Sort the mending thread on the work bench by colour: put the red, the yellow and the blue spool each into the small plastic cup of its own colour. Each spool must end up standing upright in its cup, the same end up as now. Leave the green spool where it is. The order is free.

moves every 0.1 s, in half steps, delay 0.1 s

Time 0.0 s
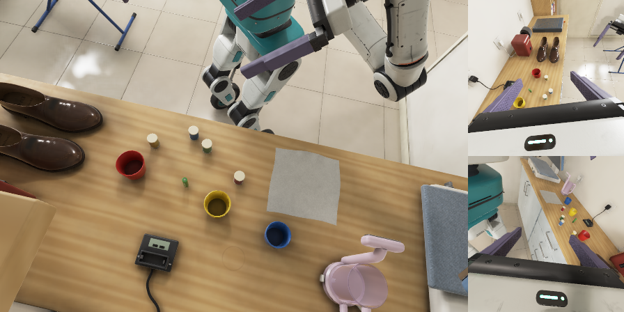C567 R452633424559551438440475424128e428641526 L511595344421561494492500600128e603618349

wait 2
L498502498502498500500
L492506497504498498500
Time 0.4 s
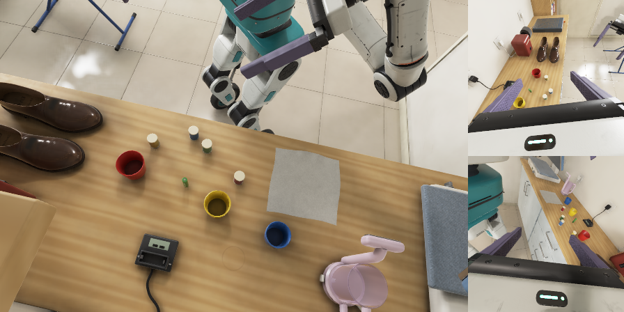C567 R452633424559551438440475424128e428641526 L511595344421561494492500600128e603618349

L488512495504496496500
L483516491506494495500e493496495
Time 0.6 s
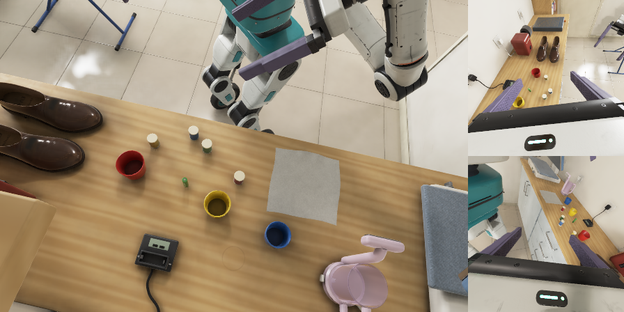C567 R452633424559551437440475424128e428641526 L510596344422562494491498600128e603617349

L479520490508492495500e489494493
L477524488509490493500e491490493
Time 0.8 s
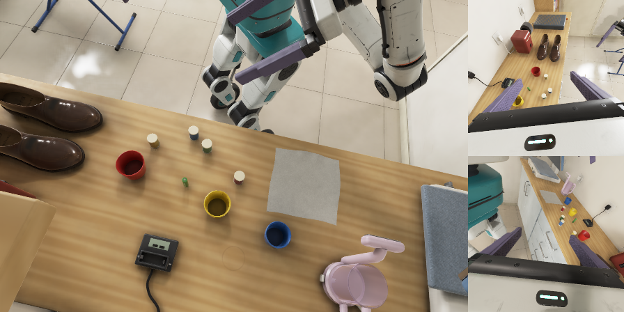C567 R452633424559551437440475424128e428641526 L508598343423564494488496599128e603617348

L475530488511488493500e489488493
L473534484511488493500e489488493
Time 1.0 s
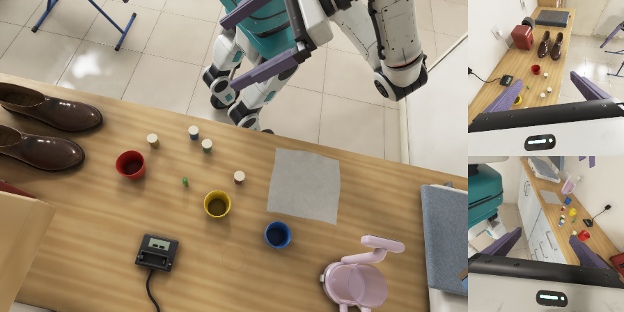C567 R452633424559551437440475424128e428641526 L505601341426566493484492598128e602615348

L472540482511486491500e491490493
L472544480513482489500e489488491
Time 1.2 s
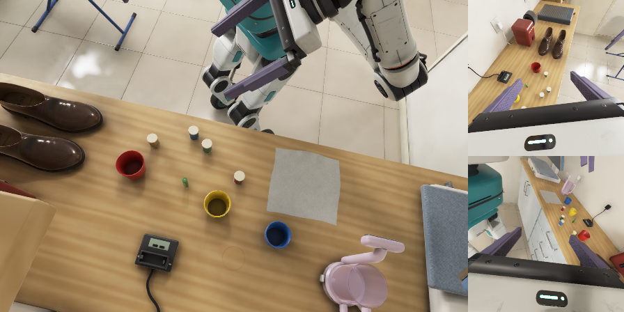C567 R452633424559551437440475424128e428641526 L502605339428569493479489597128e601614347

L472548478511480489500e487486491
L476554478511478487500e491482493
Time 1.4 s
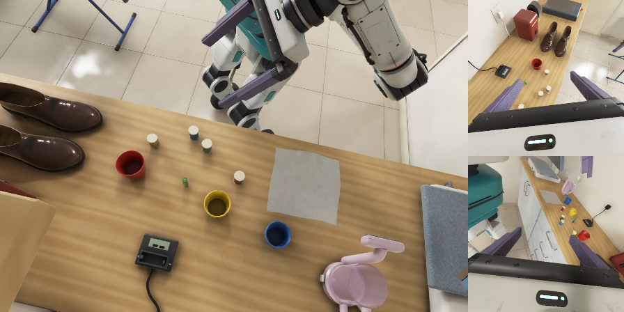C567 R452633424559551437440475424128e428641526 L499610337432573491471485595128e600613346

L482558476511478487500e493482495
L486562473509476487500e496480496
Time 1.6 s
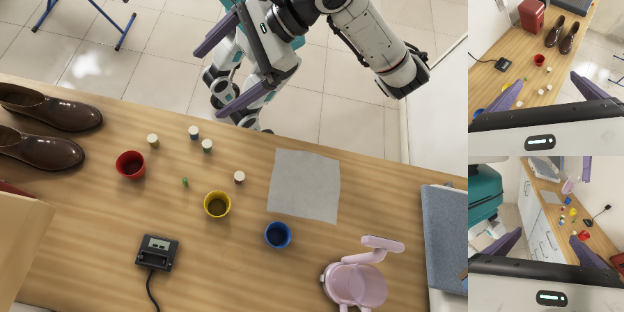C567 R452633424559551437440475424128e428641526 L496616335437577489463483591128e599611345

L491566471507474485500e498482496
L497566470505474486500e498486496
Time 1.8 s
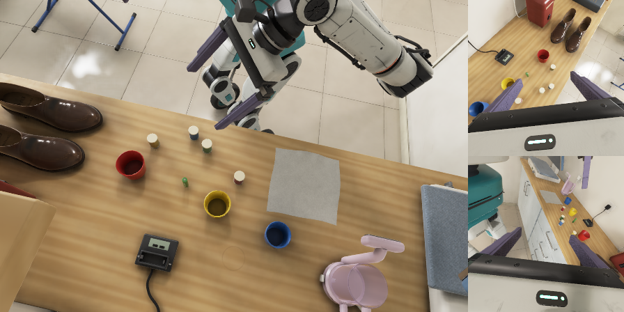C567 R452633424559551437440475424128e428641526 L495624332443581486453482586128e598608345

L503566468505474488500e498484498
L511568467505472488500e500484498
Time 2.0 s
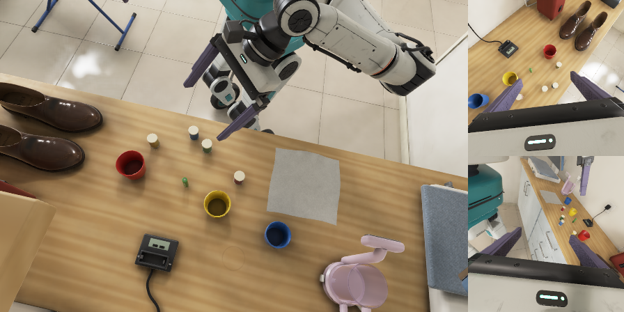C567 R452633424559551437440475424128e428641526 L495633327450585481441483579128e598605344

L519568466503472486500e502484502
L523566466501474488500e500484500
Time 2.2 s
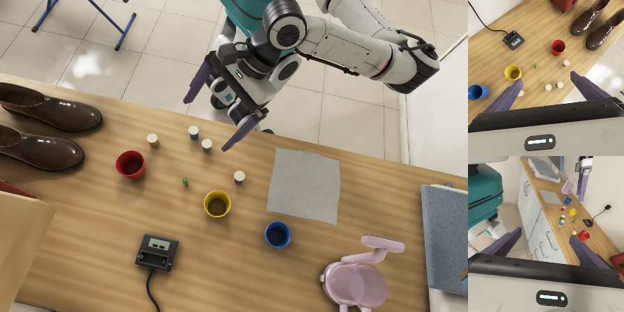C567 R452633423559551437440475424128e428641526 L497641323457587477432486572128e598603344

L527564467501474488500e504484502
L533558467501474490500e506478503
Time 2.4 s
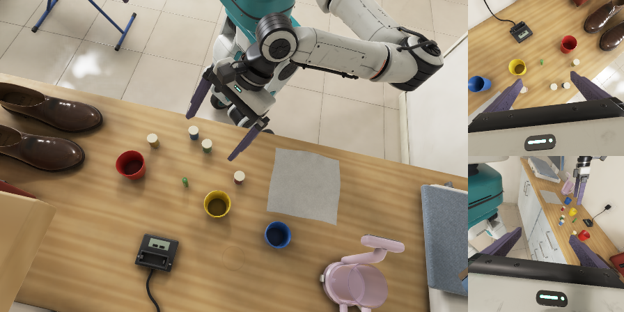C567 R453634424559551438440475424128e428641526 L499647321462589475426488567128e598602344

L537552469499476490500e506484503
L540552472497478490500e506490503
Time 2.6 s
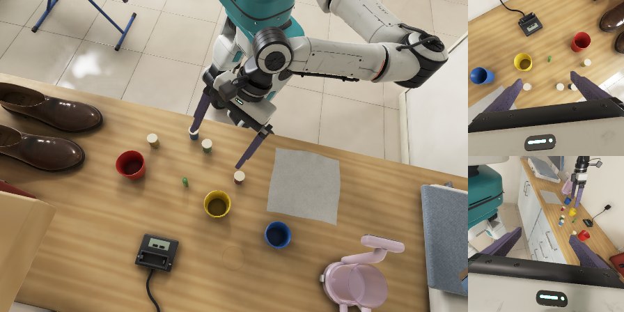C567 R453633424559551437440475424128e428641526 L504654316470591470418491557128e599599345

L540550476497480490500e506492503
L538542479499480492500e510490505
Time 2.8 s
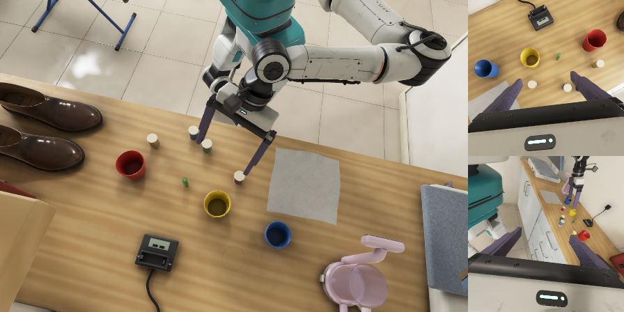C567 R452633423559551437440475424128e428641526 L507658314474591468415494552128e599599345

L536536481499482494500e504490504
L535530483497486494500e509492505
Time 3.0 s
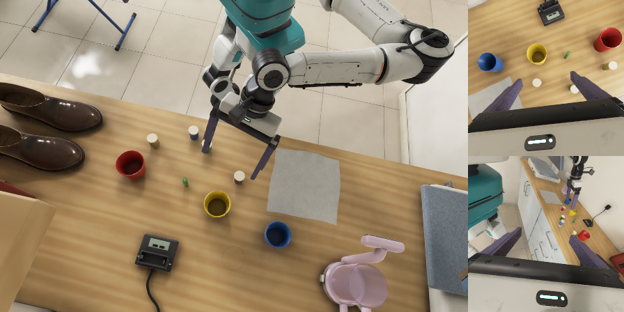C567 R452633424559551437440475424128e428641526 L511663311479592466411496546128e600598345

L529524487498490496500e509498505
L523520492500492496500e506500503
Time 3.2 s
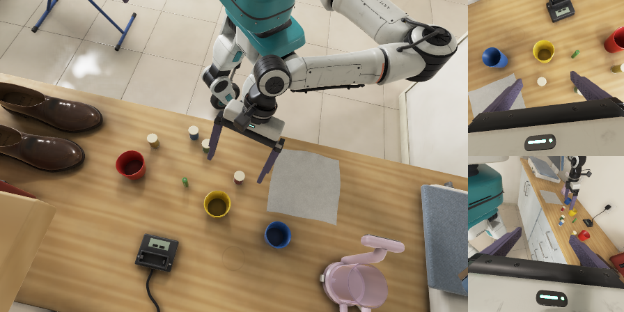C567 R452633424559551437440475424128e428641526 L516667309483592464409499541128e601597346

L515514493500492498500
L510508495
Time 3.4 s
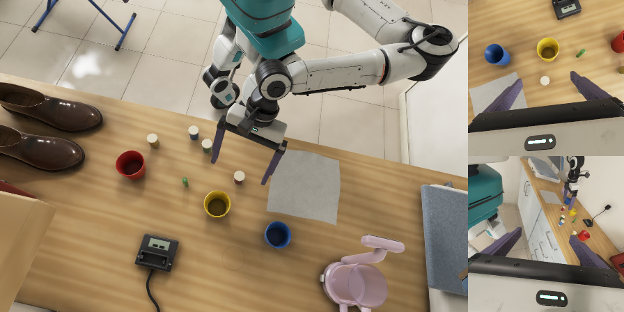C567 R452633424559551437440475424128e428641526 L517668309484592464408499539128e601596347

hold
hold
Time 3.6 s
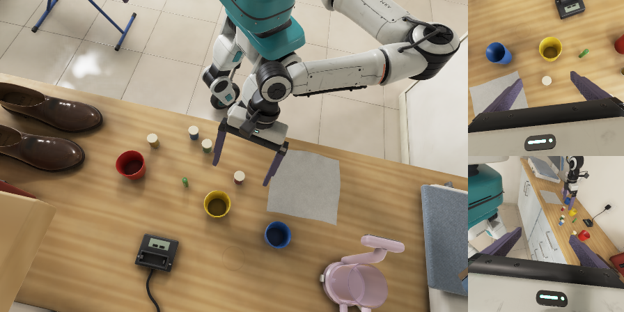C567 R452633424559551437440475424128e428641526 L518669308485592463407499537128e602596347

hold
L500510500500500498460
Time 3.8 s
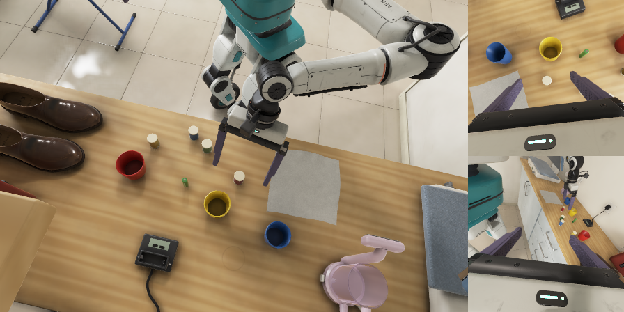C567 R452633424559551437440475424128e428641526 L518669308485592464407500537128e602596347

L500520500500500498460
L500528500500500500460
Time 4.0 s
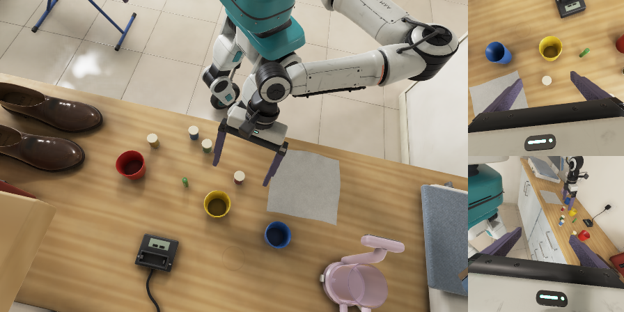C567 R452633424559551437440475424128e428641526 L518670308486592463407500537127e601596347

L500532498500500500460
L500528498500500500460
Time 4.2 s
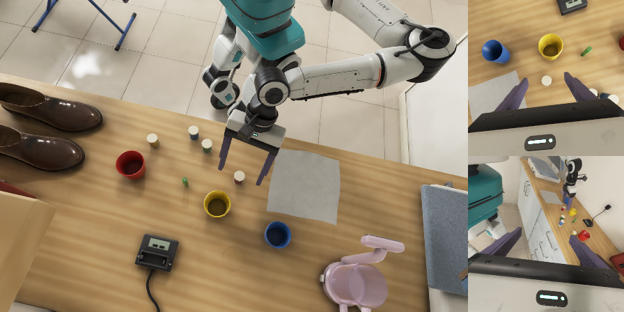C567 R452633424559551437440475424128e428641526 L518674308486592464407500537088e601598346

L498520498
L500510500
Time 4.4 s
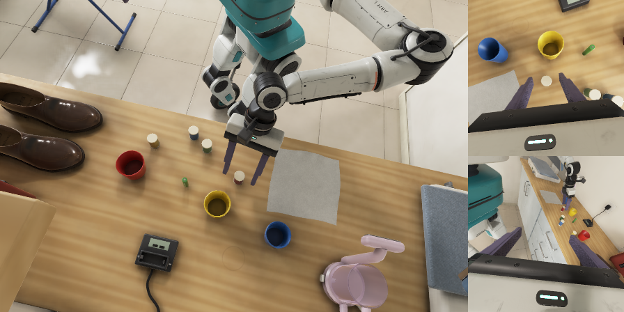C567 R452633423559551437440475424128e428641526 L518676308485592463407500537058e600598346

hold
L500500500
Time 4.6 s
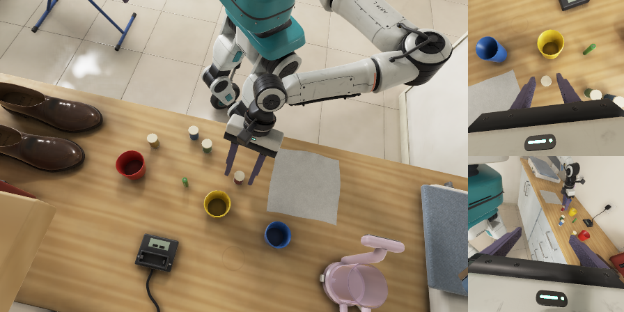C567 R452633424559551437440475424128e428641526 L518677308485592463407500537056e600599346

L500500500500500500470
hold
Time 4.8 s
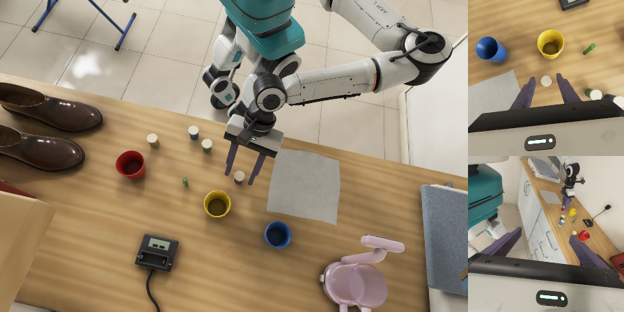C567 R452633424559551437440475424128e428641526 L518677308485592463407500537035e600599346

hold
L500500500500500500495
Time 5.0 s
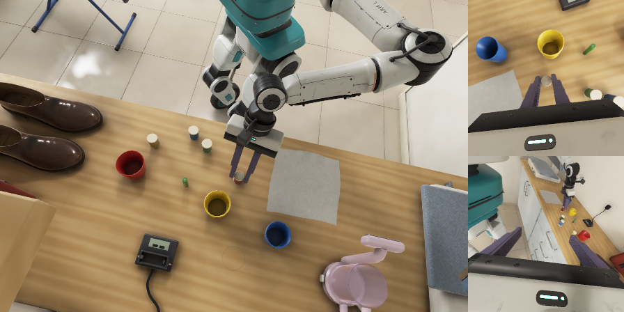C567 R452633424559551437440475424128e428641526 L518677308485592463407500537029e600599346

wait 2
L500486500
L498470500
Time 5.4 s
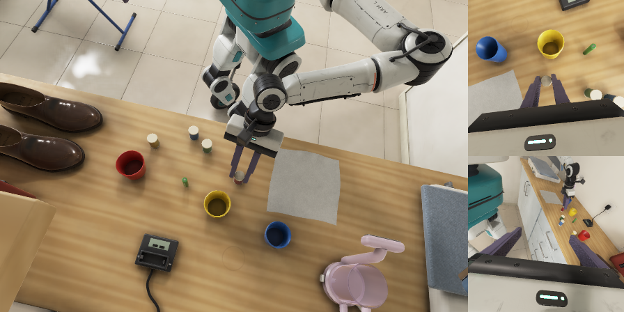C567 R452633424559551437440475424128e428641526 L518677308485592464407500537029e600599346

L492446501500502500500
L482430504500506500500
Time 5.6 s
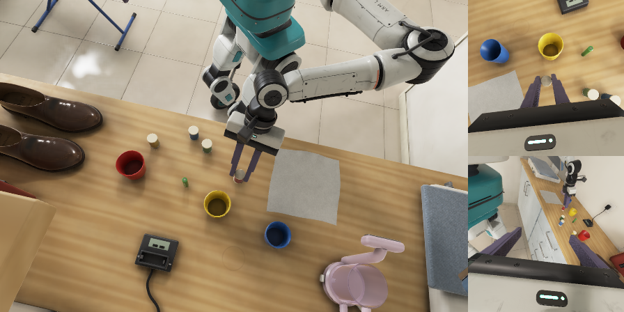C567 R452633424559551437440475424128e428641526 L517670308485592463407500538029e601598346

L455434508500512500500
L422448509500518500500
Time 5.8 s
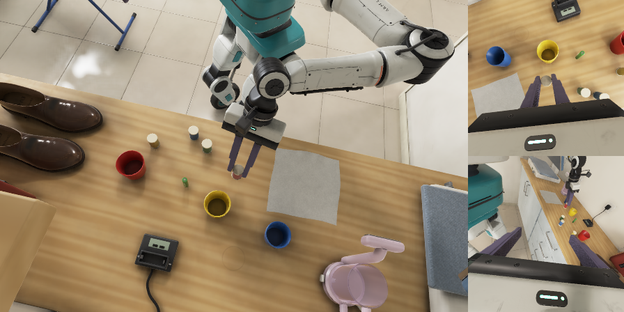C567 R453633424559551437440475424128e428641526 L515664309484592464409500541029e600598346

L404472509498520500500
L396490509498520500500
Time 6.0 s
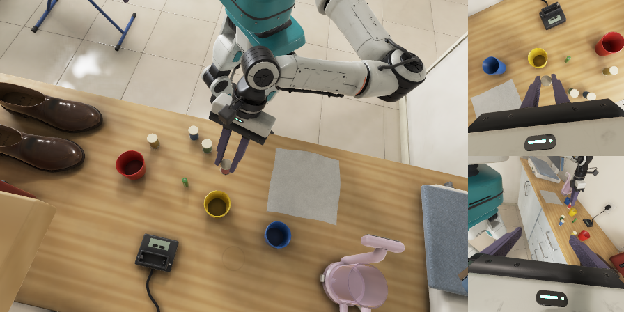C567 R453633423559551437440475424128e428641526 L505659310481592465412500547029e594609342

L393496514498522500500
L391500514498522500500
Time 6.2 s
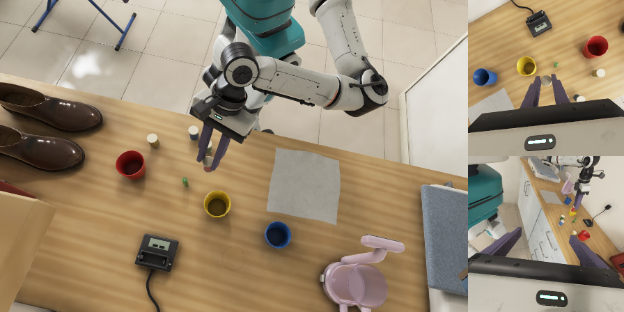C567 R453633423559551438440475424128e428641526 L494658311478592467416500554029e582621339

L393502512498522502500
L395500513498522502500
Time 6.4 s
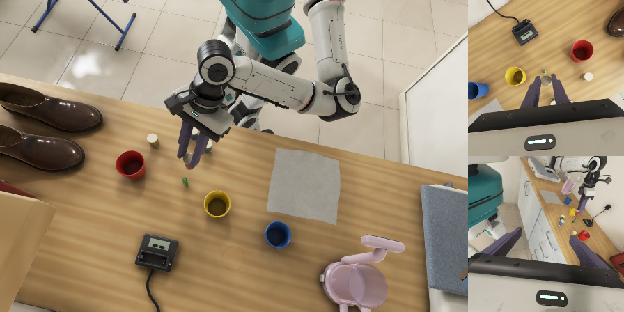C567 R452633423559551437440475424128e428641526 L479658313475592469422500563029e564628338

L395500513498522502500
L395502511498520502500
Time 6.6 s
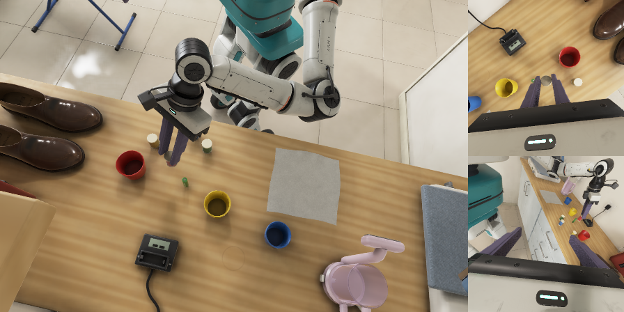C567 R452633423559551437440475424128e428641526 L470658314473592470427501568029e558628338

L403504511498516504500
L415506510498514504500
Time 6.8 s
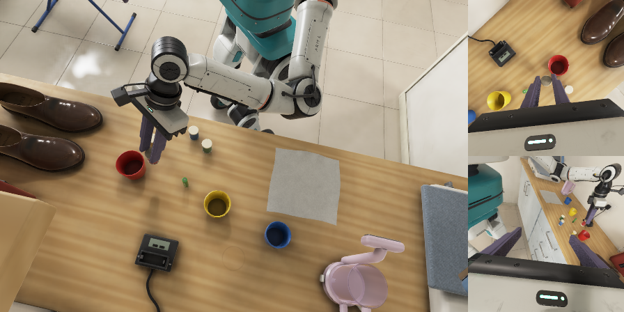C567 R452633423559551437440475424128e428641526 L456659316470591473433500574029e544629340

L440510507498508502500
L466512503
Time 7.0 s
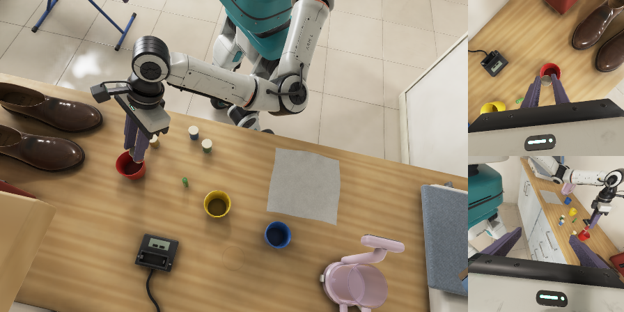C567 R452633424559551437440475424128e428641526 L450659317469591473435500576029e540628341

L486508499
hold
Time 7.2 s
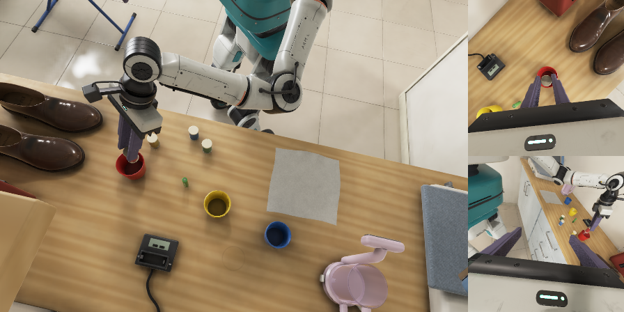C567 R452633424559551437440475424128e428641526 L447660317469591473435501576029e537628342

hold
hold
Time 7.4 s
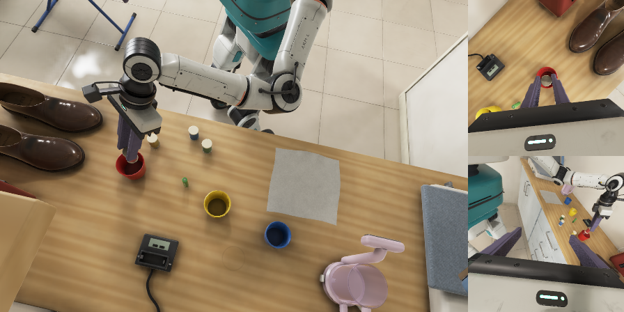C567 R452633424559551437440475424128e428641526 L447661317469591473435500576029e537629342

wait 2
L493506493
L487516487
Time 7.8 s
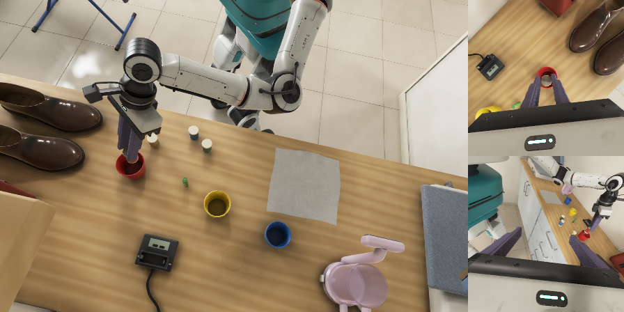C567 R452633424559551437440475424128e428641526 L447661317469591473435500576029e537629342

L489538491500500502500
L494558497
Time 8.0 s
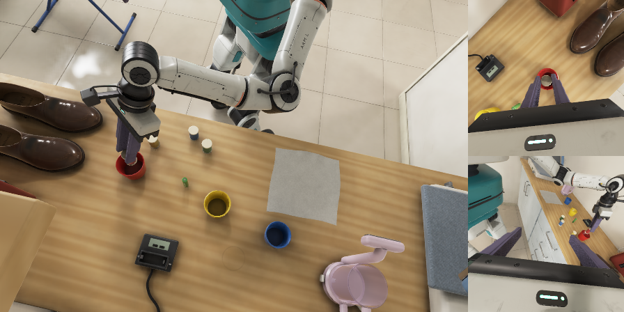C567 R452633424559551437440475424128e428641526 L445663315469591473435500576029e536630343

L498554498
L500538500
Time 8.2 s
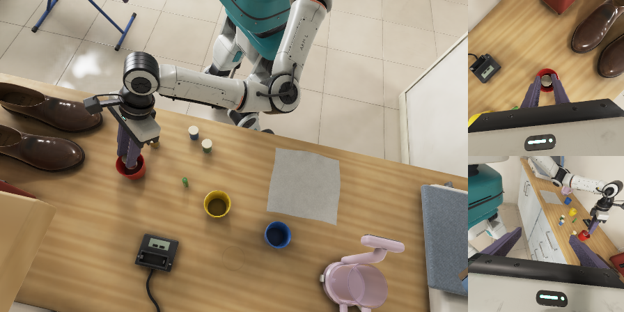C567 R452633424559551437440475424128e428641526 L445669315468591473435500576029e537631343

L500528500
L500520500
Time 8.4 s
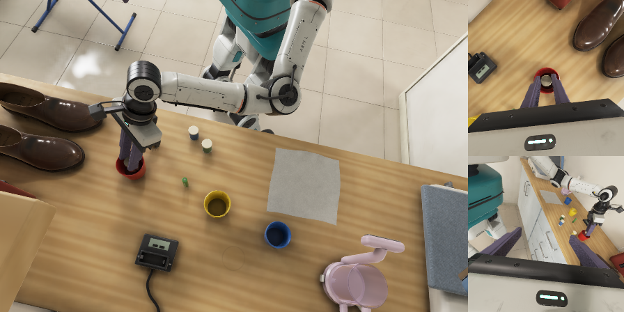C567 R452633423559551437440475424128e428641526 L445673315468591473435500576029e538633343

L500512500
hold
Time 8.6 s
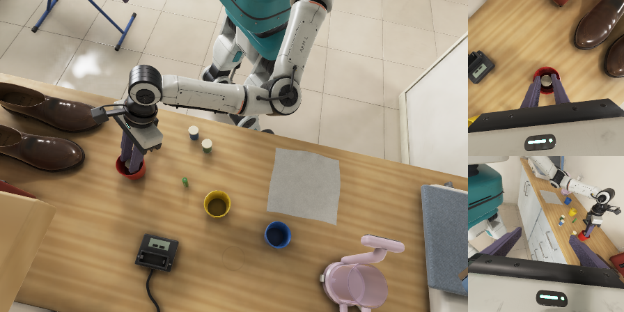C567 R452633424559551437440475424128e428641526 L445676315468591473435500576029e538634344

hold
L500502500500500500510
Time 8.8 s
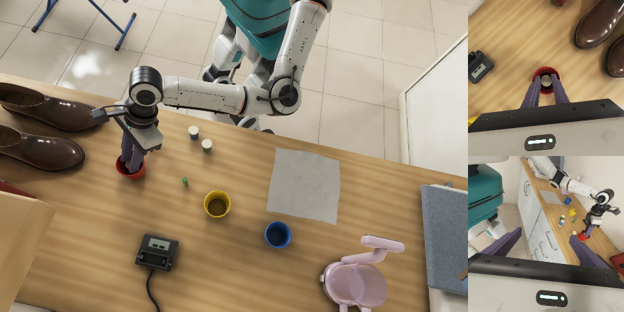C567 R452633424559551437440475424128e428641526 L445676315468591473435500576029e538634344

L500500500500500500503
hold
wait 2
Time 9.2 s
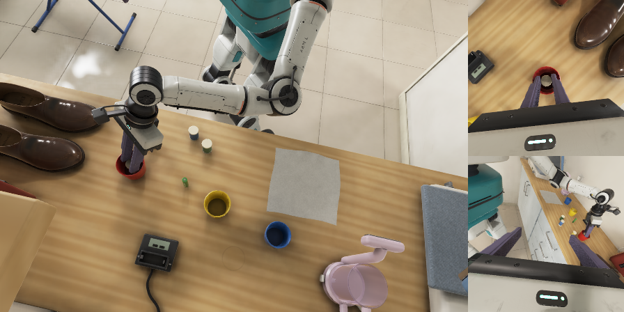C567 R452633424559551437440475424128e428641526 L445676315468591473435500576037e538634344

hold
L500500500
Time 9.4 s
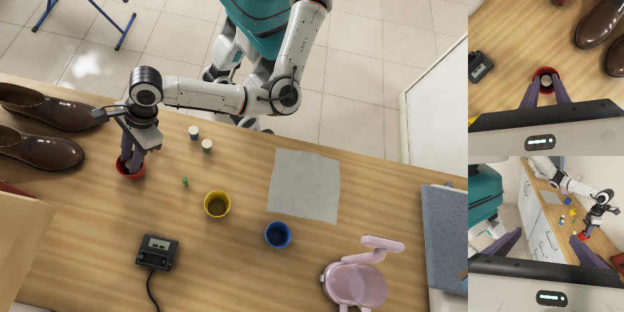C567 R452633424559551437440475424128e428641526 L445676315468591473435500576032e538634344

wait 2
L500492500
L502480500500500500524
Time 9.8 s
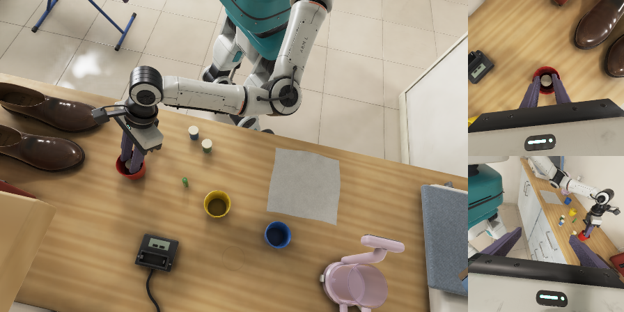C567 R452633424559551437440475424128e428641526 L445676315468591473435500576032e538634344

L502462504500502500500
L507452515
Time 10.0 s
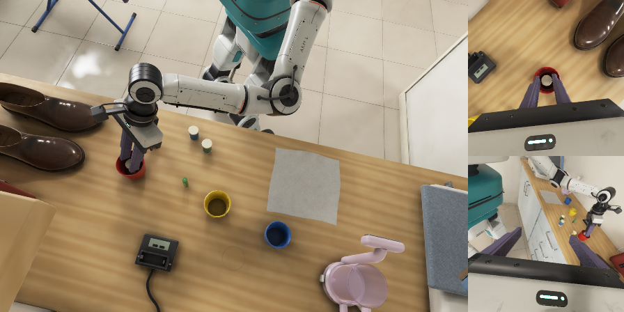C567 R452633423559551437440475424128e428641526 L445672315468591473436500577032e538633343

L522458542498504500500
L536472567498506502500
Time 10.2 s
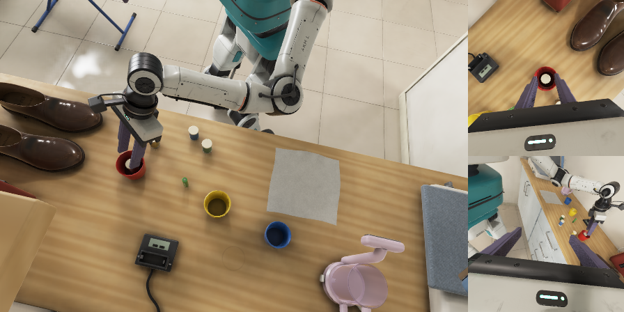C567 R452633424559551437440475424128e428641526 L447666319467590473437500577056e540632342

L541492575498508502500
L538508569498508500500
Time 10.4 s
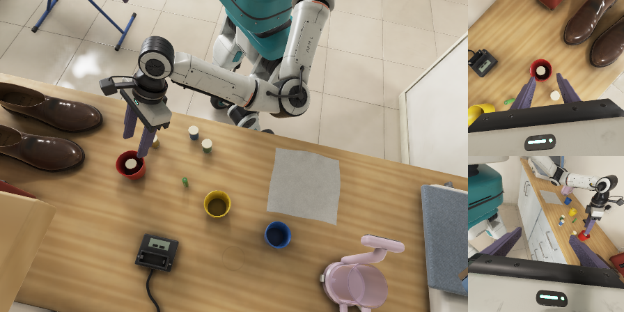C567 R452633424559551437440475424128e428641526 L451665326465590473438500579056e542632342

L524518548500504500500
L512520523
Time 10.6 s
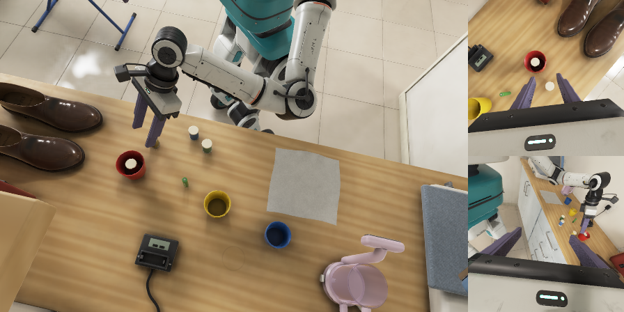C567 R452633424559551437440475424128e428641526 L454666333464589473441501580056e547634341

L505514510
hold
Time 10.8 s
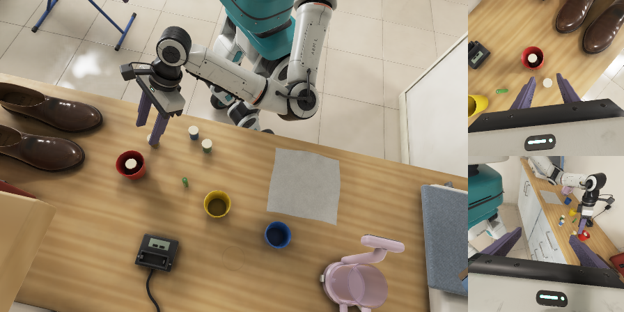C567 R452633424559551438440475424128e428641526 L455668334464589473440500580056e549635342

hold
hold
L500510500
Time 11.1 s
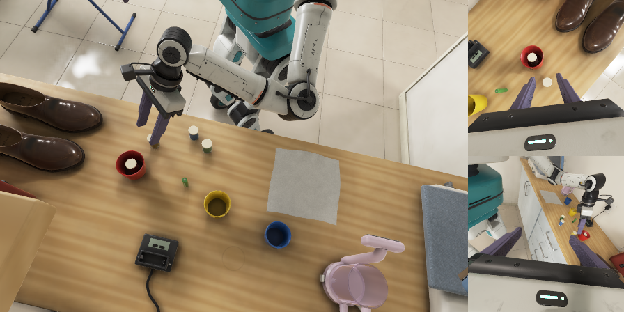C567 R452633424559551437440475424128e428641526 L456668334464589473440500580056e549635342

L500520500
L500528500
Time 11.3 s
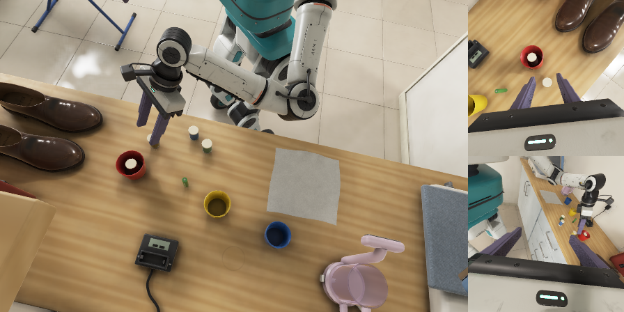C567 R452633424559551437440475424128e428641526 L455669335464590473440500580056e549635342

L500532500
L500528500
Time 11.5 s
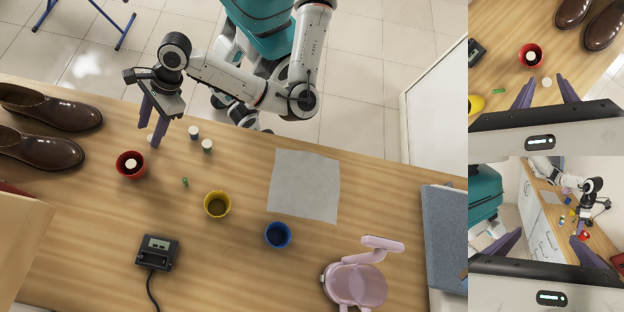C567 R452633424559551437440475424128e428641526 L455672335464590473440500580056e550636342

L500520500
L500510500
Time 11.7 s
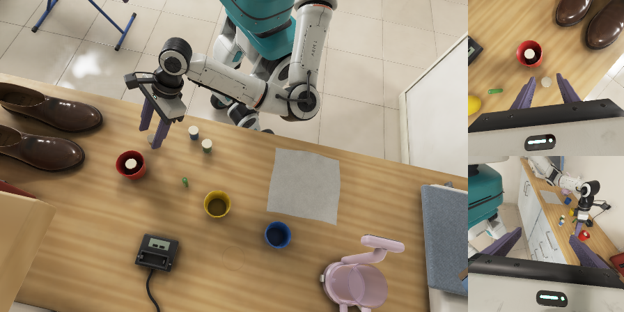C567 R452633424559551437440475424128e428641526 L455675335465590473440500580056e550638343

hold
hold
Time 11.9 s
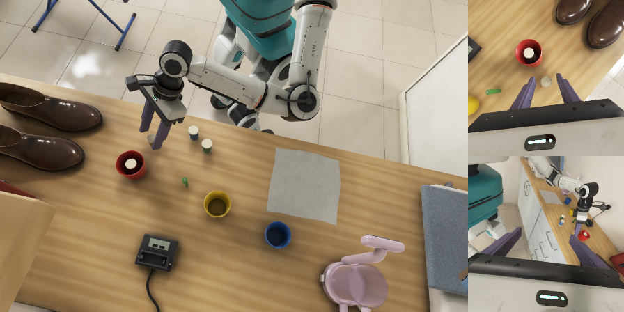C567 R452633424559551437440475424128e428641526 L455677335464590473440500580056e551638343

L500500500502500500470
hold
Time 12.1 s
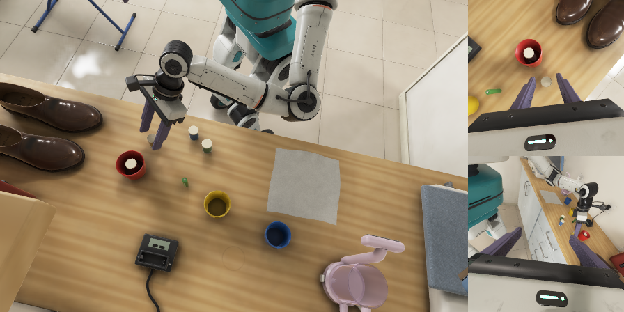C567 R452633424559551437440475424128e428641526 L455677335464590474440500580056e551638343

hold
hold
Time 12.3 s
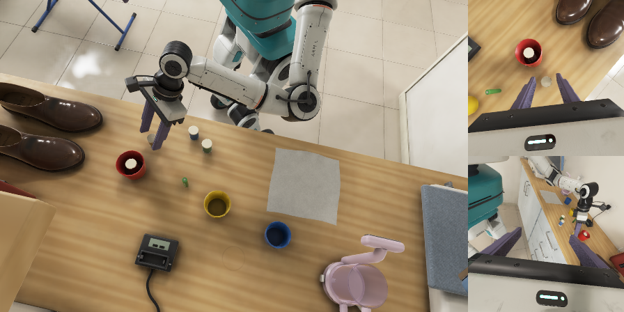C567 R452633424559551437440475424128e428641526 L455677335464590474440500580043e551638343

hold
L500500500500500500495
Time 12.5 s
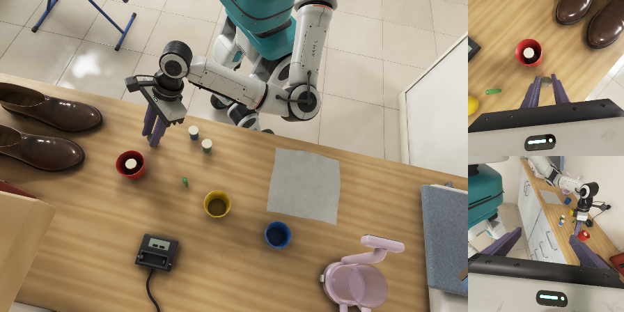C567 R452633424559551437440475424128e428641526 L455677335464590474440500580029e551638343

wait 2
L500488500
L500474500
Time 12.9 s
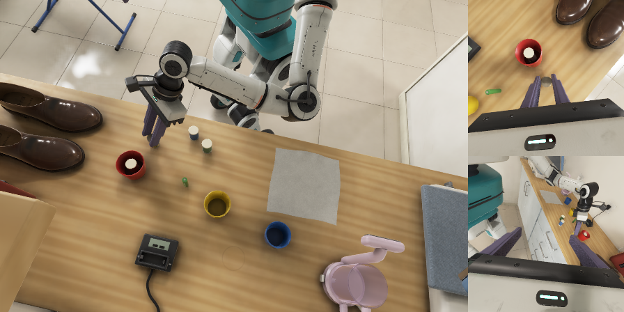C567 R452633423559551437440475424128e428641526 L455676335464590474440500580029e551638343

L502452498
L509434493500496500500
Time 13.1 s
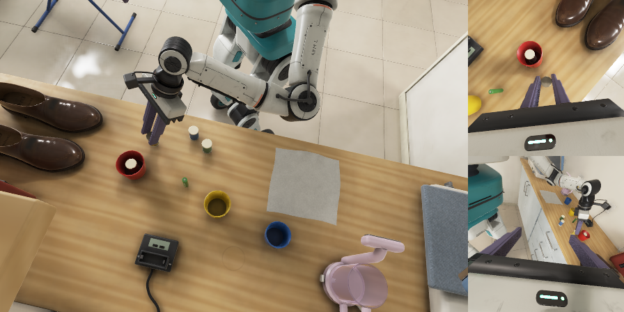C567 R452633423559551437440475424128e428641526 L456671334464590474440500580029e550636342

L530432475500488500500
L550442455498480500500
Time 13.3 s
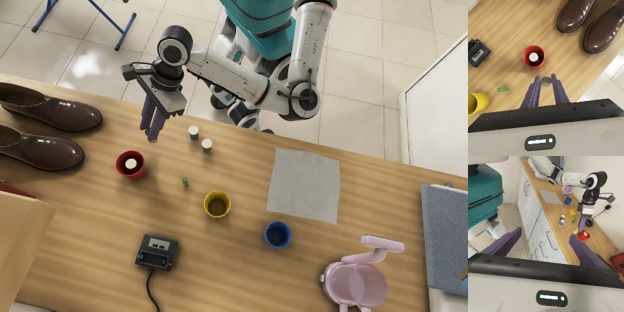C567 R452633424559551437440475424128e428641526 L457665333465590473438499579029e549634341

L563464442500478500500
L571484435500478498500
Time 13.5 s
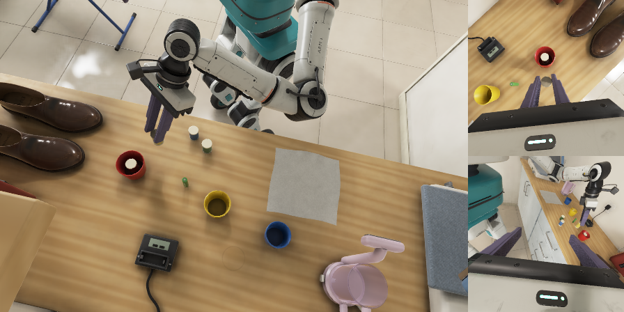C567 R452633424559551437440475424128e428641526 L466658326467589469431500572029e555630339

L575496435500478498500
L577498435500476500500
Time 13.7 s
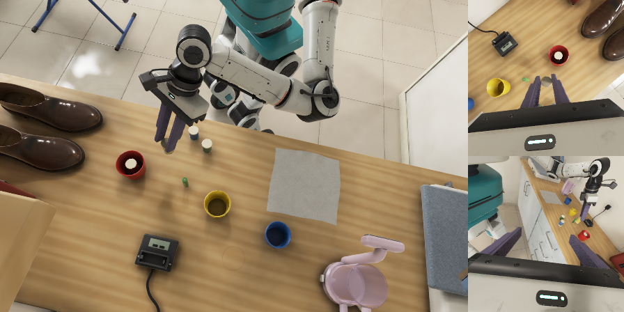C567 R452633424559551437440475424128e428641526 L474658318471590467425500566029e562628338

L577500435498476500500
L576500433498476500500
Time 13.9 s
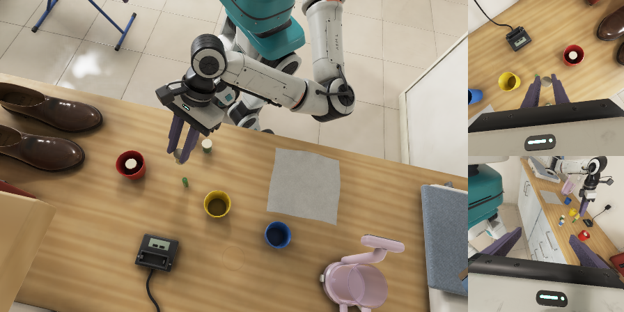C567 R452633424559551437440475424128e428641526 L480658313473589465420500560029e566627338

L577500435500478500500
L575500435500478498500
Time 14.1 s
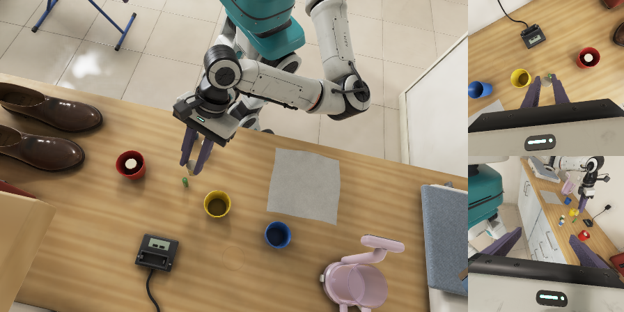C567 R452633424559551437440475424128e428641526 L489658305476589462415500553029e573624338

L567502440498482498500
L558506449498486500500
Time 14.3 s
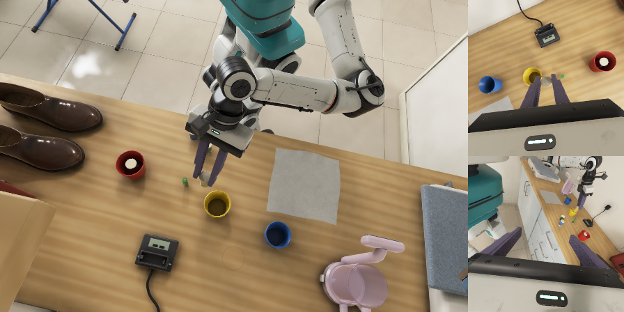C567 R453633424559551437440475424128e428641526 L497658298480589460411500546029e580621339

L541508466
L524510482500498500500
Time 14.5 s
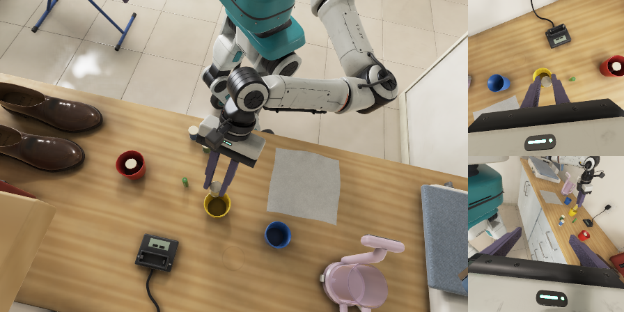C567 R452633424559551437440475424128e428641526 L503659293481589459409500542029e585618340

hold
L502502498
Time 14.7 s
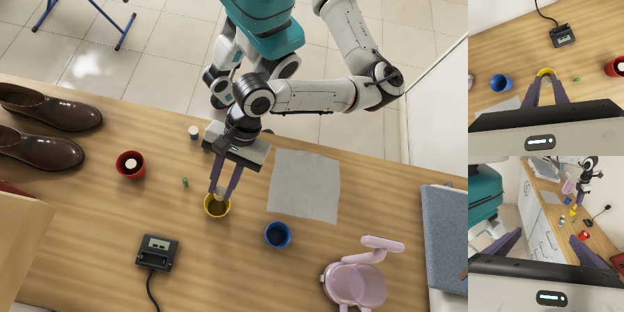C567 R452633424559551437440475424128e428641526 L505660291481589459409500542029e588616340

L500500500
hold
L500500498
L495506490
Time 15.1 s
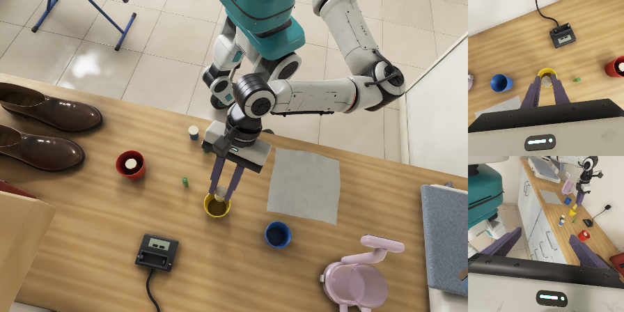C567 R452633424559551437440475424128e428641526 L505660291481589459409500542029e588616340

L491516485
L493540487
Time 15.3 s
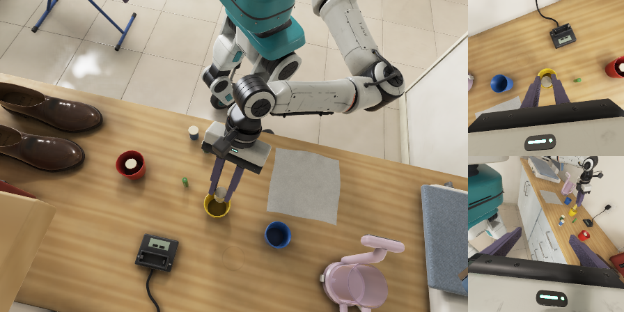C567 R452633424559551437440475424128e428641526 L504660290481589459409500542029e587616340

L497558492500500500500
L500554498
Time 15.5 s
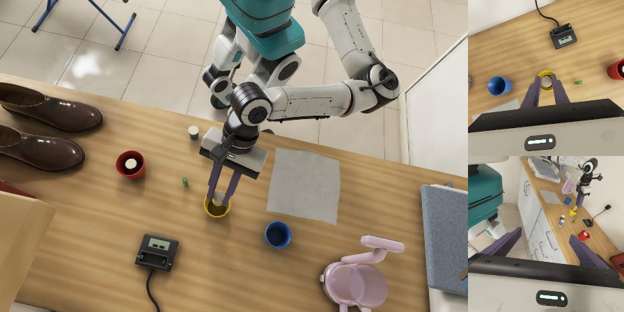C567 R452633424559551437440475424128e428641526 L504664289481589459409500542029e586618340

L500540500
L500528500
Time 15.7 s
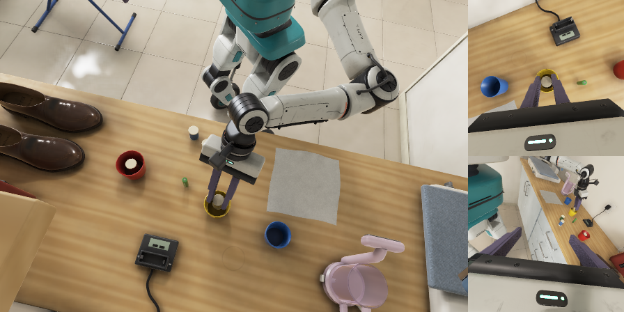C567 R452633423559551437440475424128e428641526 L503671289481589459409500542029e586619341

L500520500
L500510500
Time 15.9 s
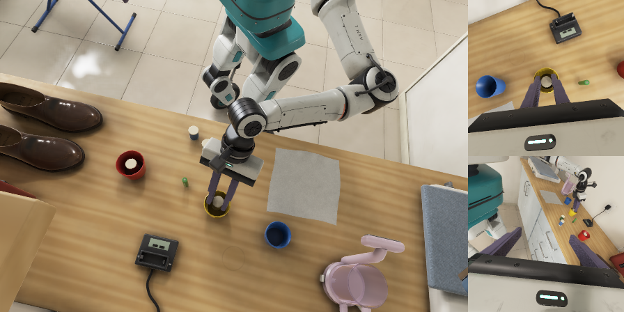C567 R452633424559551437440475424128e428641526 L503674289482589459409500542029e587620341

L500504500
hold
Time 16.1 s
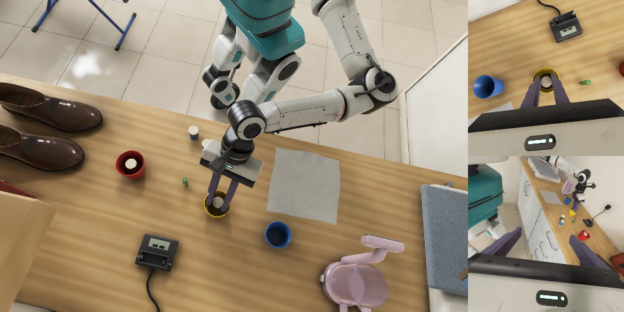C567 R452633423559551437440475424128e428641526 L503676289481589459409500542029e587620341

hold
L500500500502500500510
L500500500500500500503
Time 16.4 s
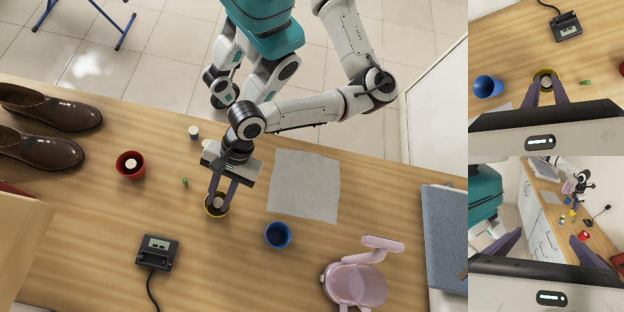C567 R452633424559551437440475424128e428641526 L503676289481589459409500542029e587620341

hold
L500500502500500500500
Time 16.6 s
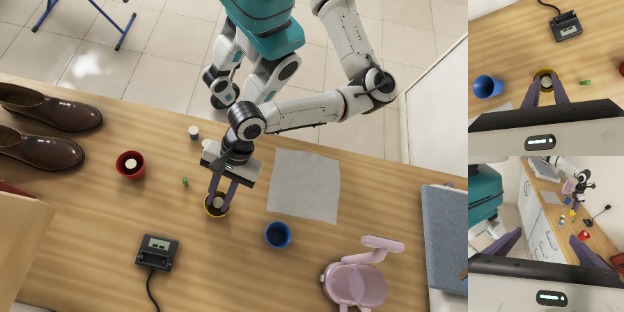C567 R452633424559551437440475424128e428641526 L503676289481589459409500542029e587620341

hold
hold
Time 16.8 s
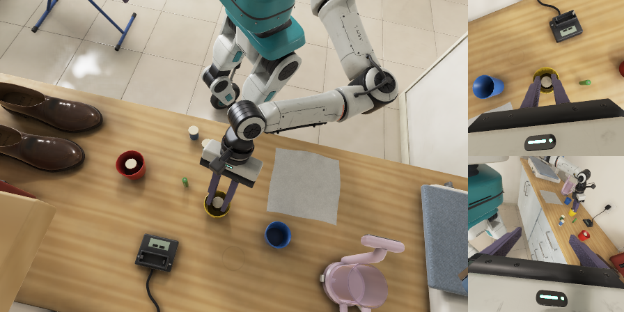C567 R452633424559551437440475424128e428641526 L503676289481589459409500542029e587620341

hold
hold
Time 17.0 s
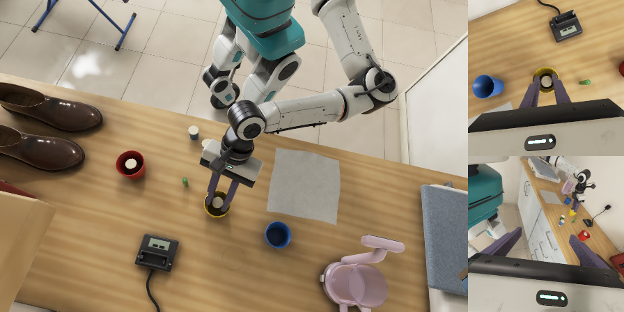C567 R452633424559551437440475424128e428641526 L503676289481589459409500542032e587620341

hold
L500490498
L500480500500500500513
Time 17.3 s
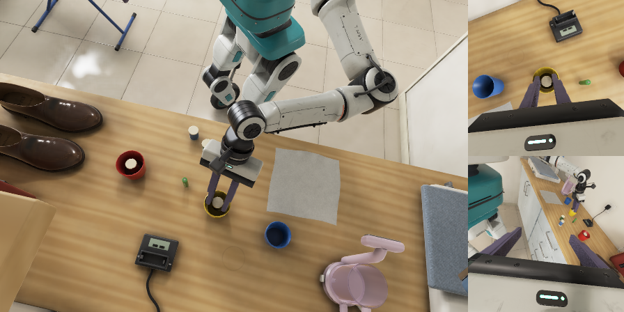C567 R452633424559551437440475424128e428641526 L503676289481589459409500542032e587620341

L499466506
L493454517500504500500
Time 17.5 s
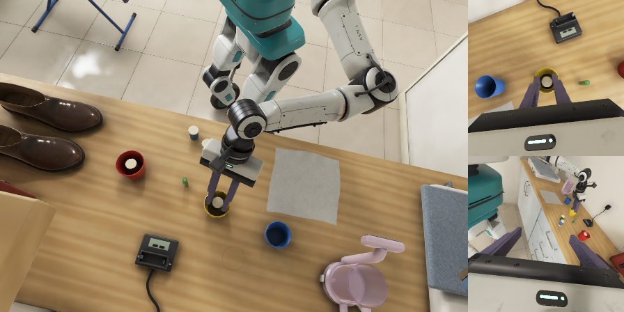C567 R452633423559551437440475424128e428641526 L503673289481589459409500542032e587619341

L482458544500510502500
L472470573498516502500
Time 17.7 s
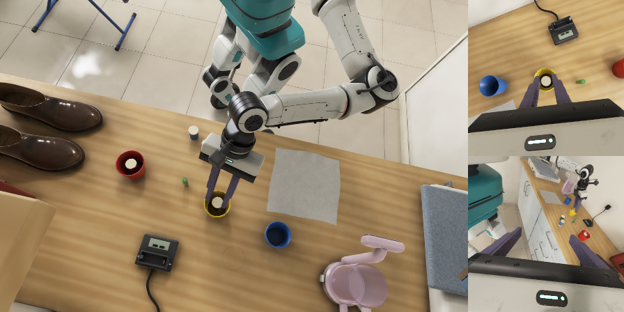C567 R452633424559551437440475424128e428641526 L503668290481589459410500543042e587619341

L468486589498520500500
L464496594498522502500
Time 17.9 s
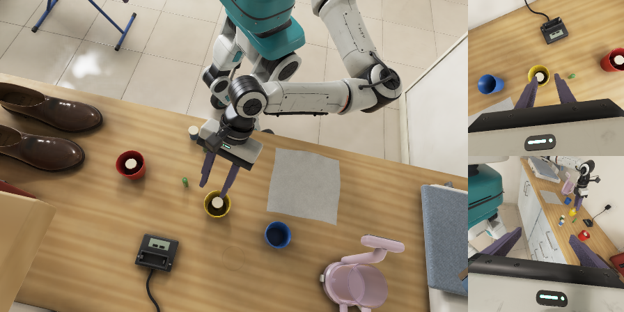C567 R452633424559551438440475424128e428641526 L499664301477589460413500550045e587618341

L464500594498522502500
L466500593498522502500
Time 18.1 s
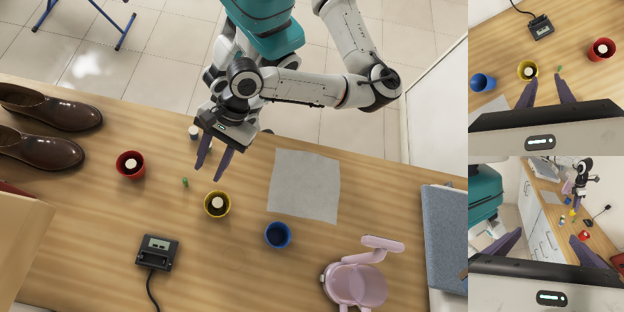C567 R452633423559551438440475424128e428641526 L495664311473588461418500557045e587619341

L464500596498522502500
L464502594500522502500
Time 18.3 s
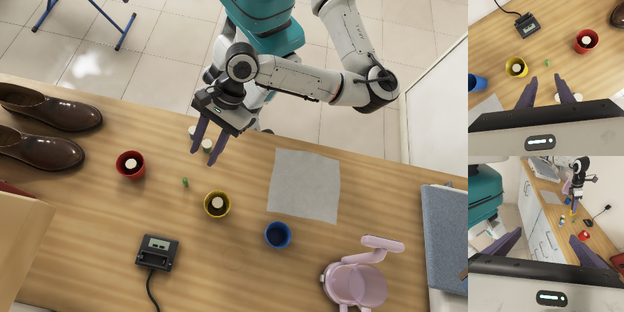C567 R452633424559551438440475424128e428641526 L492664319470587462422500562045e586619341

L467508585500518500500
L472514573500514500500
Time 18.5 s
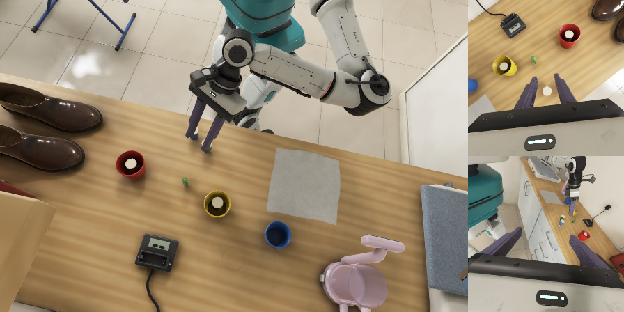C567 R452633424559551438440475424128e428641526 L487664332465587465428500570045e581625340

L482516548500508500500
L492516525
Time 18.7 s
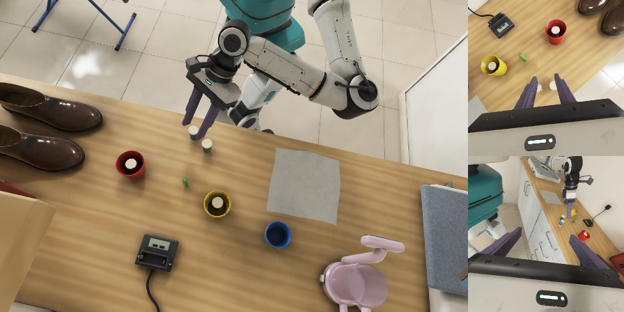C567 R452633424559551438440475424128e428641526 L485666339464587466432500573045e578628340

L497510510
L498504502
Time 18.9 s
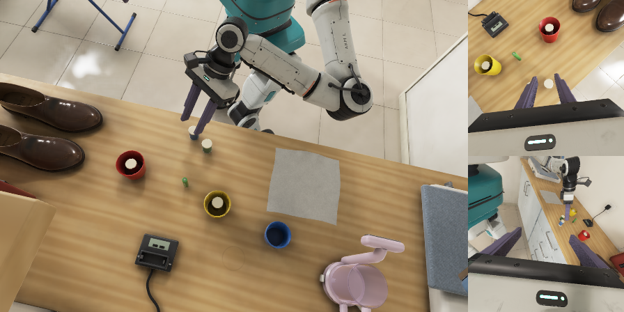C567 R452633424559551438440475424128e428641526 L484667341464587466432500573045e577629340

hold
hold
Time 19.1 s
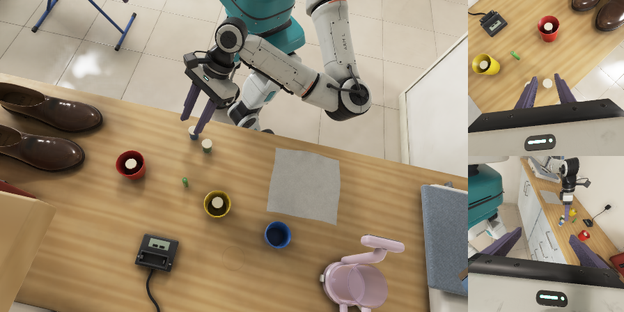C567 R452633424559551437440475424128e428641526 L484668342464587466432500573045e577629340

L500510500
L500520500500500502500
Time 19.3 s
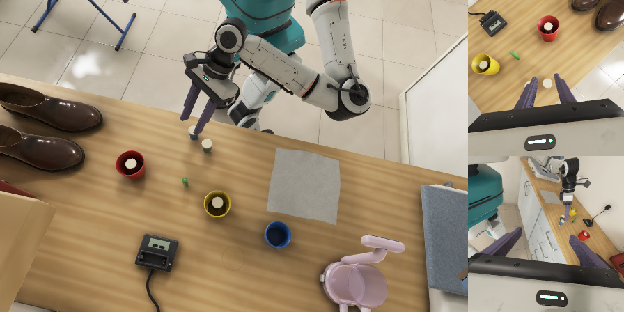C567 R452633424559551437440475424128e428641526 L484668342464587466432500573045e577629340

L500528500
L500532500
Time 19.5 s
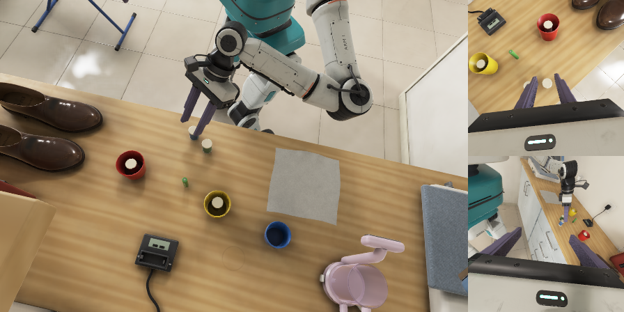C567 R452633424559551437440475424128e428641526 L484672342463587466432499573045e578630341

L500528500
L500520502
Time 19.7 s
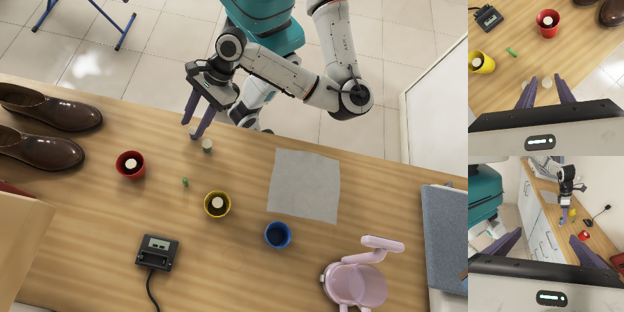C567 R452633424559551437440475424128e428641526 L484674341463587466432499573045e579630341

hold
L500502500
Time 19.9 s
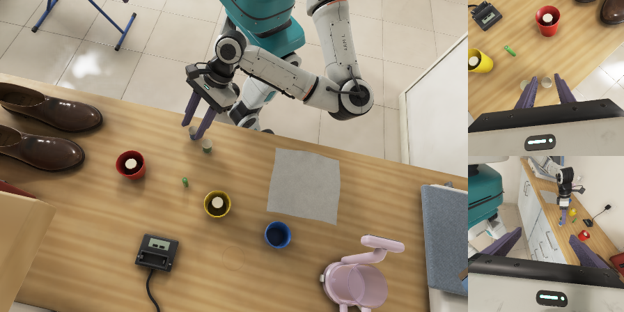C567 R452633424559551437440475424128e428641526 L484676342463587466432499573045e579631342

hold
L500500500500500500481
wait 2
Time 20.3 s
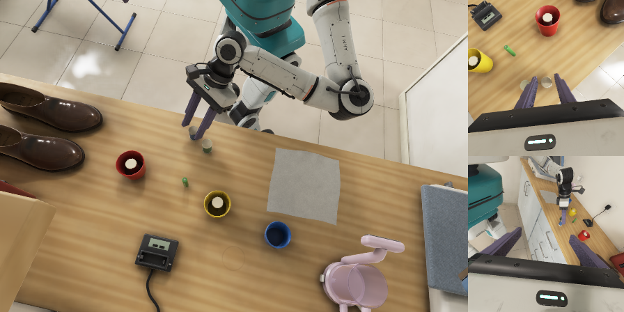C567 R452633424559551437440475424128e428641526 L484676342463587466432499573045e579631342

hold
hold
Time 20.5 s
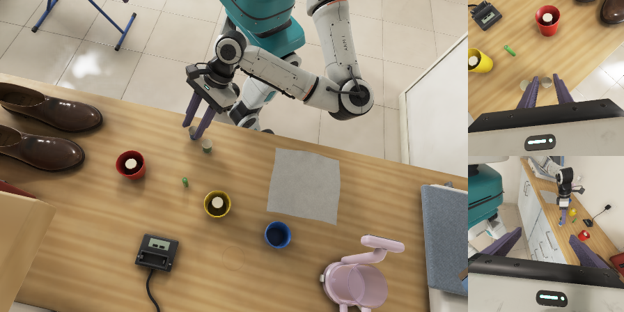C567 R452633424559551437440475424128e428641526 L484676342463587466432499573030e579631342

L500500500500500500495
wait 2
L500488500
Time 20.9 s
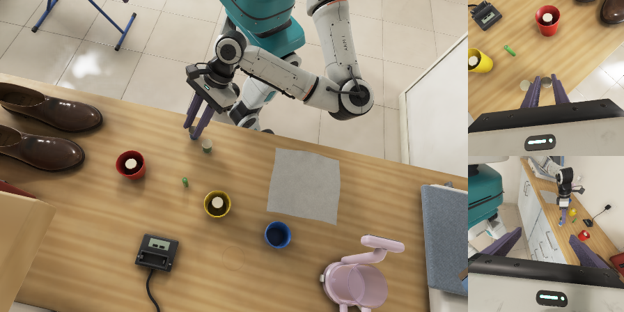C567 R452633424559551437440475424128e428641526 L484676342463587466432499573029e579631342

L500474500
L504450496
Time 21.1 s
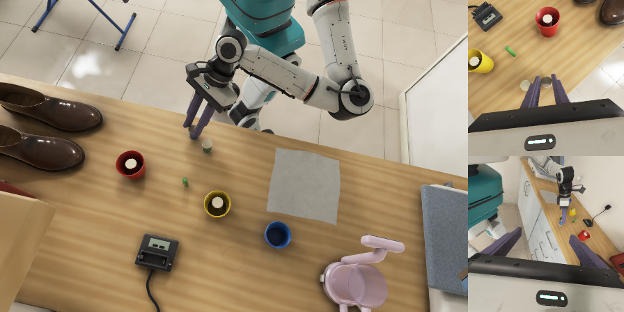C567 R452633423559551437440475424128e428641526 L484674342463587466432499573029e579631342

L509432489500496500500
L525432470500488500500
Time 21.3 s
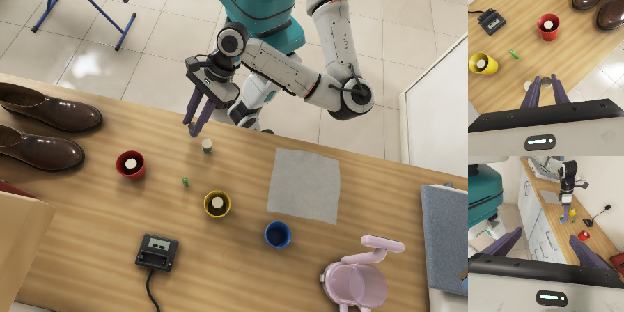C567 R452633424559551437440475424128e428641526 L485668341463587466431499573029e579629341

L544444448498482500500
L558466431498478500500
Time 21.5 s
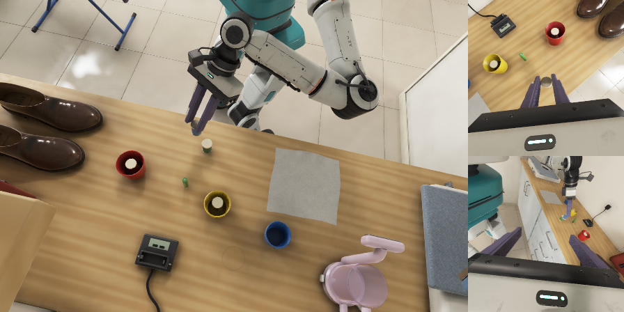C567 R452633424559551437440475424128e428641526 L489659335465586463426500568029e582623340

L566486424500476500500
L565496422500476500500
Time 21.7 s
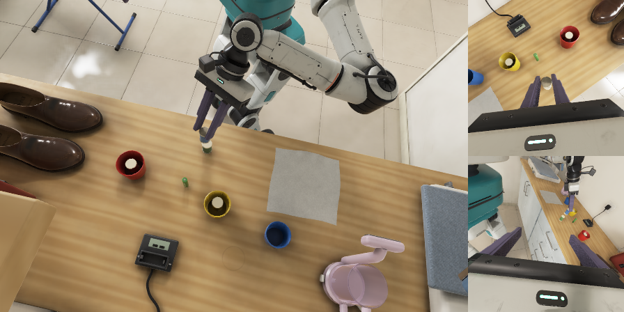C567 R452633424559551437440475424128e428641526 L495658329468586460422500562029e586619340

L565498422498476498500
L565498422498476500500
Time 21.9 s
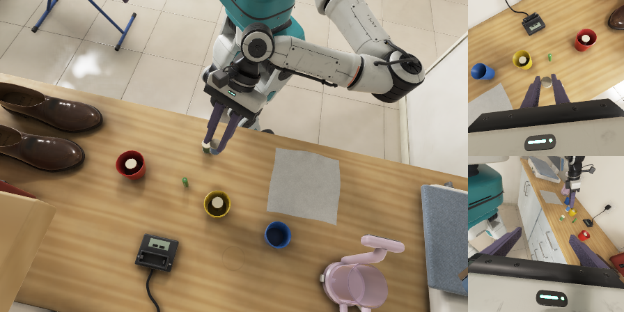C567 R452633424559551437440475424128e428641526 L504658318473586457415500553029e597605344

L567498422498476500500
L567498422498476500500
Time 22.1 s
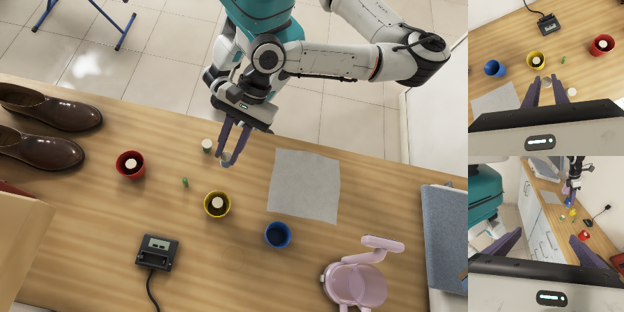C567 R452633424559551437440475424128e428641526 L510658311476586455411500546029e600599345

L567500422500476500500
L567500422500476500500
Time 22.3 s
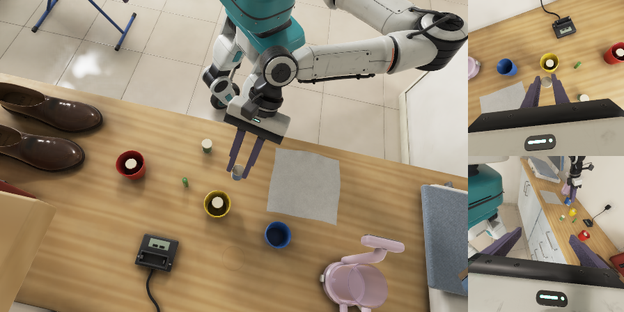C567 R452633424559551437440475424128e428641526 L517657302480586452408500538029e603591348

L567500424498476500500
L567500424498476500500
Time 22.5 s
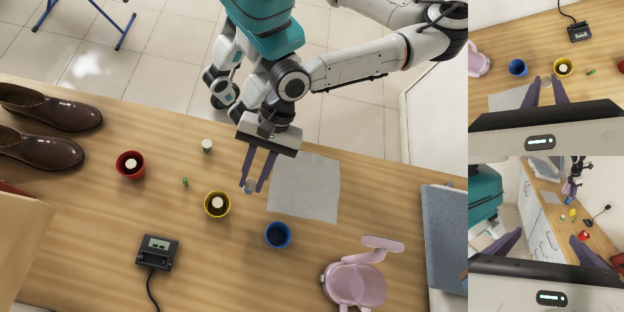C567 R452633424559551437440475424128e428641526 L526658291486586451404500527029e605586351

L566500424498478500500
L560502430498482500500
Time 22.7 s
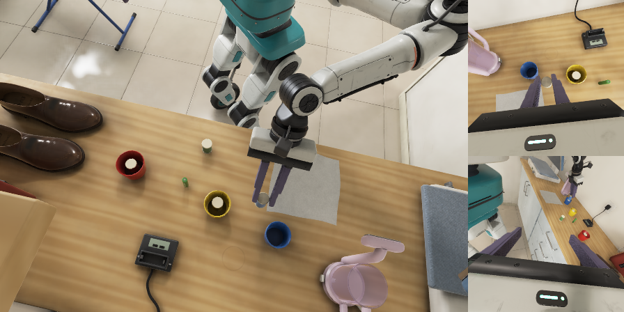C567 R452633424559551437440475424128e428641526 L532657285489586450402500521029e605585352

L553504441498488498500
L536508459500494498500
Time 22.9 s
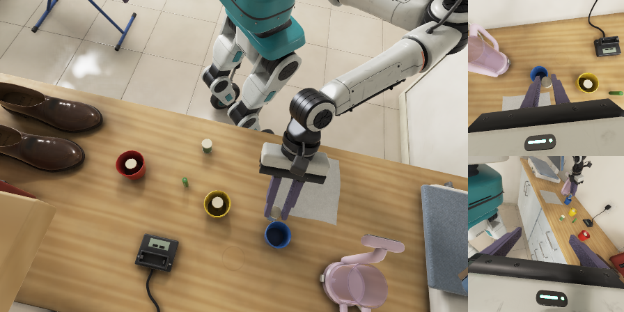C567 R452633423559551437440475424128e428641526 L538658277492585449401500515029e605584352

L520510476
L509508491498498500500
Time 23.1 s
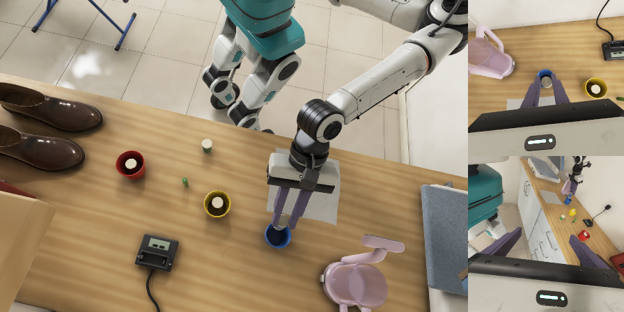C567 R452633424559551437440475424128e428641526 L542659273493586449401500513029e605585352

hold
hold
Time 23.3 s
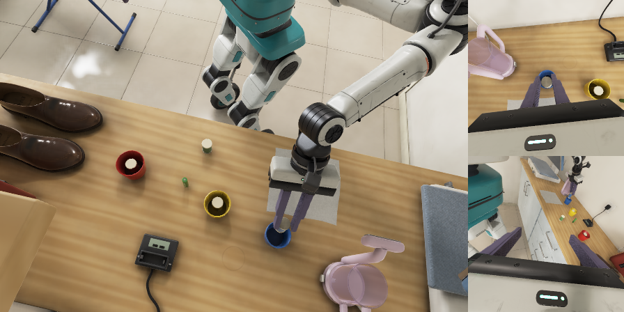C567 R452633423559551437440475424128e428641526 L542660273493585448401500512029e605585352

hold
L497504488502500500500
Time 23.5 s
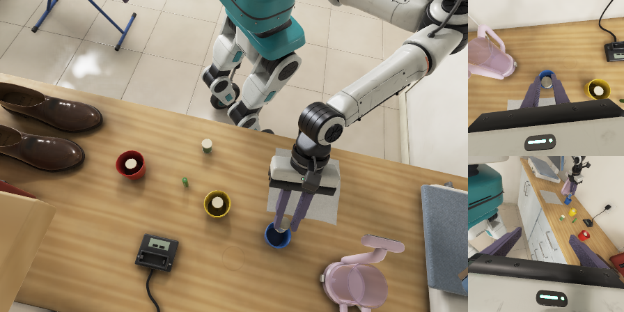C567 R452633424559551437440475424128e428641526 L542660273493585448401500512029e605585352

L494510476
L496536480
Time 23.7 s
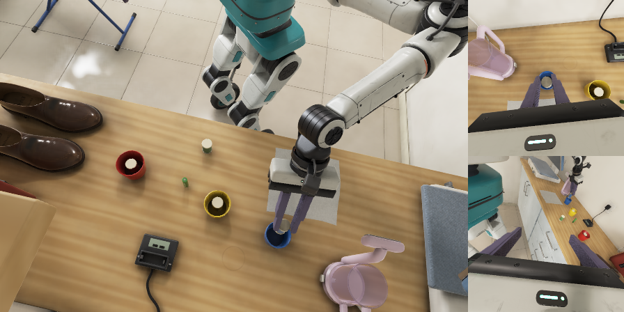C567 R452633424559551437440475424128e428641526 L542660271494586449401500512029e605586351

L499556488
L499552494
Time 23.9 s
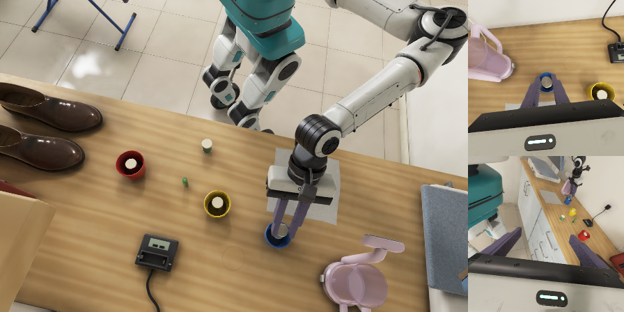C567 R452633424559551437440475424128e428641526 L542667269494586449401500512029e603590349

L500540498
L498528500
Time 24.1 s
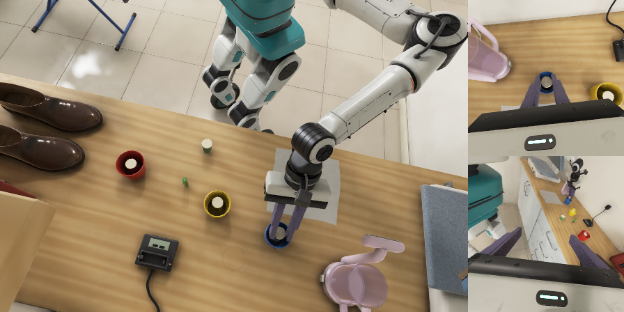C567 R452633423559551437440475424128e428641526 L542671269494586449401500512029e603591348

L500522502
L502512500
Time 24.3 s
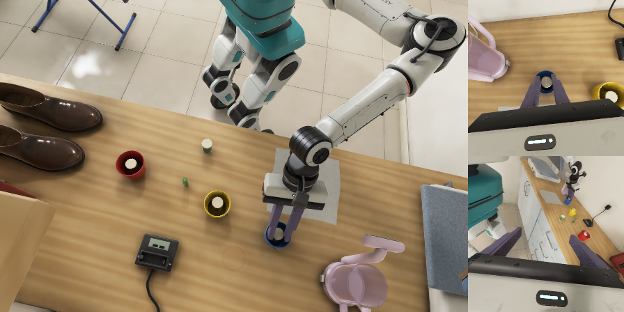C567 R452633424559551437440475424128e428641526 L542674269494586449401500512029e602593348

hold
hold
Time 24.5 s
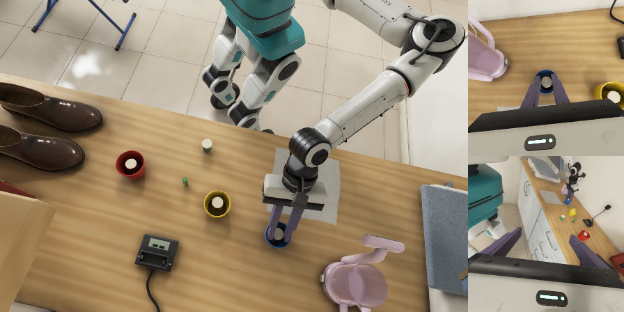C567 R452633424559551437440475424128e428641526 L542675269494586449401500512029e602593348

hold
L500500500502500500510
L500500500502500500503
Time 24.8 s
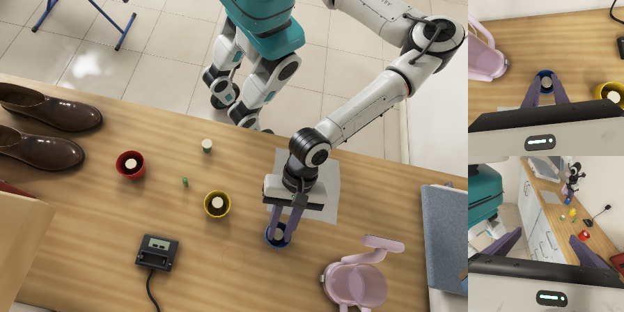C567 R452633424559551437440475424128e428641526 L542675269494586449401500512029e602593348

hold
hold
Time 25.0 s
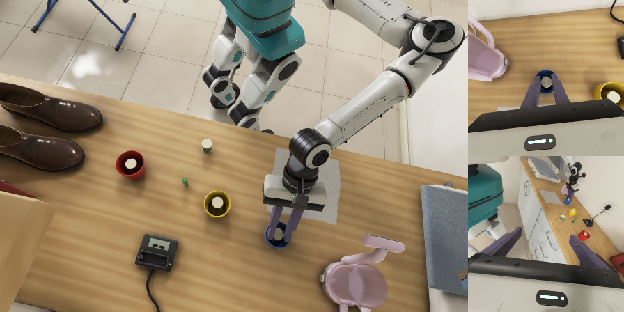C567 R452633424559551437440475424128e428641526 L542674269494586449401500512036e602593347

hold
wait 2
L500492500
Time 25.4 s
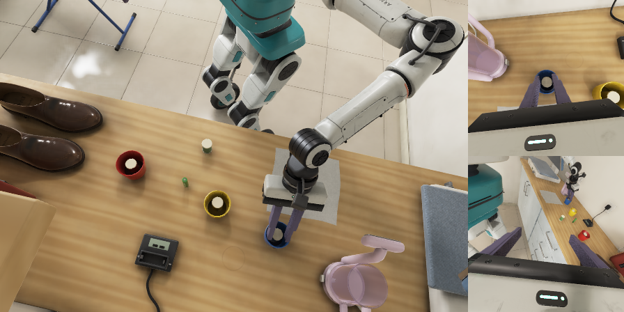C567 R452633424559551437440475424128e428641526 L542674269494586449401500512032e602593347

L500482500500500500540
L500468502498500500540
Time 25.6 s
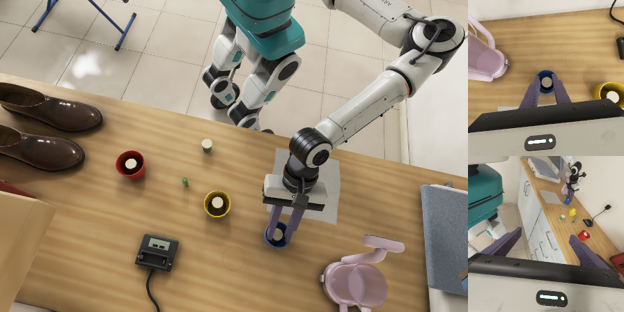C567 R452633423559551437440475424128e428641526 L542673269494586449401500512032e602593347

L501456506500500500540
L502440520500500500540
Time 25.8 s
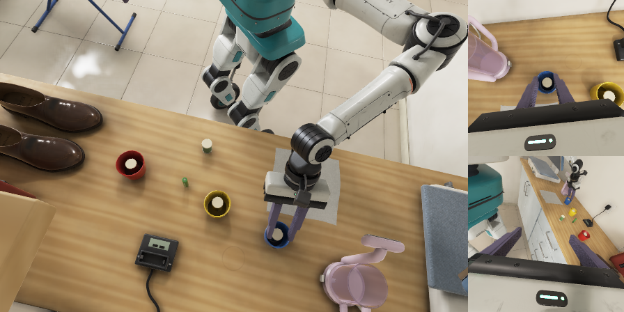C567 R452633424559551437440475424128e428641526 L542668269494586449401500512062e603590349

L503432534500500500540
L506438544500500500538
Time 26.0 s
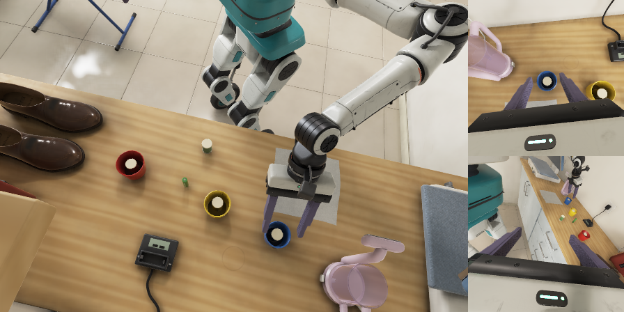C567 R452633423559551438440475424128e428641526 L542662272494586449401500512072e604588350

L506452548
L505470538
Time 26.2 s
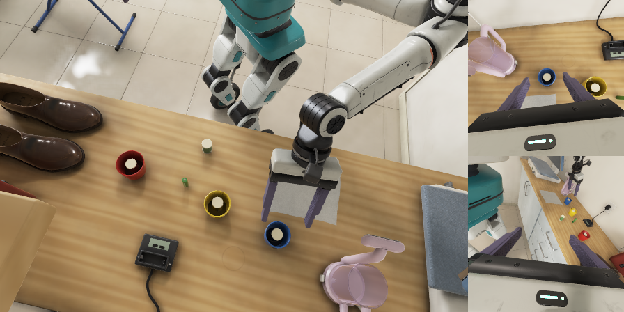C567 R452633424559551438440475424128e428641526 L543656277494585448401500512100e606582353

L502482522
L501494510
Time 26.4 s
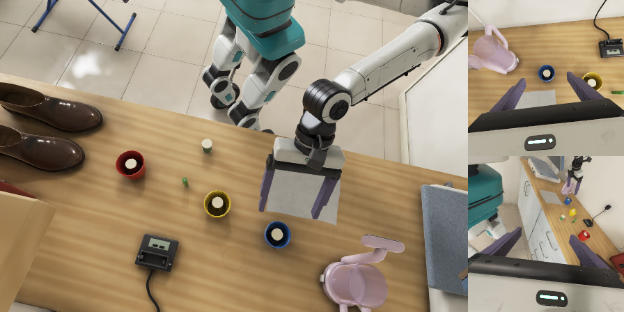C567 R452633424559551437440475424128e428641526 L543653281494585448401500512110e608578356

L500498502
hold
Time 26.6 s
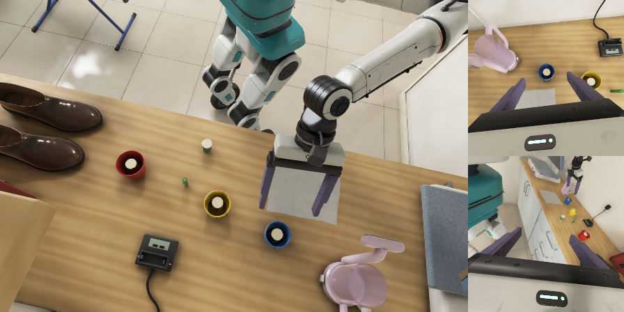C567 R452633424559551438440475424128e428641526 L543652281494586449401500512110e608577357

hold
hold
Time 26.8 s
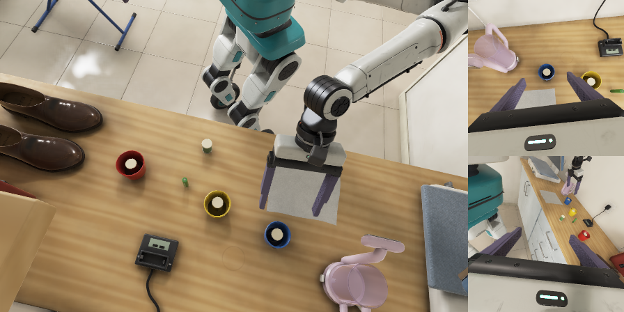C567 R452633424559551437440475424128e428641526 L543652281494586449401500512110e608577357

hold
hold
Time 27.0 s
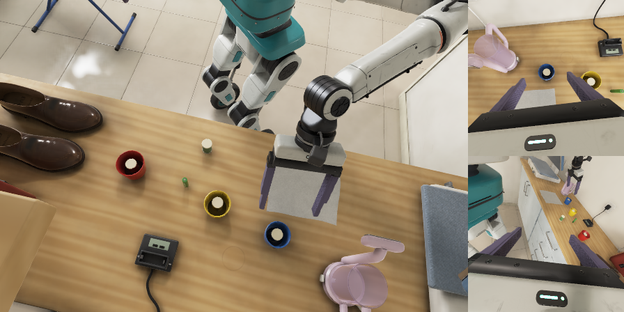C567 R452633424559551437440475424128e428641526 L543652281494586449401500512110e608577357

hold
hold
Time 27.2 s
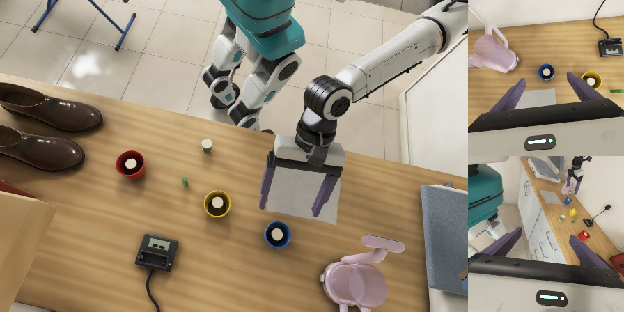C567 R452633424559551437440475424128e428641526 L543652281494586449401500512110e608577357

done
